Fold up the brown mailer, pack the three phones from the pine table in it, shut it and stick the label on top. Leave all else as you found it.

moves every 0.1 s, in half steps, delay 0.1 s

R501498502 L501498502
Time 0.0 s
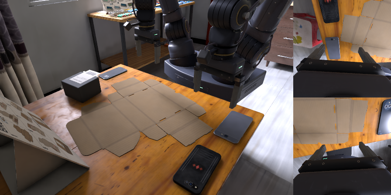C533 R500580451500600500435500576110e512487520 L548579368500600500435500576110e607489409

B501501499
B503502496
R500500500 L500500500 B505503492
B506504490
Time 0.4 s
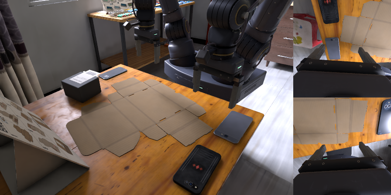C533 R499579451500600500436500577110e512487520 L546579367500600500436500577110e605489408

B506505490
B505504492
B503502495
hold
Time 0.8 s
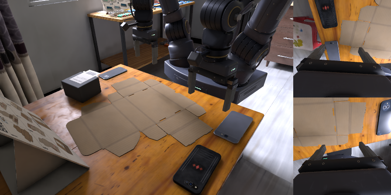C533 R497580450500600500438500578110e512487519 L542579366500600500438500578110e603489405

B501500499
B502501498
B502502496
B503502495
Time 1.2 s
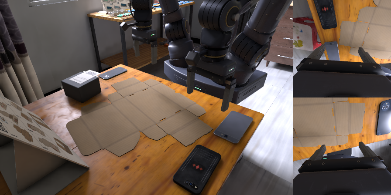C533 R497580450500600500438500579110e512487519 L541579365500600500438500579110e602489404

B503502495
B504503494
B504503493
B504503494
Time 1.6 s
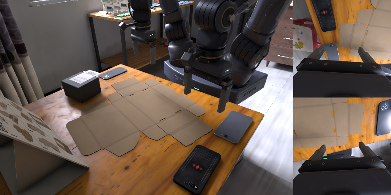C533 R495580450500600500440500580110e512487518 L538579364500600500440500580110e600489402

B504503494
B503502495
B503502496
B502502497
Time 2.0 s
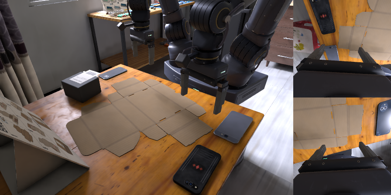C533 R494579449500600500441500581110e512487517 L536579363500600500441500581110e598489400

B501501497
hold
hold
hold
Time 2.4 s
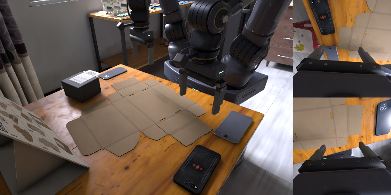C533 R494580449500600500442500581110e512487517 L535579363500600500441500581110e598489399

hold
R499498498
R493496490499498502500
R484492477501494504500
R477488462503492505500e478508467
R471486450502492507500e470514458
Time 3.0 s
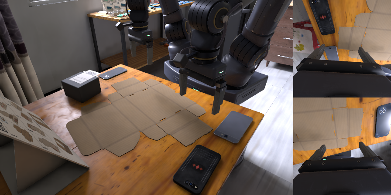C533 R491578444498600501439498579110e510487513 L535579363500600500441500581110e598489399

R463486440500490506500e468518451
R458486428500490506500e462524443
R455488423500490506500e457530438
R450490419498490506500e455538437
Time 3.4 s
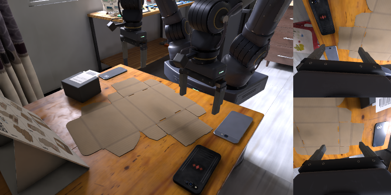C533 R482575429493600502433494574110e501493501 L535579363500600500441500581110e598489399

R448492419498492506500e454546437
R445498422497496503500e451552438
R443504430e450558442
R441510437496502499500e451564445
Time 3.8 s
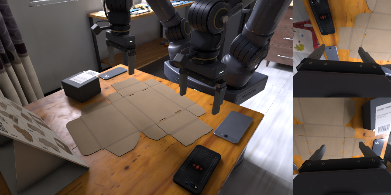C533 R471574413491600500430494572110e491504487 L535579363500600500441500581110e598489399

R442516448497506497500e457566453
R443522461497508497500e460566459
R446526472499510496500e464566465
R449528483500510494500e471560469
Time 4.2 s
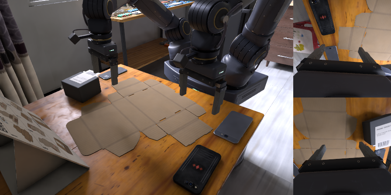C533 R458579403494600499434496575110e482518478 L535579363500600500441500581110e598489399

R455530491500510494500e476556476
R464526496500510494500e482546482
R473520501499508496500e485534487
R483514501499506498500e490524493
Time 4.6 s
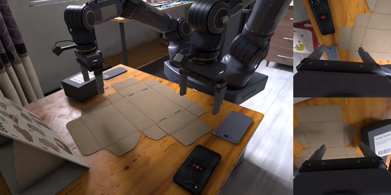C533 R449585401499600500440500580110e478528474 L535579363500600500441500581110e598489399

R493508504
hold
hold
hold
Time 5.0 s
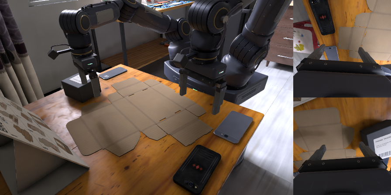C533 R447586401500600500441500581110e477529474 L535579363500600500441500581110e598489399

hold
hold
R501496502
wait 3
L499498502
L492498500498502499500
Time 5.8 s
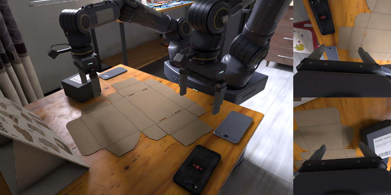C533 R447586401500600500441500581110e477529474 L535579363500600500441500581110e598489399

L474496497497504497500
L452494493495506496500e463512477
L434494492495508496500e451518469
L417494493493510496500e437526465
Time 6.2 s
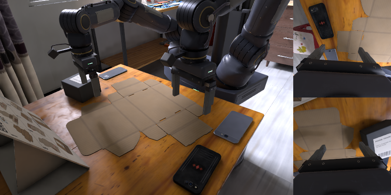C533 R447586401500600500441500581110e477529474 L526578361502600497445504583110e590492395

L401494499492510498500e427534463
L389498504494508500500e420544461
L385504509496506501500e417552462
L388508514497504503500e417560464
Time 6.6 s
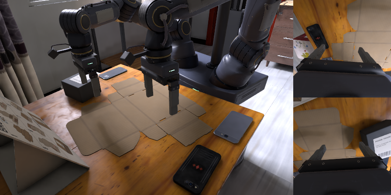C533 R447586401500600500441500581110e477529474 L502578362503600493450508586110e574501387

L396512516501500504500e422566467
L408516515503494505500e427568471
L419520514505492505500e434568477
L434522512507490504500e443564482
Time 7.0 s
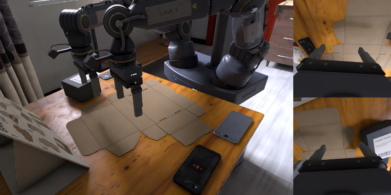C533 R447586401500600500441500581110e477529474 L481582365501600495447505585110e558515381

L451522511508490502500e454558487
L464520509506490502500e463548492
L477516506504492501500e474534495
L489508503e484520498
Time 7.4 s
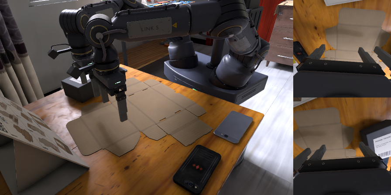C533 R447586401500600500441500581110e477529474 L473586366500600500441500581110e550525379

hold
L499498502
hold
L501498502
R501500502 L501500502
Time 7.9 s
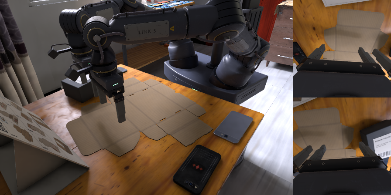C533 R447586401500600500441500581110e477529474 L472587367500600500441500581110e549526379

R501510502e500518494 L502510501e496516499
R502526501e502534494 L502526501e496532499
R502538501e502544494 L502536501e496542501
R501532502e501538496 L501532502e496538501
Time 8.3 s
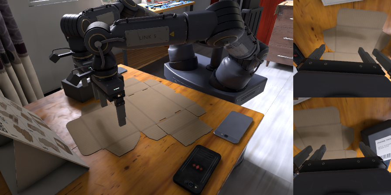C533 R447592401500600500441500581110e477534474 L472592366500600500441500581110e549531379

R501518502e501526496 L501520502e496526499
Le496510499
hold
hold
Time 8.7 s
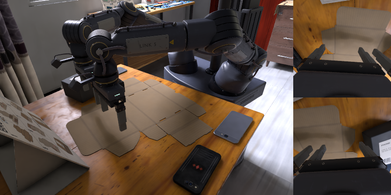C533 R447594401500600500441500581110e477537474 L472594366500600500441500581110e550533379

hold
hold
R501506502500500500460 L498520506500500500460
R499512502502500501460 L495544509500500500460
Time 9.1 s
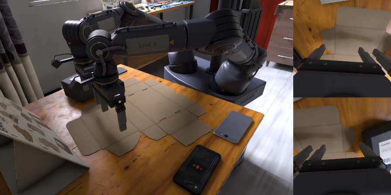C533 R447595401500600500441500581110e477537474 L472598367500600500441500581110e549534379

R499518502502500501460 L495562509500500500460
R499518502 L496564507
R498522506 L498554506500500500460
R497522510500500500460 L499538504500500500470
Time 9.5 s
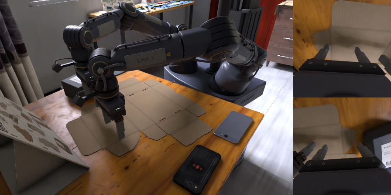C533 R447600402500600501441499581075e476538474 L471610368500600500441500581065e547538378

R492520514500500500460 L501520502
R488520520500500500460 L504514499500500500500
R487516525500500500460
R486510527500500500460
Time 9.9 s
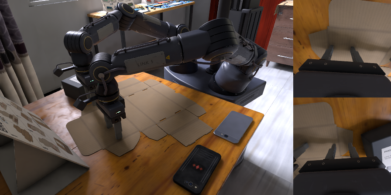C533 R444603406500600501441499581025e474539478 L470610369499600500441500581056e547539377

R484506529
R484504529501500502500
R486502527
R486502527
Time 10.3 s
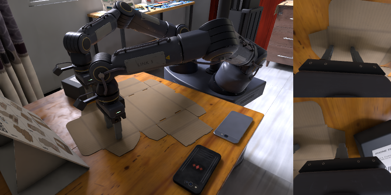C533 R440605412499600501441498581000e472537483 L470610369499600500441500581056e547539377

R485502529
R486504527e488506521
R491516516
R498528506
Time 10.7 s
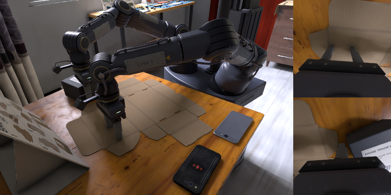C533 R438607417499600501441498581000e470538487 L470610369499600500441500581056e547539378

R502528501
R502520499
R506508493
R512502489
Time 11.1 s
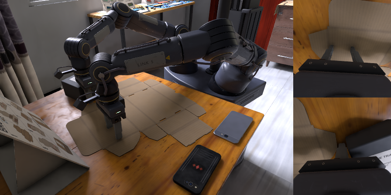C533 R438611417499600501441498581000e469539487 L470610369499600500441500581056e547539378

R512502487
hold
hold
hold
R505488495
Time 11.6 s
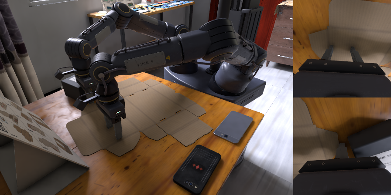C533 R439611415499600502441498581000e469539486 L470610369499600500441500581056e547539377

R506474493
R510460488
R512462487
R502494501 L504514499
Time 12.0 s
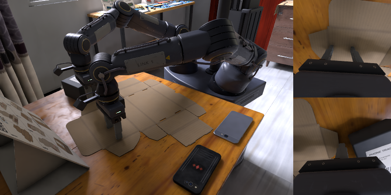C533 R440605414499600502441498581000e471537484 L470610368499600500441500581056e547539377

R489530516
R493534510
R505516495
R512490489
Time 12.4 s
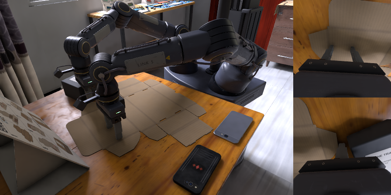C533 R439610415499600501441498581000e470539485 L470610368500600500441500581056e547539377

R509472490
R513464483
R519464478
R523468471
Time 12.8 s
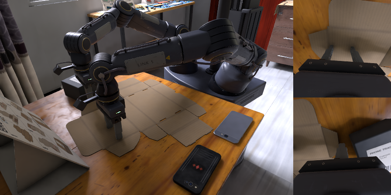C533 R441603412498600502441497581000e472537483 L470610368500600500441500581056e547539377

R529474465
R532484461
R532494459e509514467
R529502463
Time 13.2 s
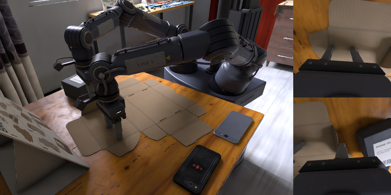C533 R446599406499600502441498581000e475537477 L470610368499600500441500581056e547539377

R522500473
R513482485
R507464491 L507508496
R518466468 L522482475
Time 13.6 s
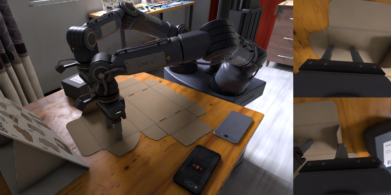C533 R449595401499600501441498581000e477537474 L471610368500600500441500581056e548539377

R533486443 L542456447
R534522445 L559458423500500500500
R524550461498500499500 L569482410498500499500e552494465
R510564480 L574500402e550504462
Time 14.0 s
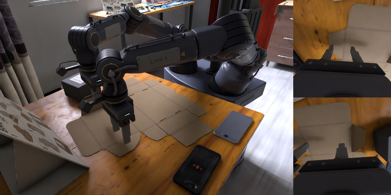C533 R455602390499600501441499581000e482542464 L484604350500600499441501581056e557535372

R505564495 L567504409e545508467
R502554501498500499500 L546516442
R499538502 L516530482
R499518502 L499530502
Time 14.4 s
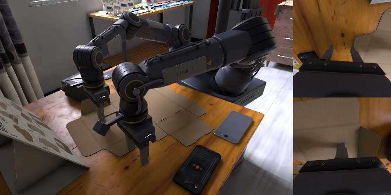C533 R455610389500600500441500581000e480546464 L492608340500600499441501581056e564537367

L499524504
L495514509
L490504514
hold
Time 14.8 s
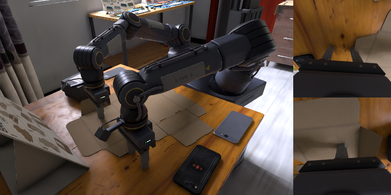C533 R455610389500600500441500581000e480546463 L491611340501600499441501581055e563538367

L493502510
R501514502 L493502510500500500500
hold
L493500509
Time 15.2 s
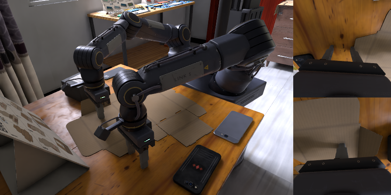C533 R455610389499600500441500581000e480546463 L491611340501600498441502580055e563538367

L493488509
L493474510
L489460516
L486460519
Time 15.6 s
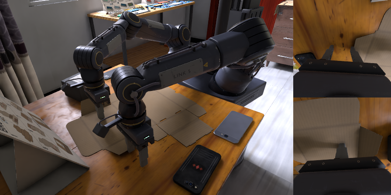C533 R455610389500600500441500581000e480546464 L490606341502600498441502581055e563536368

L499494504
L510528486
L507534491
L495514509
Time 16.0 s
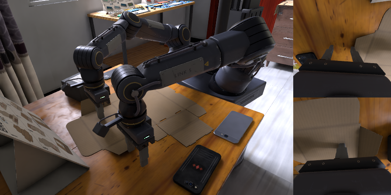C533 R455610389500600500441500581000e480546464 L491609340501600499441502581056e563537367

L491490516
L491472516
L486464521
L482464528
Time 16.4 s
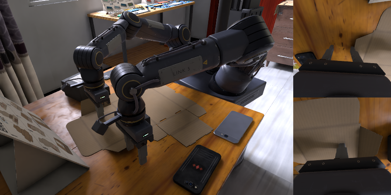C533 R455610389499600500441500581000e480546464 L490604342501600498441502580055e562535369

L476468535
L472476540e483500510
L471486544
L468494547
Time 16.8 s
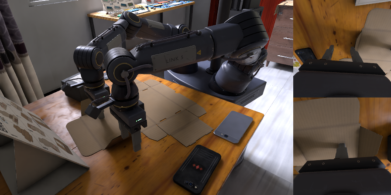C533 R455610389500600500441500581000e480546464 L484600350501600499441501581056e559534371

L471500542
L473500538
L485482523
L498462508502500499500
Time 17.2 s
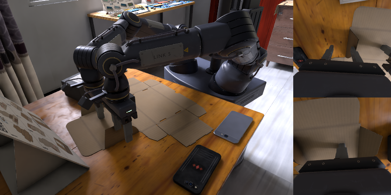C533 R455610389500600500441500581000e480546464 L480599356501600499441502581056e555534374

L513468506508500494500
L521492512514500487500
L526518518516500482500
L527536520516500480500
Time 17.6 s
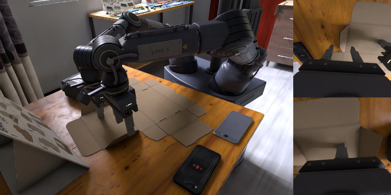C533 R455610389500600500441500581000e480546464 L484596358509599507441500581056e553535375

L527546522517500478500
L524544524514500479460
L517542530514500481460
R501512504500500500540 L509534534511500484460
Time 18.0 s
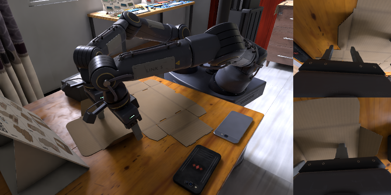C533 R455610389500600500441500581000e480546464 L489607364526595520441499581056e549542374

R505498505500500500540 L500522529507500490500
R510482509499500502540 L492510521501500496460
R522464519496500505540e493464533 L494502513500500500465
R535454529494500507540e490448549
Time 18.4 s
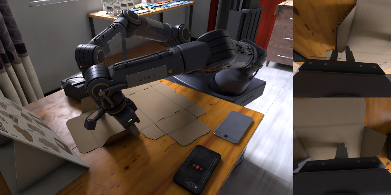C533 R458606392497600498441500581014e479541467 L487609368529593521441500581006e546545376

R551470540493500509540e492440558
R564488547493500509540e497440562
R570496553493500509540e502444559
R570498553496500507540
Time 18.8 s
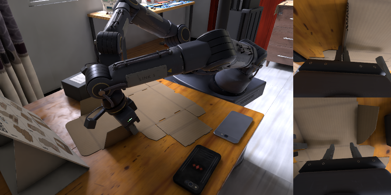C533 R470603401491599494441500581065e479528481 L488609368529593522441500581002e546545375

R571498556496500507535
R570500553494500507500
R567504550494500507500
R556512543496500507500
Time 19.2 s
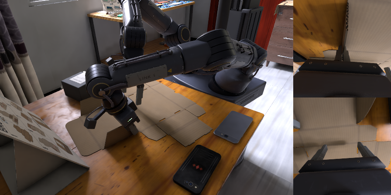C533 R485603412485598489442500581100e484517490 L488609368529593522441500581002e546545375

R541526530496500505500e508490509
R524536519496500505500e499504498
R512536510 L499500502
R507526506498498501500
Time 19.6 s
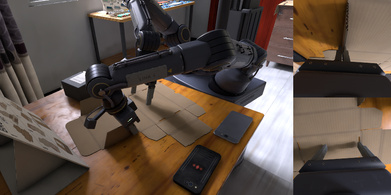C533 R491610416481597486441500581099e485516491 L488609368529593521441500581002e546545376

R505518504
R503518505502500501500
hold
hold
L500488500496500505500
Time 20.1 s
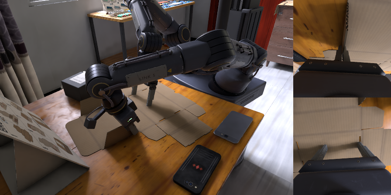C533 R491610416480597485441500581099e485515491 L488609368529593521441500581002e546545376

L500476500492500512500e526474489
L503460503486500519500
L509452507483500524500
L518444511477500529500
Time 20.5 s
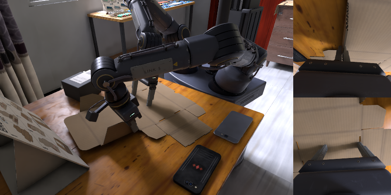C533 R491610416480597485441500581099e485515491 L488605368519597514441500581002e555535373

L526440518476500533500
L533442524483500524500
L537448529490500514500
L537460531500500500500
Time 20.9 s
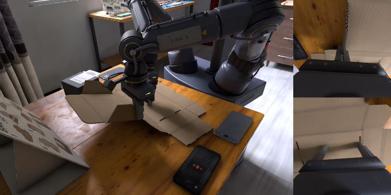C533 R491609416481597484441502580099e485515492 L494594372497600498441500580002e574518376

L539470532507500491500
L539480532509502490500
L541490532510502488500e513496498
L539500532511500484500
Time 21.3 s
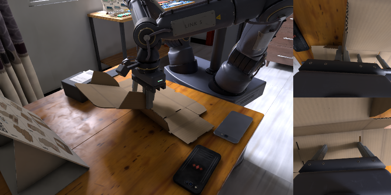C533 R492609416482597483440502580099e485515492 L503590378499600500441500581003e579514378

L535508531514500481500
L532514528514502481500
L528518527514502481500
L523520523513502483500
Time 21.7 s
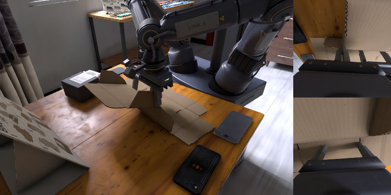C533 R492610416481597485439500580099e485515491 L508592382508599506440500580002e579515377

L516520517512504487500
L502508507
L488494497504502495500
L476486489504502493500
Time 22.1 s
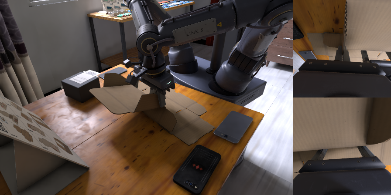C533 R492610416481597485439500580099e485515491 L510594383515598511440500580002e576517376

L469488483507502491540
L464490481509502490540
L464492479512504489540
L472492482509502490540
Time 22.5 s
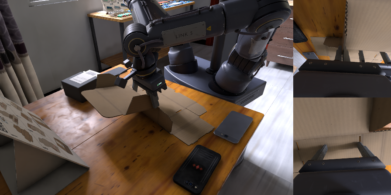C533 R492610416480597485440500580099e485515491 L503592378520597514440500580002e567523375

L485492485504500495540
L504484487496500505534
L525470493489502516491
L556470524490502512491e579450508
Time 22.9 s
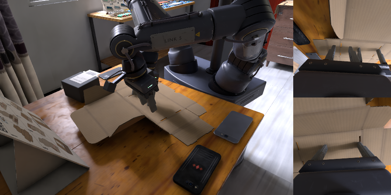C533 R492610416480597485440500580099e485515491 L503587375518597513441500581046e569521376

L578480555496504505491e585450516
L574496563501518502491e570460518
L562508561503538505500e556470516
L549514554502550507491e542480512
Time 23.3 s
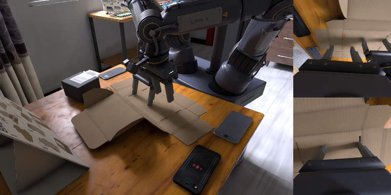C533 R492610416480597485440500580099e485515491 L516586386515598510449499586047e585512379

L546514550502556507500
L544514550502558507500
L543516552504560507500
L542516549504558507500
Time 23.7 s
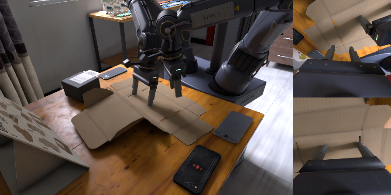C533 R492610416480597485440500580099e485515491 L526589397513599505490496599038e593508382

L544516550502558507491
L544516550502558509500e534488514
L540518551502558507491e532488511
L531522551502558507500e516496509
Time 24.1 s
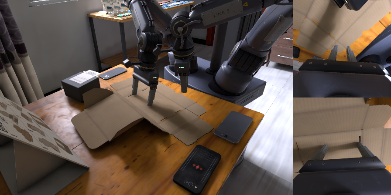C533 R492610416480597485440500580099e485515491 L536593408508600502535495594022e600505386

L522528554504558507491e501504496
L507534554504558507500
L495538553502556507495
L490536543500538506500
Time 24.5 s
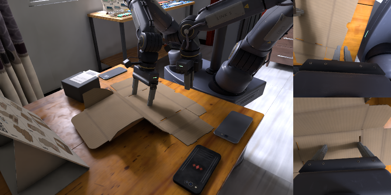C533 R492610416480597485440500580099e485515491 L539601420503600501575497566002e596507383

L490530535501520504497
L494516521
hold
hold
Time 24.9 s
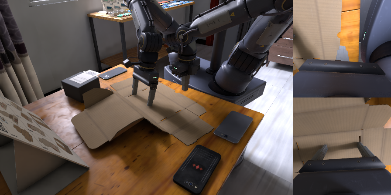C533 R492610416480597485440500580099e485515491 L537605425501600501581498559000e589510381

hold
L503514505
L504530509
L502530507
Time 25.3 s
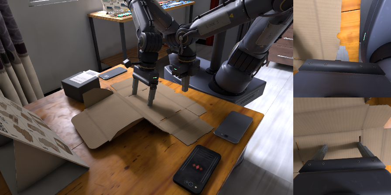C533 R492610416480597485440500580099e485515491 L538608426501600501581498559000e587511380

L499522502
L495512496
L490500493
L490486493
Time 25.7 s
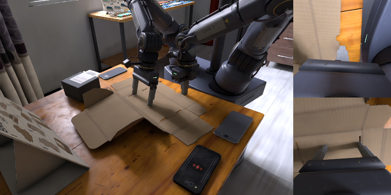C533 R492610416480597485441500580099e485515491 L537611426502600501581498559000e584512379

L491472493
L488464492e520494502
L482462489e518496501
L475464485
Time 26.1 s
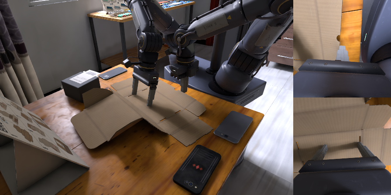C533 R491610416480597485441500581099e485515491 L536605424503600501581497559000e588511379

L477470485
L501494496
L528520504
L547536488499500502500
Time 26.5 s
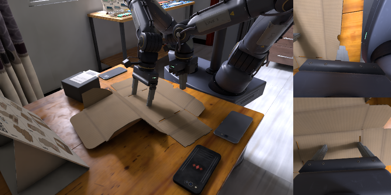C533 R491610416480597485442500581099e485515491 L537604423502600501581498559000e591510380

L548540470
L530526475
L513508491
hold
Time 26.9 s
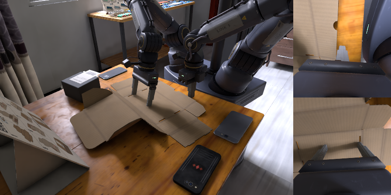C533 R491610416480597485442500581099e485515491 L544610418501600501581498559000e597509380

hold
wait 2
L492504491
L487504482
L487490486
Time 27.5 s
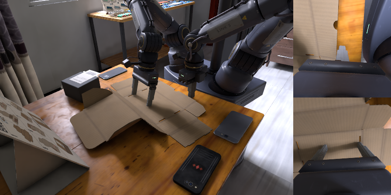C533 R491610416480597485442500581099e485515491 L542610417502600502581498559000e596510379

L488472490
L483462487
L476462483
L471466479e503504497
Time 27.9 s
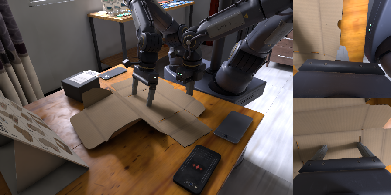C533 R491610416479597485442500581099e485515491 L540604415502600502581497559000e599508381

L463470475
L460480472
L458488471
L458498471
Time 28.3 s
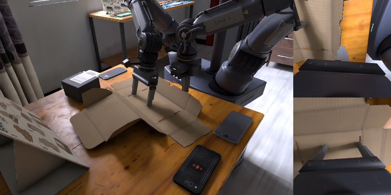C533 R491610416479597485442500581099e485515491 L532598409502600502581497559000e597510379

L462502473
L467506476
L469512477
L473518480
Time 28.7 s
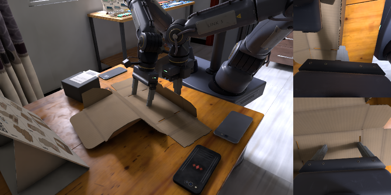C533 R491610416479597485442500581099e485515491 L524599404502600502581497559000e591514375

L479518486
L490512493
L497506497
hold
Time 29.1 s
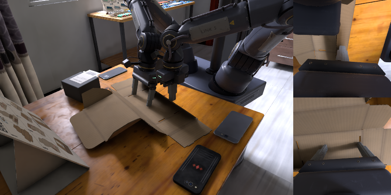C533 R491610416479597485442500581099e485515491 L522601402502600501581498559000e589516374

hold
L514488508
L530474519
L542476529e536476521
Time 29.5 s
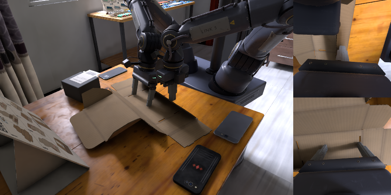C533 R491610416480597485442500581099e485515491 L524600403502600502581498559000e592514376

L549490533e540478520
L566510531505500505500
L581526521510500509500
L581524479514502510500e596452579
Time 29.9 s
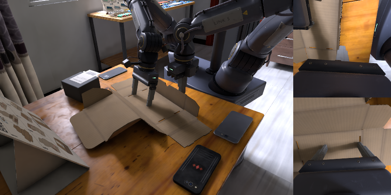C533 R491610416479597485442500581099e485515491 L536600409499600504581499559000e606508383

L571514435514502510500e576442611
L550510410514500510500e543462583
L526512410512502510500
L492496433507502506500
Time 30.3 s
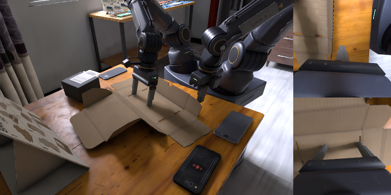C533 R491610416479597485442500581099e485515491 L549603395491599514581499559000e617501397

L466476467
L448468493
L438472507
L423482514
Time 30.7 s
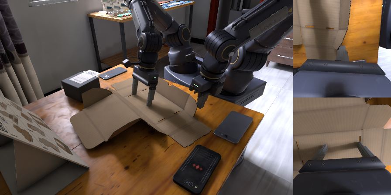C533 R491610416479597485442500581099e485515491 L539598388490598516581499558000e614505389

L413492515
L427506523
L446516537
L474522549
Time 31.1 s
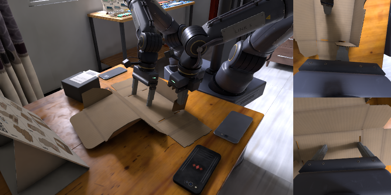C533 R491610416480597485442500581099e485515491 L525599392490598516582499558000e601511378

L497528555
L509528550
L512526537
L510518522
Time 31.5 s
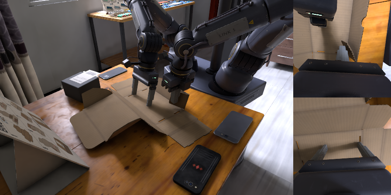C533 R491610416479597485442500581099e485515491 L524605403489598515581500558000e597511378

L507512512
hold
hold
hold
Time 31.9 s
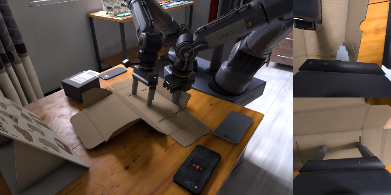C533 R491610416479597485442500581099e485515491 L525607405489598516581500558000e597511378

L491480493
L481456480
L475434464
L475426449e515500500
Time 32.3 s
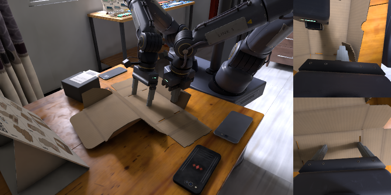C533 R491610416479597485442500581099e485515491 L521598400489598516581500558000e599510379

L485438427
L499460408
L506488400
L507512394
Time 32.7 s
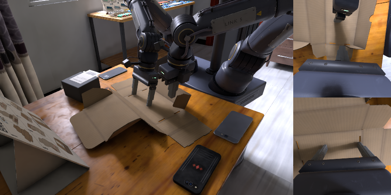C533 R491610416479597485442500581099e485515491 L520589385489598516582500558000e602512377

L501530394
L490540404
L468548416
L444554432
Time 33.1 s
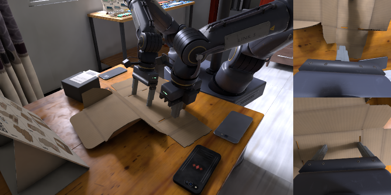C533 R491610416479597485442500581099e485515491 L519596362489598516582499558000e597522368

L432550468
L434540504e442544477
L461504526
L494468536
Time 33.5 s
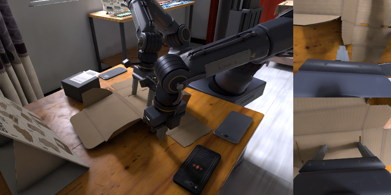C533 R491610416480597485442500581099e485515491 L506606357490598516582499558000e587530363

L504452553
L503456570
L514468591
L522482598
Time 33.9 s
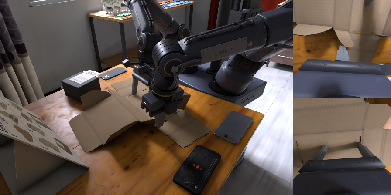C533 R491610416479597485442500582099e485515491 L508596371490598515582500558000e590522368

L513498585
L492514566
L469528543
L455536527
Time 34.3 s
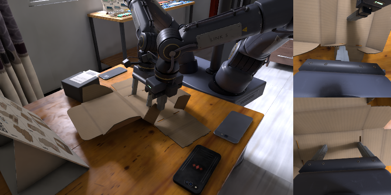C533 R491610416479597485442500582099e485515491 L508598384489598515582500558000e588519371

L455538512
L468532503
L481524501
L490512499
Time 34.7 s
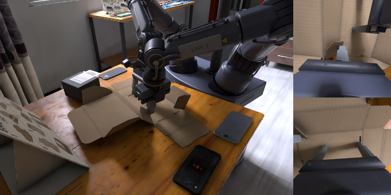C533 R491610416479597485442500582099e485515491 L499606387490598516582499558000e579524369

L496504499
hold
hold
L517492515500500500540
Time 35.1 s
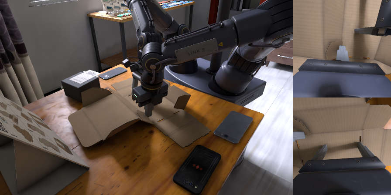C533 R491610416479597485442500582099e485515491 L499607386489598516581500558000e579525369

L531484530500500500540e525482507
L536480535495500496540e523476513
R503510505502498499460 L536484535490500493540
R499478510503498497460 L530492540486502490540
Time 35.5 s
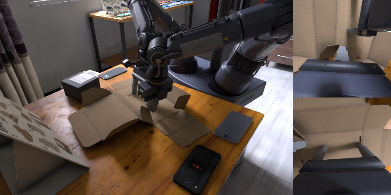C533 R491610416480597485442500582099e485515491 L506603393492599512581500558015e583519372

R491444518504498495460 L528498541484502489540
R469440535503500497500 L521510537484502489531
R451468557503500497460 L513520527488502492500
R439488568503500497460e490492570 L508526515493502494500
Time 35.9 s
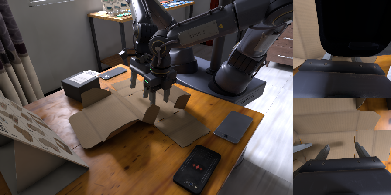C533 R487601422482598487442500581068e486511502 L510605400498600502582500557060e579516376

R438496572503502497460e491496568 L502522507
R438498572503502497460 L501520502
R438500565503502497460 L502516501
R432506549503502497463 L502514501
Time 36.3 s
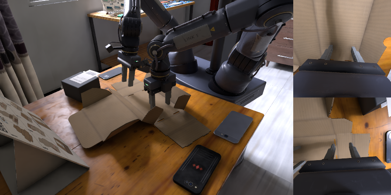C533 R473600437485598489442500582030e486510516 L511610401500600500583500556060e576518376

R425510529 L500514500
R426518491502500499500 L502514501
R433522458503500497500
R459524440e458548444
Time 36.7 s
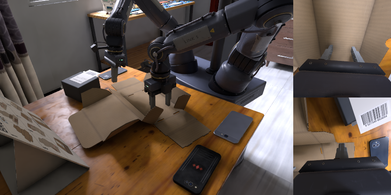C533 R457603440487599491443500582000e479516513 L511610401500600500583500556060e576518376

R490516441502502499500
R515492461
R532466484
R554454486
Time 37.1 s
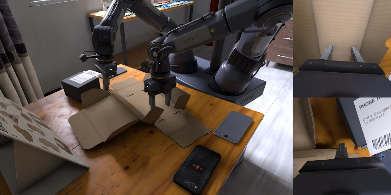C533 R454604431488599494444498583000e477519507 L510610401500600500582500557060e576517376

R569456484
R592470483
R606488486
R584502482e513492483
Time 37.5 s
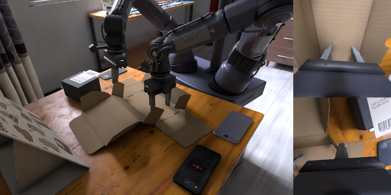C533 R470596428488599493443499582000e483512506 L510610401500600500582500557060e576518376

R560514471
R529528458
R508536450
R496536457
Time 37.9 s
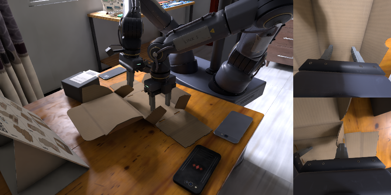C533 R480600421488599493444499583000e482516496 L510610401500600500582500557060e576518376

R492532469
R493522481
R494514490
hold
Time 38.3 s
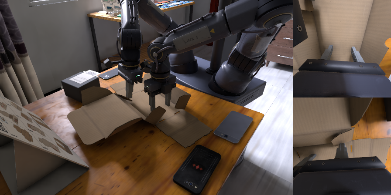C533 R479607414488599493444499583000e481520491 L510610401500600500582500557060e576518376

hold
hold
hold
R503496503
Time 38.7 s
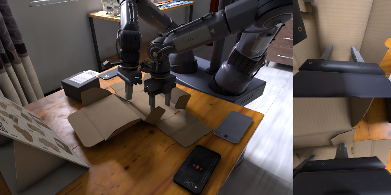C533 R479607414488599493444499583000e481520491 L510610401500600500582500557060e576518376

R514474510
R527448522
R532426542500498500500e522460554
R529418566
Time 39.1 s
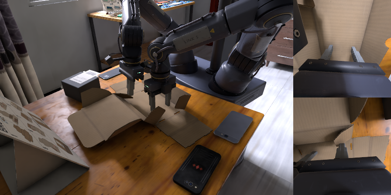C533 R483599418488599493443499582000e484514497 L510610401500600500582500557060e576518376

R509442594500498500500
R493476612
R492508623501498498500
R502530619
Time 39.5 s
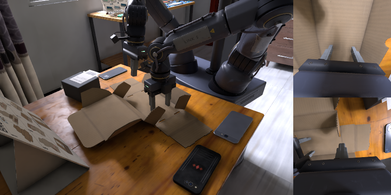C533 R484590439488599492442500582000e493504520 L510610401500600500582500557060e576518376

R518546611
R538552594
R560550550500498500500e518492516
R570542510
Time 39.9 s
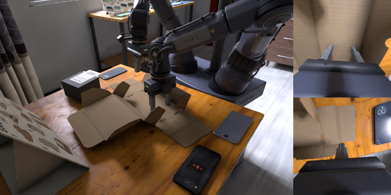C533 R489600460489599492442500581000e502500531 L510610401500600500582500557060e576518376

R538510477
R497478458
R484468439 L501514502
R489472430
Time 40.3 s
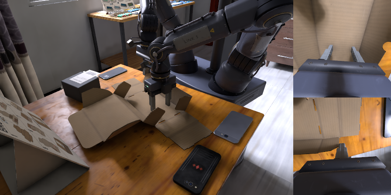C533 R494601456488599493441499581000e498501526 L511610401500600500583500556060e576518376

R491482414
R491496406499498498500
R501510417
R519518441
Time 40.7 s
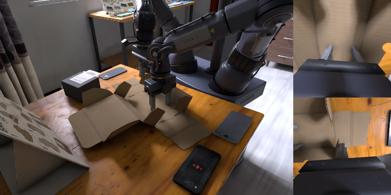C533 R492598438489599493441499581000e489507511 L511610401500600500583500556060e576518376

R538524463e485518452
R550528479
R548528493
R536530504
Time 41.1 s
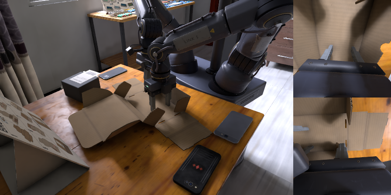C533 R501604431489599492441500581000e488509502 L511610401500600500583500556060e576518376

R524518505
R506502502
R475460493501500496500
R444420484504500495500
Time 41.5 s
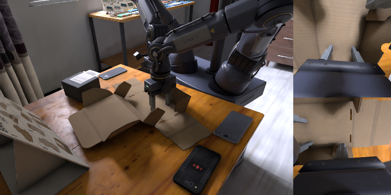C533 R503605431489599492441500581000e488509502 L511610401500600500583500556060e576518376

R421414500504500495500
R407432528504500495500 L502510501
R399470555506500493500e489504561 L500490500500498500500
R399502571505500495500e484510558 L501464496500498500540
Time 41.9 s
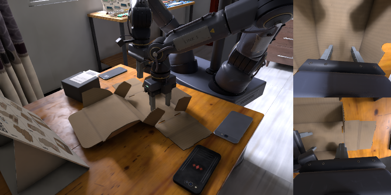C533 R483589435494600496441500581000e487508513 L511610401500600500582500557060e577517376

R403526578504500495500 L500432492500498500540
R410540576504500495500 L503418488500498500540
R417546566505500495500 L508422471500498500540
R430544557 L516432452500498500526
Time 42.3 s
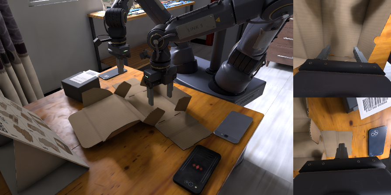C533 R464596450498600498441500581000e484512523 L511596398500600500582500558090e584512379

R456544537502500499500 L525452443500498500500e541492501
R480540519502500499500 L530474444500498500500
R494524507 L526502460501498498500
L516518480
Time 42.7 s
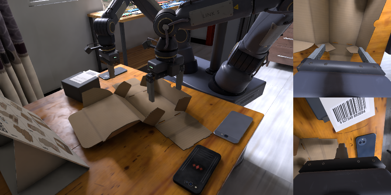C533 R456605457500600501441500580000e480515524 L516588386500600500581500559109e592510380

L506516493
hold
hold
hold
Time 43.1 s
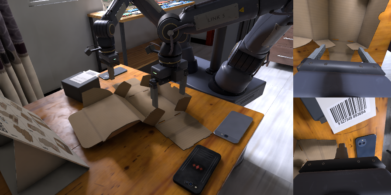C533 R456605457500600501441499580000e480515524 L517590385501600500581500559109e592510379

hold
hold
L504498501
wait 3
L499502489499504504500
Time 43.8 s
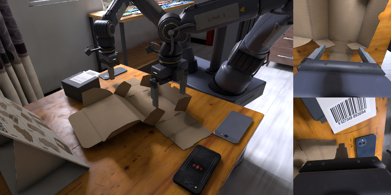C533 R456605457500600501441499580000e480515524 L517590385500600500581500559109e592510379

R504498501500502500500 L497506480496508505500
R506498502 L498512485496508505500
R508500502500502500500 L502518494
R508500502500502500500 L504516501
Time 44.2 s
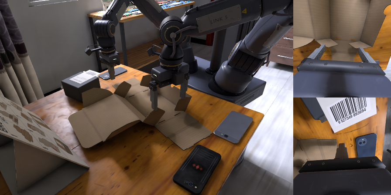C533 R456605457500600501442499581000e481515524 L517592382497600498583504555109e593511379

R506498502500502500500 L507514504501498498481
R506500502500502500500 L507514506
R506500502500502500500 L507518510503500497462
R505498504500502500500 L507520510
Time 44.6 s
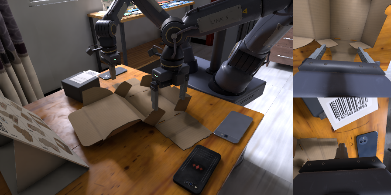C533 R458605457500600501443499582000e481514524 L517592383496600498583505556090e594510379

R504498501 L506522510503500497462
R504500501500502500500 L504522509
R504500501 L503522511504500495474
R504498501 L501520513504500493500
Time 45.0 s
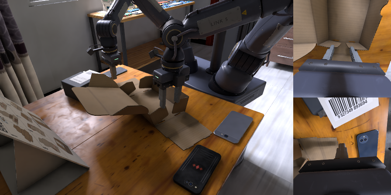C533 R458605458500600501444499583000e482514524 L518595385497600498583503556036e593511379

R504500501 L498518514504500493482
R502514501e491510504 L496524513
R501528502500502500500 L496522513
R501530502 L500520508
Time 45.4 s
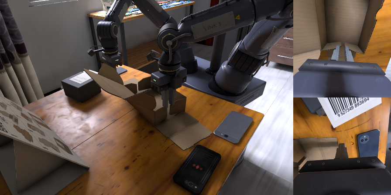C533 R459609458500600501445500583000e480515524 L516598387499600500583501556017e589512377

R502522501
R506512493
R510500488
R510490488
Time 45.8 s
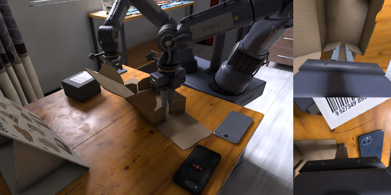C533 R459611457500600501445499583000e479516523 L516598388499600499583501556017e589512377

R506478493
R507466491
R510460488
R514456479 L506514502
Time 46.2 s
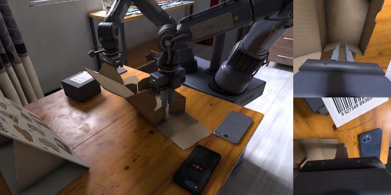C533 R460605456500600502445499583000e481514523 L516598388499600499583501556018e589512377

R520452473
R524456465
R523468469
R499500504
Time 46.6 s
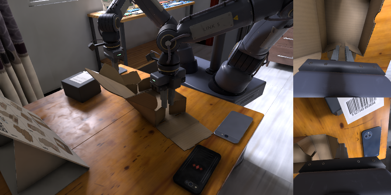C533 R464597450500600501445499583000e483512520 L516598388499600499583501556018e589512377

R474534540e492510529
R473558542
R485566525
R495542509
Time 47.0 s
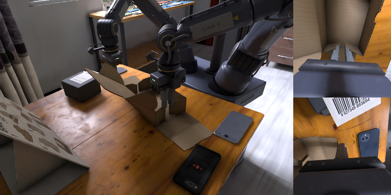C533 R459609458501600501445500583000e480515524 L516598387499600499583501556018e589512377

hold
hold
hold
R507502491
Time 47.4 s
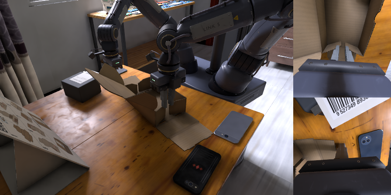C533 R459610458500600501445500583000e480516524 L516598387499600499583501556018e589512377

R511500484
R513486485 L506516502
R510470488496500499500
R513462485486500492500
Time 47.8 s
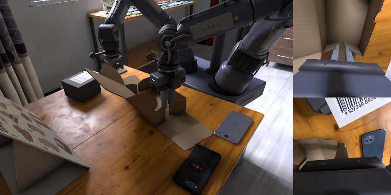C533 R461606454501600498445502583000e481515523 L516598387499600499583501556018e589512377

R516464482474500482500
R517474478458498471500e493518560
R517484476444500461500e480540577
R517490476441500460500e473558580
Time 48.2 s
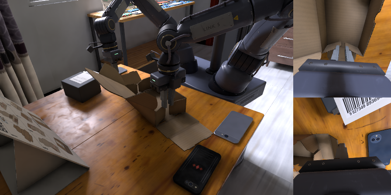C533 R464601450524591467450541576000e480518534 L516598387499600499583501556018e589512377

R518492474442500463500e467574574
R521494471454500470500
R521494471470500481540
R514496479484500489540
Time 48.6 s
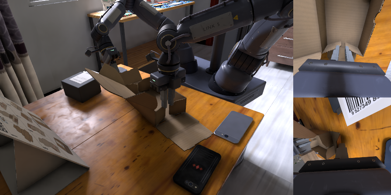C533 R467600445538573443459568560000e474531546 L516598388499600499583501556018e589512377

R507500490495500496540
R505502497500500500540
R502500499500500500540
R502500499500500500534
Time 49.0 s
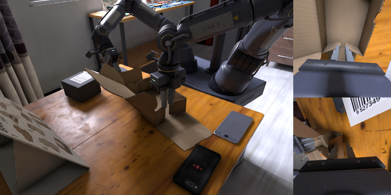C533 R468600444540571441461571559040e473532546 L516598388499600499583501556019e589512377

hold
L504516501
R505500495
R516494482
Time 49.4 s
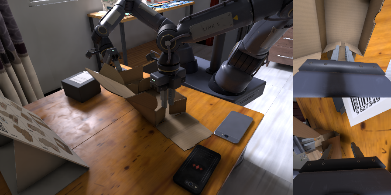C533 R468600443540571441461571559059e473532546 L516598388500600499583501556019e589512377

R526488468
R530488459
R531492457502500501491
R531492457
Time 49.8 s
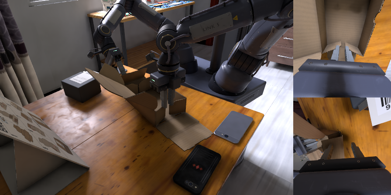C533 R473598436539571441461571559059e472530540 L516598388499600499583501556018e589513377

R530490461500500500482
R527490462503500503500
R526492466509500507500
R527494464518498511500
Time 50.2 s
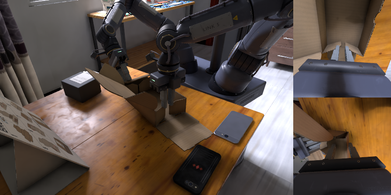C533 R479595427538573443459568561041e472526533 L516598388499600499583501556018e589512377

R524498465528498518500e519458424
R520502474542500529500e532450409
R510508486552502538500
R505512495548504549500
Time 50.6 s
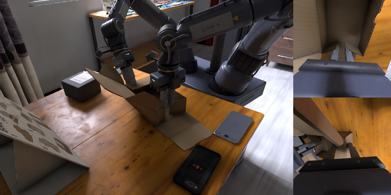C533 R483596422517595472447533579041e479516514 L516598388499600499583501556018e589513377

R502516499541506561500
R499520502516508567500
R498522506493506569497
R498522508479504559500e555466482
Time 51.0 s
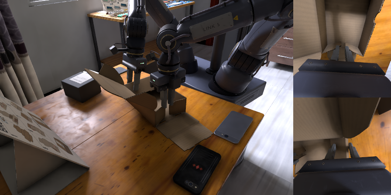C533 R483599422474595481445502583041e494505501 L516598387499600499583501556018e589512377

R500526506474500547500
R500530508478500535500
R502528509483500524494
R500520506489498516500
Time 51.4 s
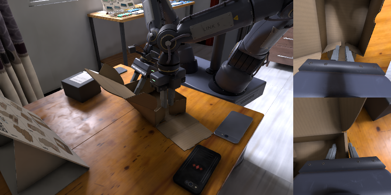C533 R483606423448578465445500583036e500502496 L516598387499600499583501556018e589512377

R498510506495498509486
R495502509498500508500
R497498510500500508490
R495496511501500511490
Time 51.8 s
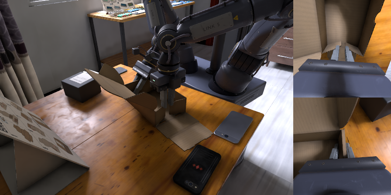C533 R482606425445575464445499583016e501502495 L516598387499600499583501556018e589512377

R498494508501500513492
R498496506501500511493
R499496502502500507495 L506514502
R499498502500500506495 L506504502
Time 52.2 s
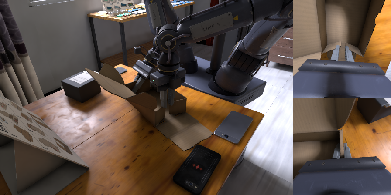C533 R481605425442573464444497583009e501502495 L516598387499600499583501556018e589512377

R499500502500500506495 L506494502
L503494503
R499498502 L501496502
hold
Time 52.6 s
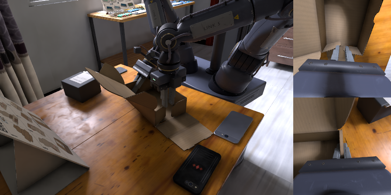C533 R481605425442573463444498583008e501502495 L516597388500600500583500556018e589512378

hold
hold
hold
R499502502505500505507 L507480490
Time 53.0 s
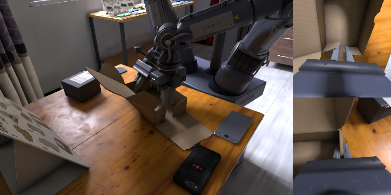C533 R481605425442572463444498583008e501502495 L516597388500600500583500556018e589512378

R499504502 L513464475500496500497
R499510504 L518472466500476500500
R499514504 L519490462500454500500
R499520504 L520496458500442500500e519494505
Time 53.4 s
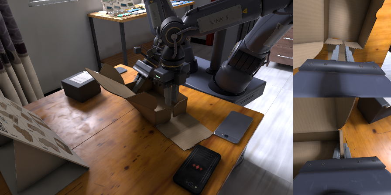C533 R481605425442573463444497583009e501502494 L520592381500600500572500570016e594509380

R499524504 L520498458500442500497e517496505
R499528504503502505507 L520498460498442499500e514494508
R499530504 L520498458498440499497
L520500458500440500500
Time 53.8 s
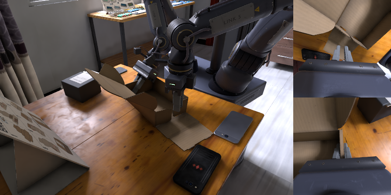C533 R481606425442573464444497583010e501503494 L524591372500600500534500594010e597508381

R499524504 L518504457500440500497
R497510503 L514508458500442500500
R497498503 L511512460500444500497
R497494503 L509516461500444500500
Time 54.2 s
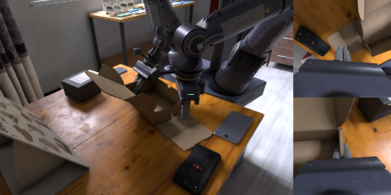C533 R482606425443574465444496583010e501503494 L527593362500600501489499599000e598508382

R497496503 L508520463498442499500
R489500516 L505526468498440499500
R480502527 L503532476500446500500
R478502533 L503538488500468500500e491516481
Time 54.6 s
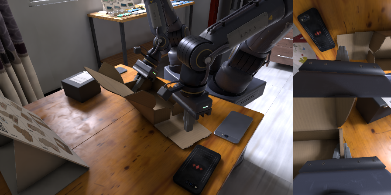C533 R480605428442573464445496583010e501502496 L529599354500600501449499586000e596510380

R478500533 L501538496
R485502523 L502524501
L501506502
R496510505
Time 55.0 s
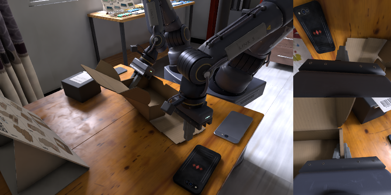C533 R477605432441573464445496583010e501501500 L529605354500600500445500583000e595512377

R497516503
hold
R498512506
hold
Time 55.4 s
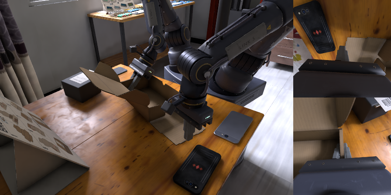C533 R477606432442574465444496583010e500501499 L529605354500600500445500583000e595512377

hold
R498504506502500507490
R498498508502500509500
R498496508504500509500
R496498505504500507500
R497500503505500505500
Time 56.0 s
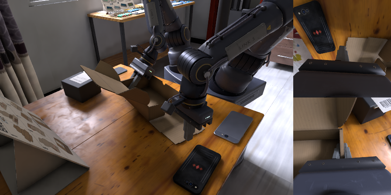C533 R477605432441573465444495583010e501501500 L529605354500600500445500583000e595512378

hold
hold
R497502503504500507507
R497504503
R497510503 L500500500500498500500
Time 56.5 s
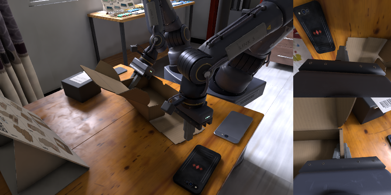C533 R477605432441573465444495583009e501501500 L529605354500600500445500583000e595512378

R497516503
R499522504
R498524506
R498526506502502507507
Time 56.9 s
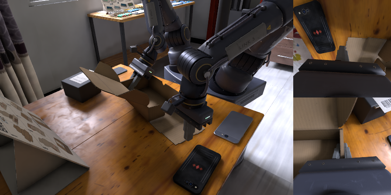C533 R477606432441573466444494583010e500501499 L529605354500600500444500583000e595512377

hold
hold
hold
hold
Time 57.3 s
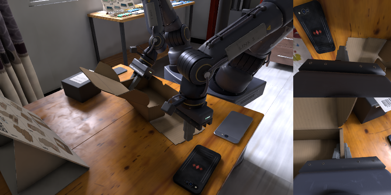C533 R477606432442574466444494583011e500501499 L529605354500600500444500583000e595512377

hold
hold
R499516504498502508490 L495514496
R499510504494502507500 L491530493
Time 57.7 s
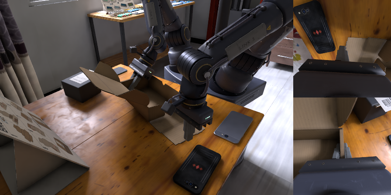C533 R477607432442574466444494582010e500501499 L529605354500600500444500583000e594513377

R497508503 L493530496
L498522501
L495510509
L494500515
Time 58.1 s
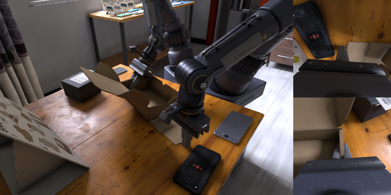C533 R477606432443574465445497583009e500501500 L527611353500600500444500583000e592514375

L494490515
L498476508
L495464511
L492460514
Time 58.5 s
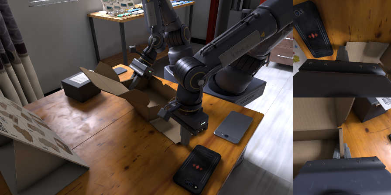C533 R477606432443574465445497583009e500501500 L527607354500600500444500583000e592513377

L488456521
L484456529
L477458537
L480470534
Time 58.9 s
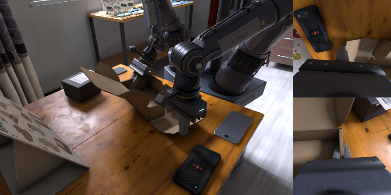C533 R477606432443575465445497583009e500501500 L524598359500600500444500583000e592510380

L503502497
L526536462
L528560460
L517564478e497526472
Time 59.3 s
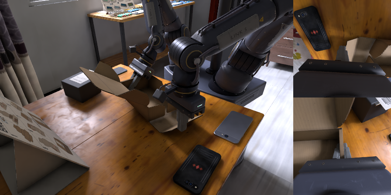C533 R477606432443574465445497583009e500501500 L526602355500600500444500583000e593512378

L509544490
hold
hold
L499498502
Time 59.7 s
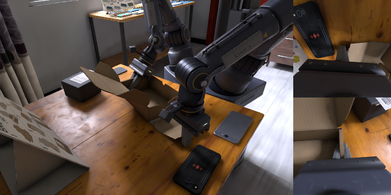C533 R477606432443574465445497583009e500501500 L527609353500600500444500583000e593514375

hold
hold
L495500509500502500500
L492500514500504500500
L492486514500504500500
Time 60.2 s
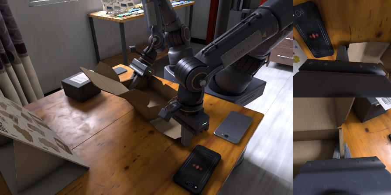C533 R477606432443574465445497583009e500501500 L526610354500600500445500584000e592514375

L494470513501502502500
L491462516512500508500
L490466520527500516500
L487474523544500529500
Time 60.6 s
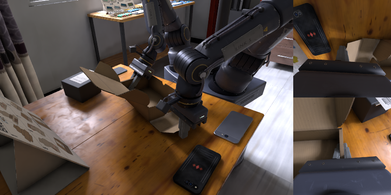C533 R477606432443575465445497583009e500501500 L525603357494599510446488583000e595513376

L487484525556500537500
L485490525560500538500e543558450
L482492526556500537500
L481492530544500529500
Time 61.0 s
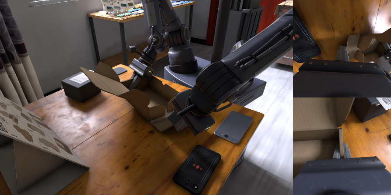C533 R477606432443574465445497583009e500501500 L521600363467579552457438566000e604523367

L481494532529500521540
L487496523516500511540
L495500511505500504540
L498500506500500500540
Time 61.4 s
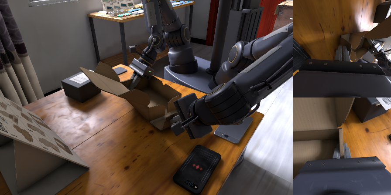C533 R477606432443574465445497583009e500501500 L519599366461570559462429559017e606528364

L499502504501500498540
L499502504501500498528
hold
hold
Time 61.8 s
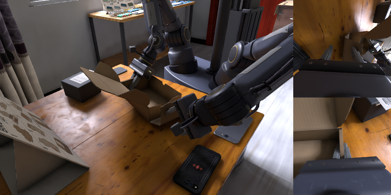C533 R477606432443575465445497583009e500501500 L519599366461570560462429559060e606528364

L498500506
L490494520
L479488536
L472488546
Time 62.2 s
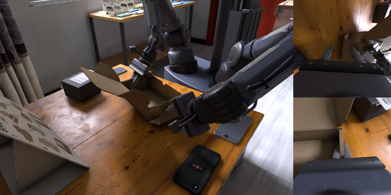C533 R477606432443574465445497583009e500501500 L516598371461570560462429559060e605527365

L472492548498500499491
L472492546
L475492543498502499482
L476490541497502497500
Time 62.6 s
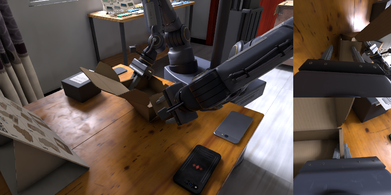C533 R477606432443575465445497583009e500501500 L510596380462571559462429560047e602524366

L479492538491500493500
L479494538482500489500
L477496537472502482500
L484502529458502471500
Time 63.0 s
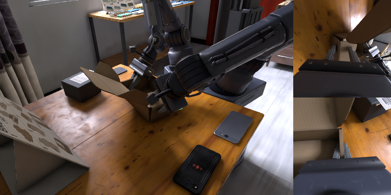C533 R477606432443574465445497583009e500501500 L505595387468581550456441568042e595518372

L492508514445500468500
L498512506434496475500e454452560
L499516504429492488500e465454563
L502518499432492512500e494454565
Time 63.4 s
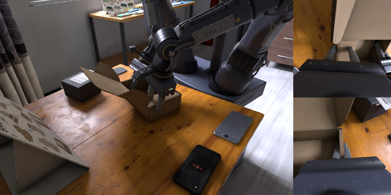C533 R477606432443575465445497583009e500501500 L504597389484598506447486583042e585507385

L503518497441494533497
L505518497457498540500
L504518499471500537500
L507522498479500529494e494482536
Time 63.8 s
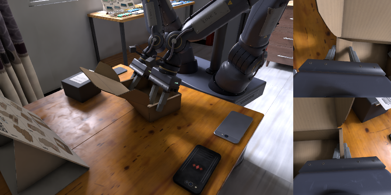C533 R477606432443574465445497583009e500501500 L504601388459587473445501584039e588500396

L509524498485500525500e483490524
L506526500488500520500e479500507
L504518499492500512500e485506496
L505508497496500507486e493504494
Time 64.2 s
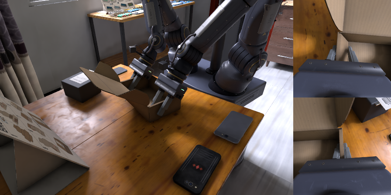C533 R477606432443574465445497583009e500501500 L505606388447577466446500584036e584499399

L507500491495500505500
R497508503501500511517 L507498491491502504490
L510496488484500499490
R497506503 L510494488482500499490
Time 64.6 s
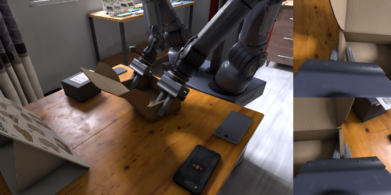C533 R477606432444574464444497583009e500501500 L507605387444573461447504584019e584499398

R496496505 L505496489486498498490
R496488505 L502498492492498498491
R499490502500500508500 L501500496494498498493
L500500500496498501495
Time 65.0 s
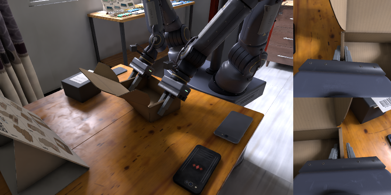C533 R477605432441573465444495583026e501501500 L507605386444572459447506584011e585499398

R499496502 L500500500496498501495
L500500500494500498495
hold
hold
R502496501 L501500498494498498507
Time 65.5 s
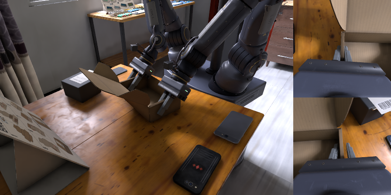C533 R477605432440572465444494583026e501501500 L507605386444572460446505584010e585499398

R504472501
R506444502500500500540 L502502499
R508422502504492499540 L502508499
R507414498511484499540 L500514500492500498500
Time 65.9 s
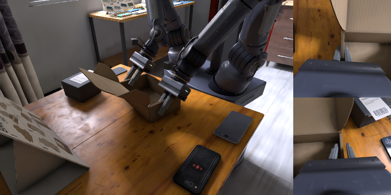C533 R478594433441572464443493582034e506497509 L507605386444572459446506584011e584499398

R501420490519470499540 L500518500496500499507
R497432482526456497527 L500524500
R491440479530452498500 L500526500
R489440474530450498500 L500526500
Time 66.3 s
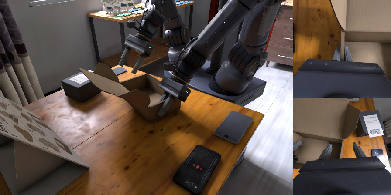C533 R477577429454581463420480556075e510495520 L507606386445573459446506584011e583500397

R487440471532448497500
R486442469532446497500
R477450462532448499500 L498516499495500503500
R468462458530450498500 L498510499498500506500
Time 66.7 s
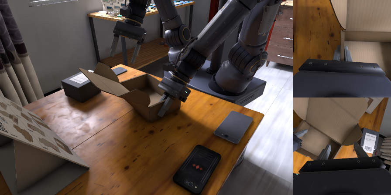C533 R473566422468589467406474521075e504498517 L508606386445574460446506584011e583500398

R463472456530448498500 L498508499
R457478454532448499500
R454484451531448501500
R454486451529450500500
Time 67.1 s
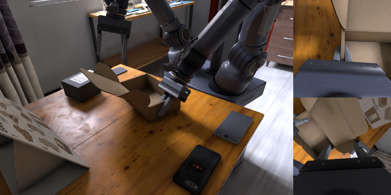C533 R463561411482597481407477472075e493506501 L508606386445574461446504584010e584500398

R450490455527452499500
R449498460525458499500
R453504468516472501500
R462504474
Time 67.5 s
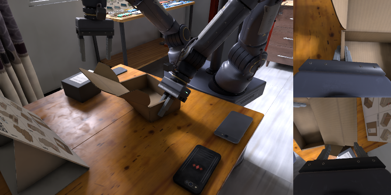C533 R454561404488599492416485447075e488518481 L507606386445574461446504584010e584499398

R475500487
R491500495
hold
hold
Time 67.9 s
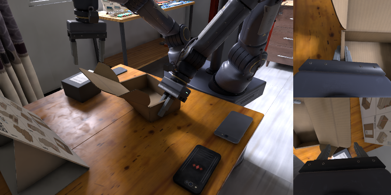C533 R451561402487599492417484447075e488520477 L507606386445574461446504584010e584500398

R498524493504498495500
R497548489507494490500
R500560492508496488500
R506552502508498488500
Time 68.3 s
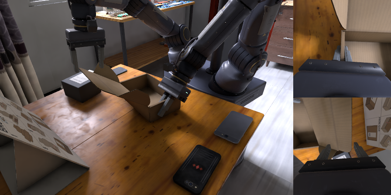C533 R450569400493600495418492444075e486526473 L507606386445574461446504584010e584499398

R516524511508500488500
R524492517507500491500
R529472521
R531466521501500498460
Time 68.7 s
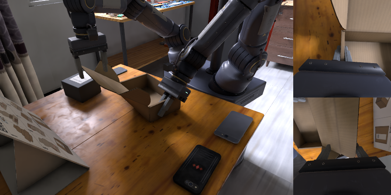C533 R455570403499600500417499444075e486525474 L507606386445574461446504584010e584499397

R531466521500500500460e503476528
R527472520500500500460
R516482511
R505492504501500498460
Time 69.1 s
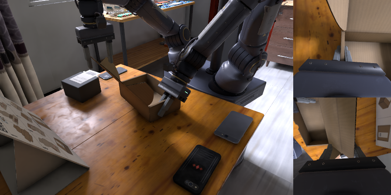C533 R460564407499600500417499444043e487520479 L507606386444573461446504584010e584500398

R500498500501500498460
R500496500499500504464
R500498500488500520500
R499498502474500538500
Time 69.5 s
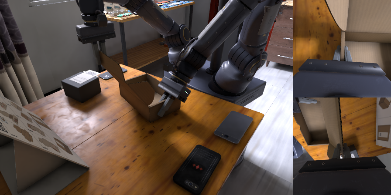C533 R460564406491599494418489444002e487518482 L507606386445574461446504584011e584500398

R503496505465500550500
R503498505461500557500
R501500504460502561500
R502500507457502565500e551454560
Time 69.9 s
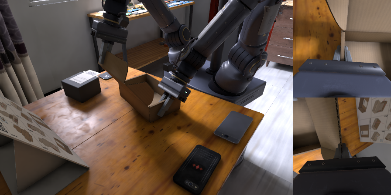C533 R461565407451581467433441455002e496504501 L507606386445574461446504584011e584500398

R504502507460500561500
R505502505466500555500e555470503
R503504503469500549500e550480479
R503506505469500549500
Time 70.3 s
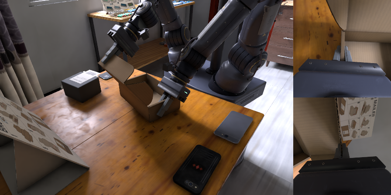C533 R462565408425543449465410476002e507497504 L507606386444574461447504584011e584500397

R501504502474500540500
R500502500486500521500
hold
hold
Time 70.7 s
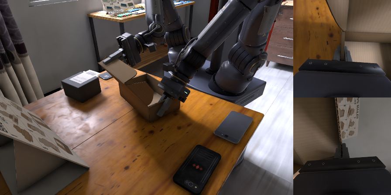C533 R462566408421528446477404484002e506499499 L507606386444574461447504584010e584500397

R498498501514502481540 L502508499495500503516
R498496501527502464540
R498494501531502457540e498494530
R496492499529500456540 L503508497495498503500
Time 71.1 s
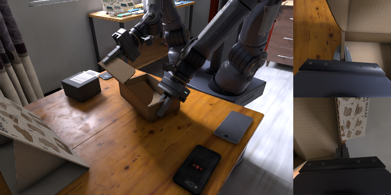C533 R462566408430553453456415470002e507497504 L507606386444573461447504585017e584500397

R497492497529500458540 L503508497496498501500
R501492498525500463528 L507500498502498494500e498494514
R502490499521500469500 L508490500508498486500e511486528
R504490501518500472500 L504476501511498484500
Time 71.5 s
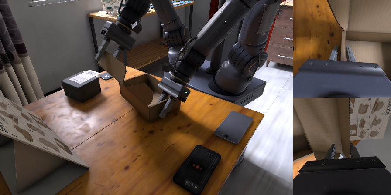C533 R461564408449579466434439456044e502500503 L508606386450578463446505584026e585498401

R504488501518500472500 L501470504513498483500
R501480502521500471500 L505468505516498482500e527498493
R503470503521500469500 L506468508519498476500e524504480
R504466501521500471500 L508468509520498473500e513506485
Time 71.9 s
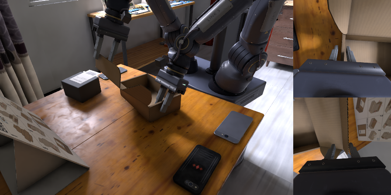C533 R462560408469593479423462448044e497504496 L509599386463589472445503583026e591497400

R503452503518500472500 L511464512526498468500e499506487
R502440509515500475500 L515458513529498465500
R479454544509514484500 L517456515530498461500
R453482586504530493500 L521458514530500461500
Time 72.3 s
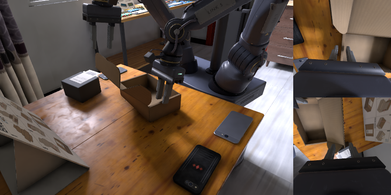C533 R459549414486599491415483451044e495508489 L512589389492599494444501583026e589499397

R441502612500544494500 L536468504520516474500
R447510614498550493540 L555484491507536490500
R461524616500556494540 L558492485501552498500
R476538614500556492540 L552494486500560500500
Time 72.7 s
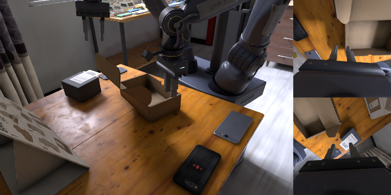C533 R449552435488599495403487481044e495503506 L522586388499600500465499594026e594498397

R491554612500556492540 L548494486500564500500
R503562605500556492540 L545496488498562499540
R512568605500558492539 L548496486498564499540
R515570602500556492500 L546494486500564500540
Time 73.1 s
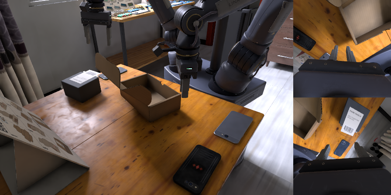C533 R449565459493600499403493524094e501499521 L532585385500600500512500599026e603497400

R515576600500556492500 L548494486500564500540
R512576591500554494500 L545494488501562498540
R510582574500552494500 L545494488501564498540
R507584548500544494500 L547494488500564500540
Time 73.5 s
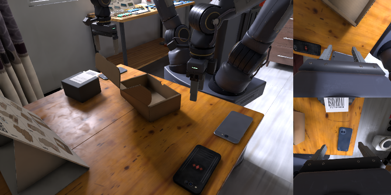C533 R451583478498600500421498561104e506498529 L541584382500600500557500582066e610496404

R506572524499528496500 L548494486500564500540
R504552509501510498500 L545494488500562500500
R501530502 L547496488500564500500
L547496488500564500500
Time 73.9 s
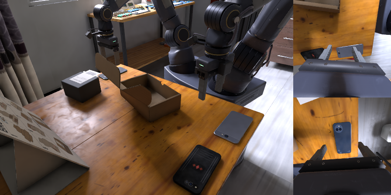C533 R452595481501600501429500571104e503499527 L553583378500600500591500541069e616495411

L548496486500564500500
L546496486500562500500
L545498488500564500500
L545502488500564500500
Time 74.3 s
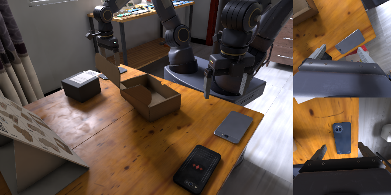C533 R452595481500600501429500571104e503499527 L561582376500600500600500500106e621494417

L545508488500564500500
L543516489500562500500
L529528492500562500500
L518538497500562500500
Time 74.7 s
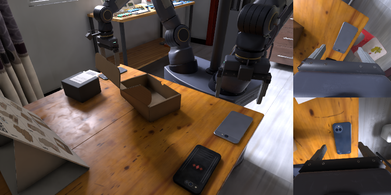C533 R452595481500600501429500571104e503499527 L570587373500600501586500448106e622494420

L508544500500546500500
L502540501498526499500
L502526501
hold
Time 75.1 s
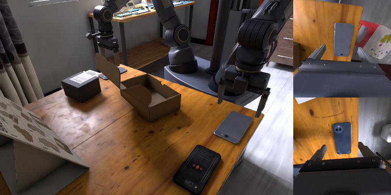C533 R452595481500600501429500571104e503499527 L571595373501600500575499434106e620494417

R502498501 L501500502499500502500
L499498502
hold
hold
hold
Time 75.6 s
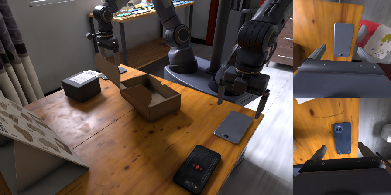C533 R452595481500600501429500571104e503499527 L570595373500600500575500434106e620494417

R504520507500500500497 L503520497
R504540514 L504540495
R503554511 L501554496500498500500
R502558507 L501558498
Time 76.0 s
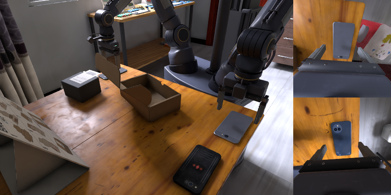C533 R452603483501600501429500571101e500500526 L571602372500600500576500435106e617495412

R503548505 L502548499
R503536503 L502536501
R502518501 L502518501
hold
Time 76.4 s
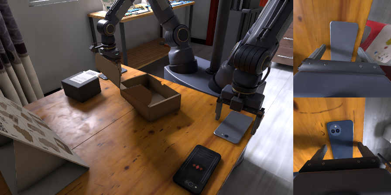C533 R452611483501600501429500570101e496502524 L571611372500600500576500435106e613496406

hold
R501498502499500502462 L501498502500500500463
hold
hold
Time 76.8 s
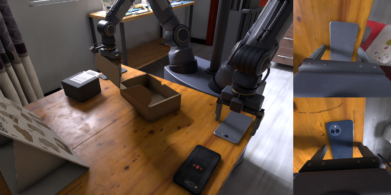C533 R452611484500600500429499571087e496502524 L571611372500600500576500435106e613496406

L500498500
hold
hold
hold
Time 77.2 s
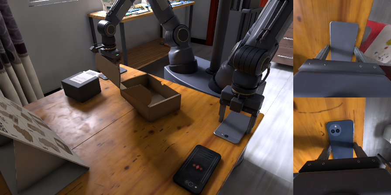C533 R452611484500600500429500570072e496502524 L571611372500600500576500435078e613496406

hold
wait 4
R500472500 L502470501
R500446500500498500500 L502438501500496500500
R502438501500484500500 L497408503500476500500
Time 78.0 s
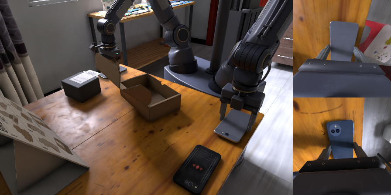C533 R452605483500600500429500570072e499501526 L571604372500600500577500436077e616495411

R502448501500468500500 L488396507500454500500
R500454500500458500500 L462404518500444500500
R499458502500454500500 L434426535500440500500
R502460501500454500500 L410456545500440500500
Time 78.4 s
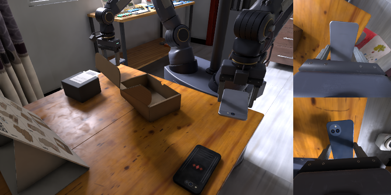C533 R452594484500600500409500543072e504499529 L560583377500600500597500476077e621494417

R504460499500454500500 L398482550500442500500
R507462496500454500500 L396496551500442500500
R510462494500456500500 L398498552499442502500
R517466492500454500500 L395498553499440502500
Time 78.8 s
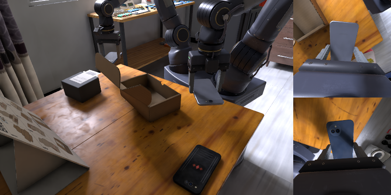C533 R453587483500600500401500513072e507498531 L540582387501600500599499513077e610495406

R524470490500454500500 L397498556499440502500
R529478485500454500500 L400500559499446502500
R532486482500456500500 L403504562501454502500
R534492483500456500500 L407510565502472501500
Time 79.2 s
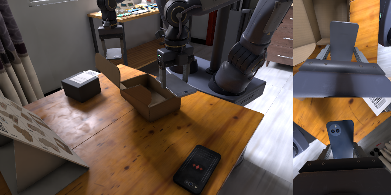C533 R459583479499600500402499478072e510497533 L517583400500600500586500552077e591498398

R536494483500456500500 L411518566500490500500
R534494483500456500500 L422544561
R530494483500460500500 L441572546e417534491
R520496489498476499500 L468588524
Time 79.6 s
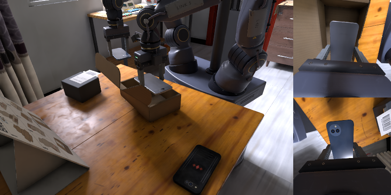C533 R466582476499600500414500448072e512496533 L500592413501600500583499555077e570504397

L490592507
R504496501501500498500 L502572501
L504552499499500502513
R502498501500500500500 L502528499
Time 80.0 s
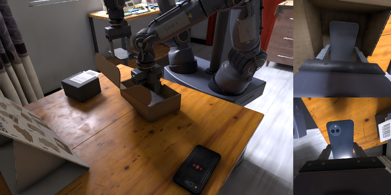C533 R467582475500600500416500445072e512496533 L499609414500600500583500555077e562509395

hold
L502500499
hold
hold
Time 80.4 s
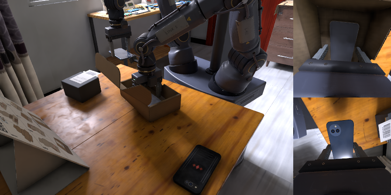C533 R467582475500600500416500445072e512496533 L499610414500600500583500555090e562509395

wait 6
R502498499
hold
hold
hold
L502470501
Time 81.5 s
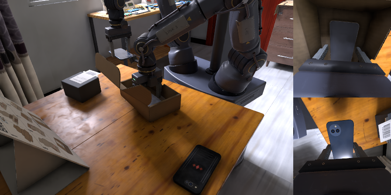C533 R467582475500600500416500445072e512496533 L499609414500600500583500555090e562509395

L502436501
L505406504
R505498497 L515394504
R519498476 L540402491
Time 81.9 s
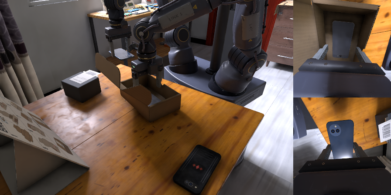C533 R468582474500600500416500445072e512496533 L501589414500600500583500555090e571504397

R536498452 L563424468500502500516
R556498427 L580452439501514498500
R567500411 L584476418501528498500
R569500405e462508452 L579492406500540500500
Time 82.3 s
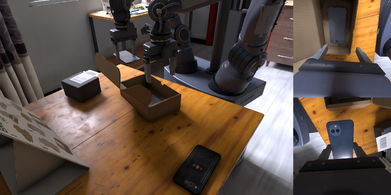C533 R478582460500600500416500445072e508497527 L515580403500600500589500546106e590499398

R570500401 L575496399500548500500
R564502398 L569498397501552498500
R557504394 L564498393501552498500
R548506391 L553498388500552500500
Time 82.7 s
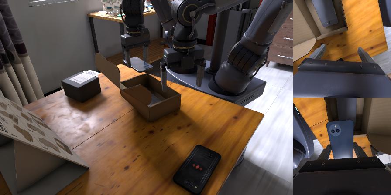C533 R491583438500600501416500445072e500500511 L531580380500600501599500510106e603498398

R536512394 L541500387500552500500
R530536401 L525502382498552499500
R524560417 L509502382498552499500
R513580448 L491506379498554499500
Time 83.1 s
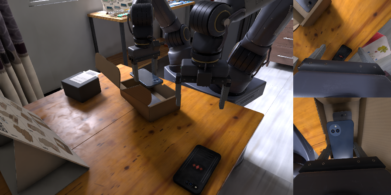C533 R499593414500600501416500445072e496507490 L536580350501600501594500467106e601501392

R503586482 L480516388500550500500
R500574500 L479538413499544502500
R499552504500500500512 L485556442498536501500
R499526504 L491556473498522501500
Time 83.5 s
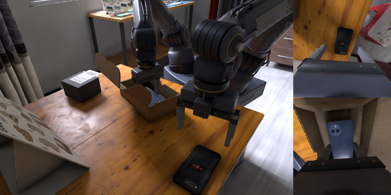C533 R499608413500600501416500445072e493512482 L532590333500600501580500440106e594511379

L496548493
L499526502
L499506504
hold
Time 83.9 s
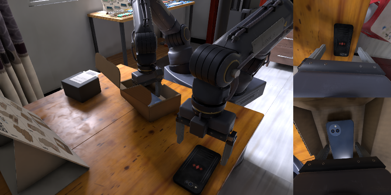C533 R499608413500600501416500445084e493513482 L532595332500600500579500439106e592513376

hold
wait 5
R499498504 L499496502
hold
hold
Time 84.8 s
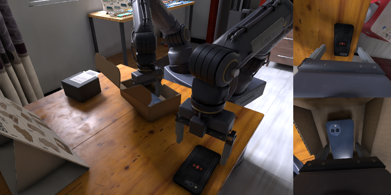C533 R499608413500600501416500445084e493513482 L532595332500600500579500439106e592513377

hold
R499472502 L499518502
R501442504 L499540502
R507414506 L501554502
R511400513500500500460 L501556502
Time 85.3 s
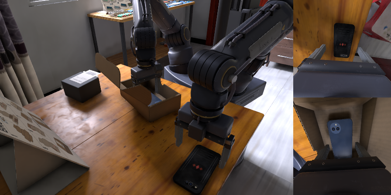C533 R499597414500600500416500445084e495509486 L532602332500600500579500439106e591515374

R506406539500500500460 L499548502
R497424568500500500460 L499536502500500500462
R478456592500500500500 L499516502
R458478604
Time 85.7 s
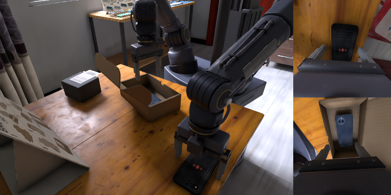C533 R499582424500600500416500445078e500501502 L532610332500600501579500439106e590518372

R445486607500500500460
R438482601500500500460
R431476589502500501460
R422472584502500501460
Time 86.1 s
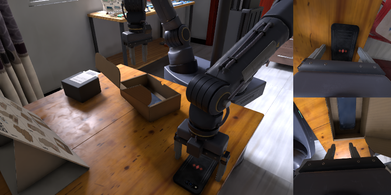C533 R484577448499600500416499445027e505498521 L532610332500600500579500439106e590518372

R427474573500500500473
R436476565
R450480550
R465486536502500501500
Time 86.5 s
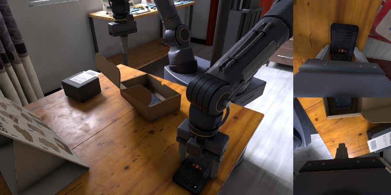C533 R472572461500600499416499445000e508497529 L532610332500600500579500439076e590518372

R482492520
L501498502500500500492
hold
hold
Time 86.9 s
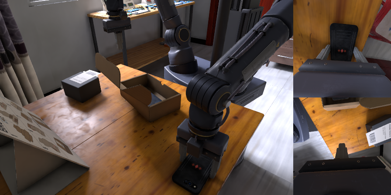C533 R468571464500600500416500445000e509497530 L532610332500600500579500439076e590518372

hold
L500498500
hold
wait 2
L501470502
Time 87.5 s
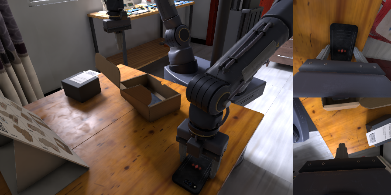C533 R468571464500600500416500445000e509497530 L532610332500600501579500439076e590518372

L501438502500496500500
L501408504498480499500
L503394511498462499500
L510402538500454500500
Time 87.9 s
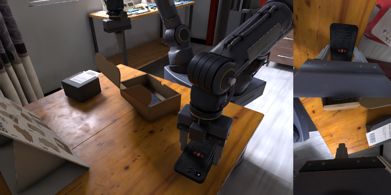C533 R468571464500600500416500445000e509497530 L532593333500600500587500451076e592512378

L516420569500450500500
L521452593500450500500
L521476608500450500500
L511490613501450498500
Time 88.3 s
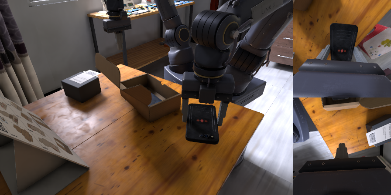C533 R468571464500600500416500445000e509497530 L536582352500600499599500488076e600501391

L498496616502448499500
L480498615502448501500
L466498607500450500500
L453500605500448500500
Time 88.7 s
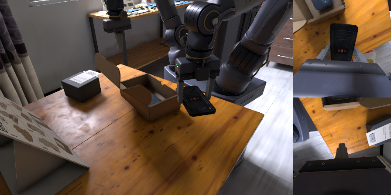C533 R468571464500600500416500445000e509497529 L531581379500600500595500531076e602497399

L444502603500450500500
L435502596500462500500
L429504590500474500500
L423506582502486501500
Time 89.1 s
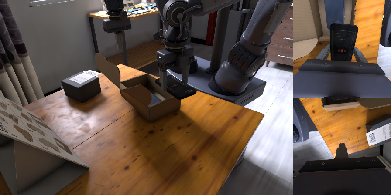C533 R468571464500600500416500445000e509497529 L518582397501600500585500553076e592498398

L418512576
L420530569
L430552557499500502500
L457572534
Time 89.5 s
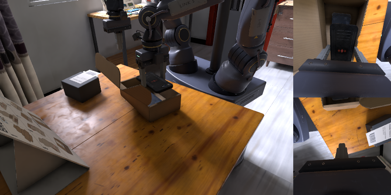C533 R468571464500600500416500445000e509497530 L501589412501600500583499555076e572503397

L484582514e451528488
R502498501 L497570503
L502550499500500500514
L504526499500500500500
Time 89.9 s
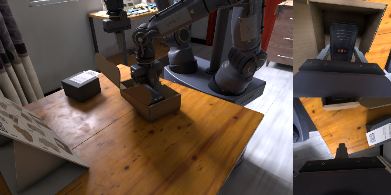C533 R468571464500600500417500445000e509497530 L498605414500600500583500555076e564508396

L502506499
hold
hold
hold
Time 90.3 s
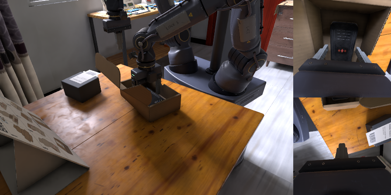C533 R468571464500600500416500445000e509497530 L499606414500600500583500555090e564508395

L502500501
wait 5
L502500499
hold
hold
hold
R479496479499500502500 L502470501
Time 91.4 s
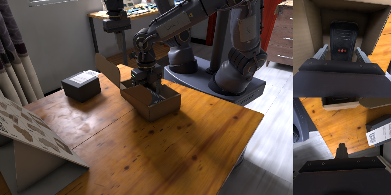C533 R468571464500600500416500445000e509497530 L499606414500600500583500555090e564508395

R454490456497500503500 L504440501
R430488432496500505500 L511410505
R415486420496500507500 L525398507500500500460
R408484414493500509500 L551412483500500500460
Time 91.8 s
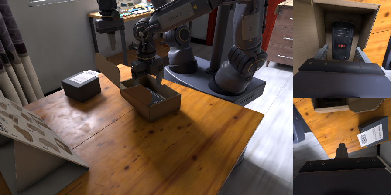C533 R456569453497600498417497445000e497502518 L500591414500600500583500555090e573503398

R409482410493500510500e436548419 L573440454501500498460
R420484402495500509500 L582468430506500493500
R434486394495500509500 L581482413513500489460
R482490387 L561488401521502483460
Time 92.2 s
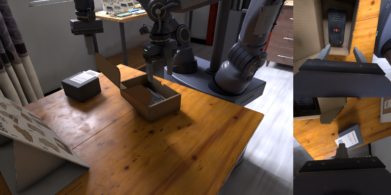C533 R438566433492600495417490445000e485513498 L515580403502600503583496555061e590499397

R527492383 L541486393527502477460
R552496396 L510488401528502475500
R560498413 L489490414525502478500
R552498436 L476494439519502483500
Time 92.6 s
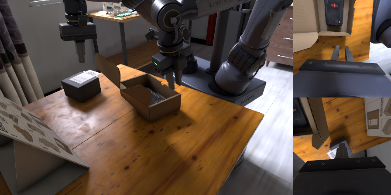C533 R443565409490599494417488445000e488520479 L521577381518596523582472551014e582506387

R535498458 L470498467512502489500
R518498480 L479500488506500493500
L492500498
hold
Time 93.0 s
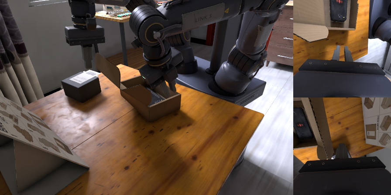C533 R450565401489599494417488445000e490521474 L516577374525592531580462547014e574512383

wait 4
L499498502
hold
hold
hold
R528492518507500490500
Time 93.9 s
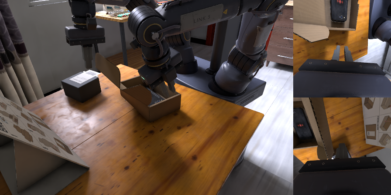C533 R450565401490599494417488445000e490521474 L516577374525592531580462547014e574512383

R554484536512500479500
R570472547509500484500
R575466550
R582470556
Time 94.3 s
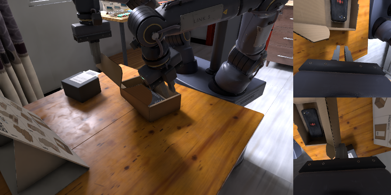C533 R461561408499600499417499445000e492513482 L516577374525592531580462547014e574512383

R582484556
R582500555
R580512554
R580526554
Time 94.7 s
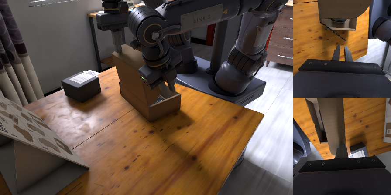C533 R479558420499600499416499445000e499503498 L516577374525592531580462547014e574512383

R567534548
R521514527502500499500
R465488507e483508495
R423476501
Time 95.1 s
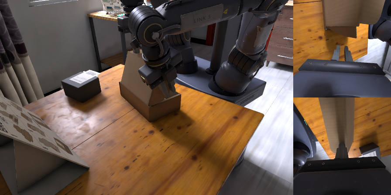C533 R488562427499600500417499445000e500501504 L516577374525592531580462547014e574512383

R409476512500500500514
R424488547
R444502582501500498500
R467526580505500483500
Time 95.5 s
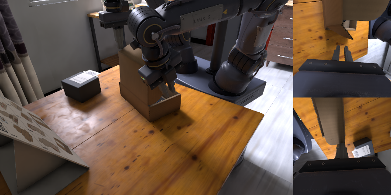C533 R471559434500600500416500445010e498501510 L516577374525592531580462547014e574512383

R482550563509498467500
R495564534511498460500
R506566514511498462500
R510552503511498470500
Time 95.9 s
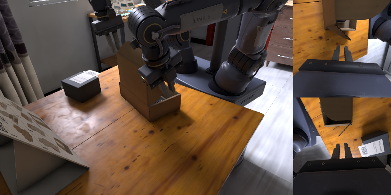C533 R468572445527596508421527445014e489507509 L516577374525592531580462547014e574512383

R510538503508498477500
R506520502
hold
R501498502498500499500
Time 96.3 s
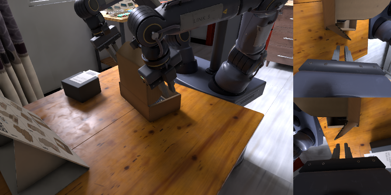C533 R469577445537592512425537445014e485511506 L516577374525592531580462547014e574512383

hold
R500500500500500500500
hold
R501498496 L498498501
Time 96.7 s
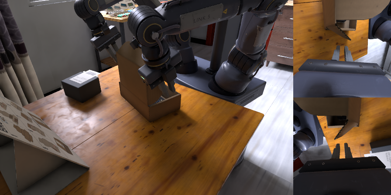C533 R469577445537592511425537445014e485511506 L516577374525592531580462547014e574512383

R498494477 L477494508
R497490458 L458490517
R508492457 L461494526
R519496464 L474496532
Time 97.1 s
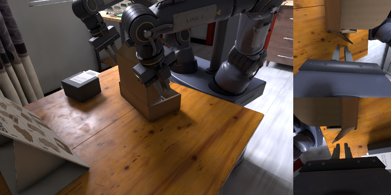C533 R469576438537592511425537445014e484513500 L509576377525592531580462547014e569514384

R523498469 L482498532
R521500471 L481500530
R517500478 L485500523
R514500487 L493500519
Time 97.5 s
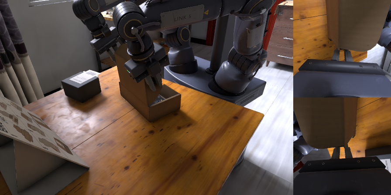C533 R473576432537592512425537445014e484514496 L505576383526592531580462547014e566514385

R522504504 L511504520
R534510518498500501500 L528510527499500502500
R543518525494500507500 L539518532495500509500
R545524525490502514500 L541524532492498514500
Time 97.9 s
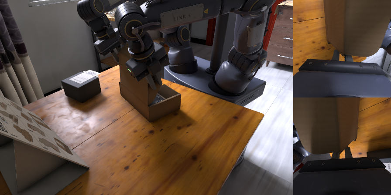C533 R479578434535593510424535445014e487510500 L510578388523593529580465548014e572510387

R543530525486504519500 L539530530488498520500
R538534521483504522500 L534534526485498523500
R532536519483502522500 L529536523485496525500
R529538516483502522500 L526538520484496527500
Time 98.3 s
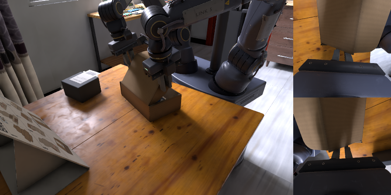C533 R486585438521598500419518444014e495503511 L517585392509598520583481553014e586502392

R521536512486502521500 L519536514485498523500
R516534511486502519500 L516534511489498518500
R509520507 L509522507495500511500
R505506504497500503500
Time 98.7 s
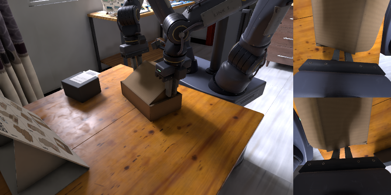C533 R490593441507599491417501445014e500500516 L520592395494599511583499555014e594499395

L501500502500500500500
hold
hold
R506502510500502500500 L507470496
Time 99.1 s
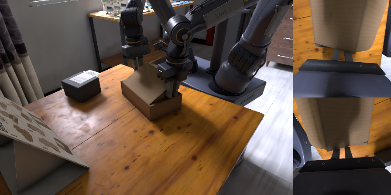C533 R490593441506599490416500445014e500500516 L520592395494599511583499555014e594499395

R507506519 L513438489497500503528
R506508516500502500500 L521410491485500515500
R503510505 L525398501473498528500
R501512502 L516402523465498536500
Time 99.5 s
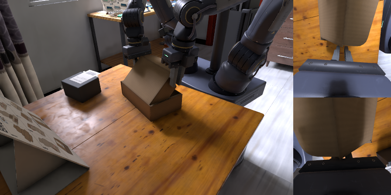C533 R491594443506599490416500446014e501499517 L524575394483598500582514555018e609495405

R499514502 L502416544462498537500
L481456567462498537500
L465494578466498532500
L464514567479500521500
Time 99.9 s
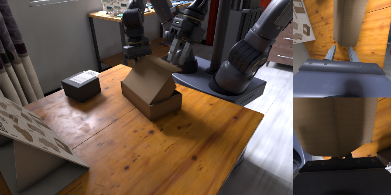C533 R491594443506599489416499446014e500499517 L520565409456585472572553546042e621495414

L471520544
R499514502 L484514520499500502500
hold
hold
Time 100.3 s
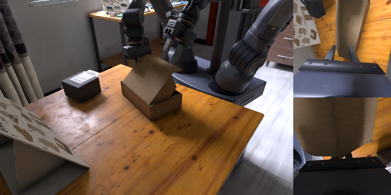C533 R491594443506599489416500446014e500499517 L517567413454584471571555545042e616495411

hold
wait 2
L501500498
L501502496
hold
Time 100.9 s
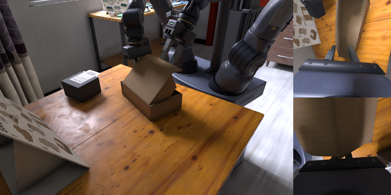C533 R491594443506599489416500446014e500499517 L517567412454584471571555545042e616495411

hold
hold
L498516501
L496532499
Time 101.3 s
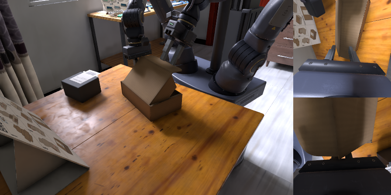C533 R491594443506599489416500446014e500499517 L517570412454584471571554545042e615495410

L491538493
L486536492
L484534489
L484534489
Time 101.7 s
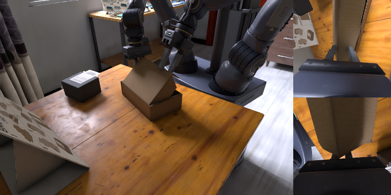C533 R491594443506599489416500446014e500499517 L515577411454584471571554545043e609495407

L488532492
L490530493
L495526496
L502528501
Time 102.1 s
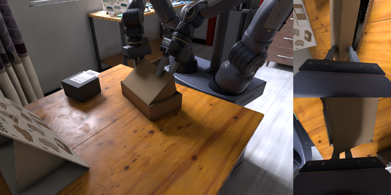C533 R491594443506599489416499446014e500499517 L513584410454584471571554545044e604495405

L506526502
L505522504
L505516504
L511512505
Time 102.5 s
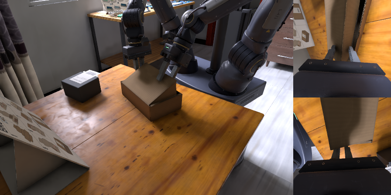C533 R491594443506599489416499446014e500499517 L514587411454584471571555545044e602495404

L525508515
L539506524
L533518522
L519532514
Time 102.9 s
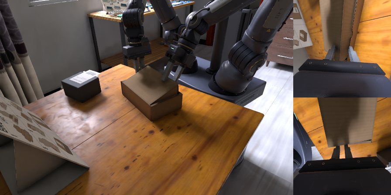C533 R491594443506599489416499446013e500499517 L520591415454584471570555545043e605495406

L507538506
L503536503
L502528501e471508484
L502518501
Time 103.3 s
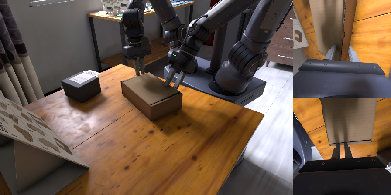C533 R491594443506599489416499446013e500500517 L521597415454584471571555545042e598496403

L502508501
hold
hold
R501486504502500501514
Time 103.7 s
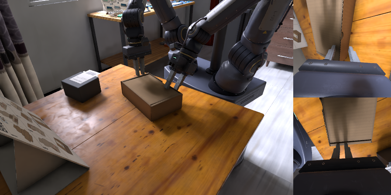C533 R491594443506599489416499446013e500500517 L521598415454584471571555545043e597496402

R496458507501502498500
R485434510500508492500
R471432515501516484500
R457452519498528470500
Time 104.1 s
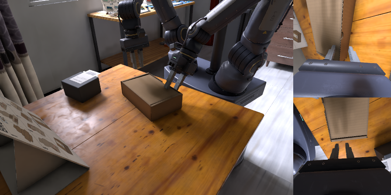C533 R487583445512599489413505452027e503499522 L521598415454584471571555545043e597496402

R450476523499538460500
R445494524500540456500
R443500523498542456500
R445502524497542458500
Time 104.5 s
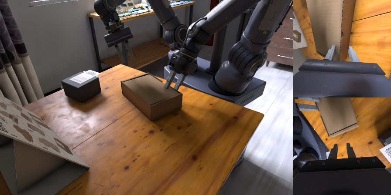C533 R474580451540589479409537482027e496503522 L521598415454584471571555545043e597496402

R445502524500542456500
R445504524500542456500
R446506522497540458500
R446504522497540458500
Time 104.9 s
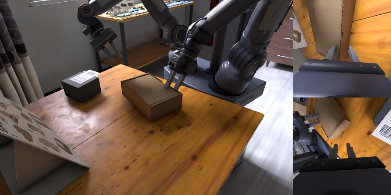C533 R463581455557574464422562505027e486510523 L521598415454584471571555545043e597496402

R445504524499540458500
R445504524500540456500
R446504522498542456500
R444504521498542456500
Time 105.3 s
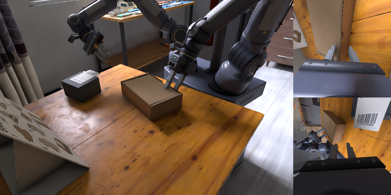C533 R450582460564553445452584525027e477519526 L521598415454584471571555545043e597496402

R446504522497540458500
R446504522499542458500
R448504523499542458500
R446506522497542458500
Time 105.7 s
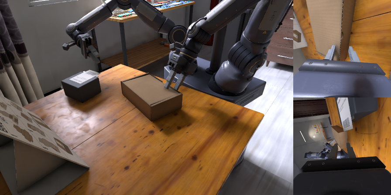C533 R438583465557533425491594533027e471528531 L521598415454584471571555545043e597496402

R448510516497538460500
R454522501499530468500
R465532486500520479500
R488532476
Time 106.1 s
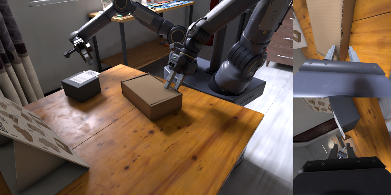C533 R427588465545519413522593531027e467536533 L521598415454584471571555545043e597496402

R508528473501502498500
R511514482
R506504493
hold
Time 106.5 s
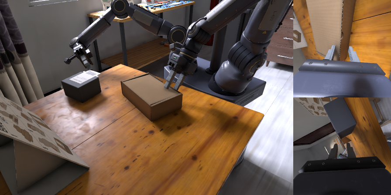C533 R429592462545519413522592531027e466538532 L521598415454584471571555545043e597496402

hold
hold
hold
R503496497
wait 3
R511500482
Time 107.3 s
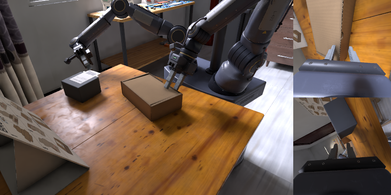C533 R429591462545519413522592531027e466538531 L521598415454584471571555545043e597496402

R519502464
R522500458
R518500466
R512498480
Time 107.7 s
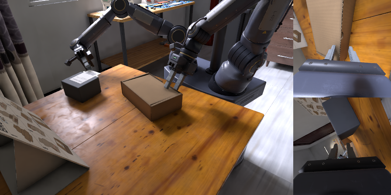C533 R432592455545519413522592531027e466536529 L521598415454584471571555545043e597496402

hold
hold
R502498501500502500472
hold
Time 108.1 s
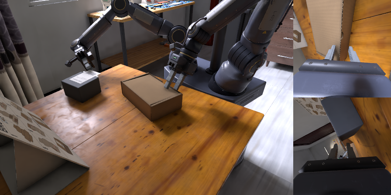C533 R433592453544519412522592531027e466535529 L521598415454584471571555545043e597496402

hold
hold
hold
hold
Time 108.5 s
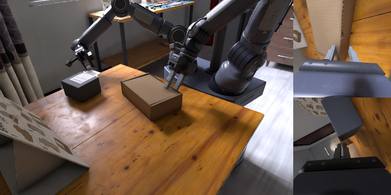C533 R433590453544518412522593530002e466535529 L521598415454584471571555545043e597496402

L500502500
R501514502504498499500
hold
hold
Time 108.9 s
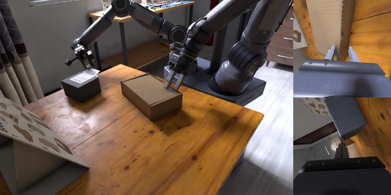C533 R433590453544517412521594528000e466536529 L521598415454584471571555545043e597496402

R511492513
R521466527
R528428539 L502502501
R530404533504500499500 L502498501
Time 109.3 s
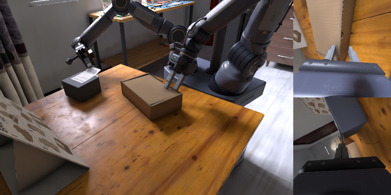C533 R435585457544518412522593530000e471528532 L521598415454584471571555545043e597496402

R549408510505506495500 L503476503502500499500
R568428486509512490500 L504452499504500495467
R581454465512516489500 L497442482509498484500
R585482451511516491500 L485444467518498472500
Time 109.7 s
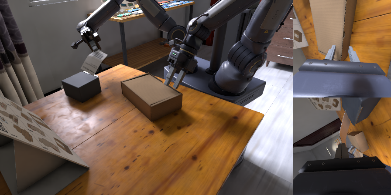C533 R447567457539521410528590533000e487512535 L521591415457586472572551546042e605495405

R587494444509516490500 L472454451524500467500
R592494441510516488500 L466468438524500465500
R592494441512514489500 L463478433522500465500
R597494438512516489500 L463482433522500465500
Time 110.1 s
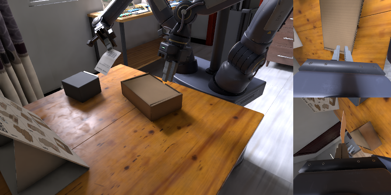C533 R468566443529526408541584536000e500502535 L513582401484598490582519554009e596498397

R594494439512516489500 L470486446518500472500
R594494441512516489500 L479488459512500480500
R590496447511516491500 L488492476505500489500
R583500451509514492500
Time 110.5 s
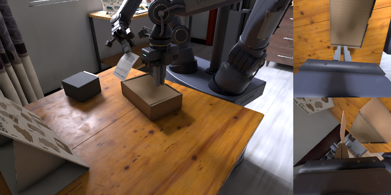C533 R486565431521531407551577537000e511497535 L508580392499600500584500555009e585504390

R561510468505508495500
R538520484
R518516495501500498500
hold
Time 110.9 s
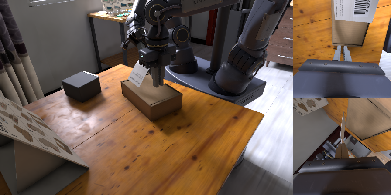C533 R498568425517534407556574537000e510497534 L508580392500600500584500555009e584504390

hold
hold
hold
hold
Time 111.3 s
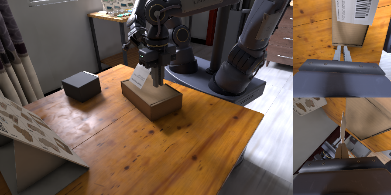C533 R498568425517534407556574537000e510497534 L508580392500600500584500555009e585504390

hold
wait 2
R502514501489512495500
R503532503482522491500
R512548510
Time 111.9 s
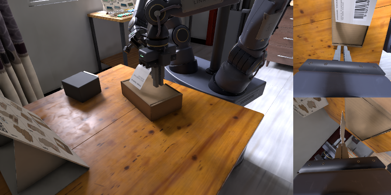C533 R498572425511527404562574528000e506499532 L508580392500600500584500555009e585504390

R523556515501500502500 L498498506
R527558516509490505500 L485500523
R527558516509490505500 L470504541
R523552515507492504500 L457506556
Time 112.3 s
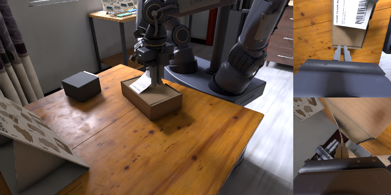C533 R503585428513530406559574532000e497502528 L505580396500600500584500555009e581504390

R518542511507492504500 L450506567
R510524507 L447510568
L450518567
L464540548
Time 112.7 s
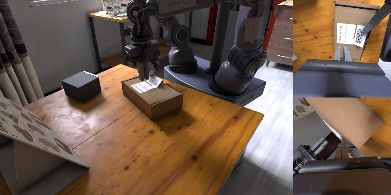C533 R505590429516533407556575535000e493504525 L493583411500600500584500555009e567508393

L480558527e460524495
L493556510
R504504501502498499514 L499544504
R504502501 L502524501
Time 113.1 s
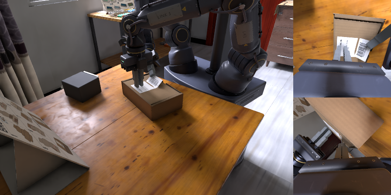C533 R505590429516532407556575535000e493504525 L490594414500600500584500555008e561511392

L502510501
R504500501
R504496501
R505492504
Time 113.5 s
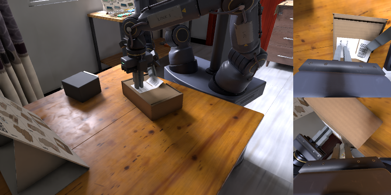C533 R505590430516533407556574537014e494504525 L490594414499600500584501555008e561511392

R504492509
R502490521
R495484538 L504506501
R479468565 L507492504
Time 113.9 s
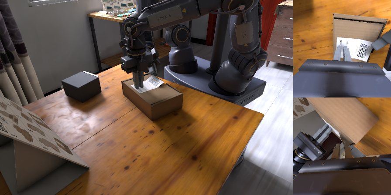C533 R505588434516533407556574537014e499502530 L490594414499600500584501555009e561511392

R461458587500500500540 L516478509
R445458590500500500540 L535480522
R431460589500500500540 L548496530
R430464578500500500540 L532516519
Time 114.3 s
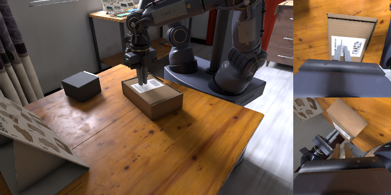C533 R493579453516533407556574536014e517496539 L497592418500600500584500555009e566508393

R435468569500500500540 L512526508
R450476552500500500532 L504520501
R464482538 L504506501
R480490519 L507492504
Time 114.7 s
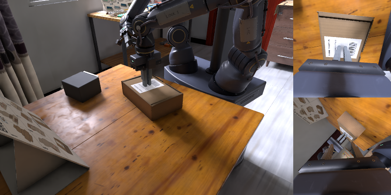C533 R482574465516534407556574536060e520495539 L498594419499600500584501555009e566508393

L516476509
L534478520
L548496530
L533516522
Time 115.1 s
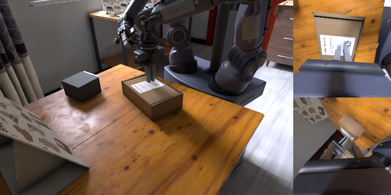C533 R481574466516533407556574536060e520495539 L504592424500600500584500555009e571505395

L512526508
L502520499
hold
hold
L502482499
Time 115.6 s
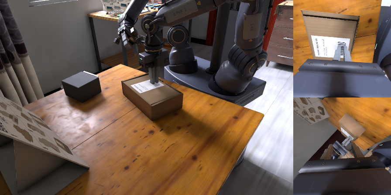C533 R481574466516533407556574536060e520495539 L506595425499600500584500555009e571505395

L505454497501500498540
L510426488500500500540
L518412472500500500540
L535430443500500500540
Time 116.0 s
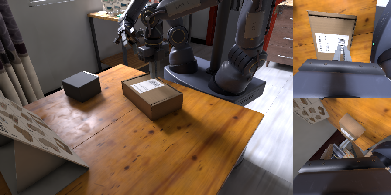C533 R481574466516533407556574536060e520495539 L507584422500600500584500555009e579502396

L550454421500500500540
L555472408500500500540
L558478406500500500531
L558480406
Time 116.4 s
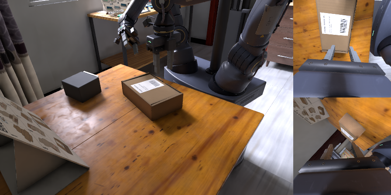C533 R481574466516533407556574536060e520495539 L519573402500600500584500555067e595498397

L555478410
L551480415
L544484432
L534488447
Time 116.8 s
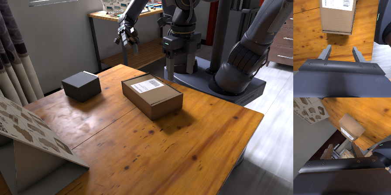C533 R481574466516533407556574536060e520495539 L529570386500600500584500555070e605497400

L523490463
L514496481
L505498495
hold
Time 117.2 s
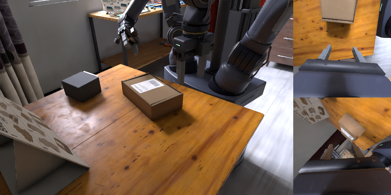C533 R481574466516533407556574536060e520495539 L533568379500600500584500555070e607497401

hold
hold
hold
hold
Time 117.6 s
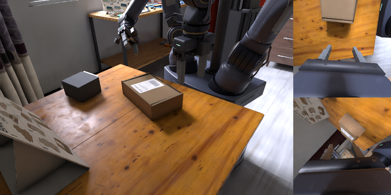C533 R481574466516533407556574536060e520495539 L533568379500600500584500555070e607497401

hold
hold
hold
hold
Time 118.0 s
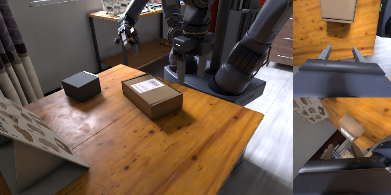C533 R481574466516533407556574536060e520495539 L533568379500600500584500555070e607497401

done
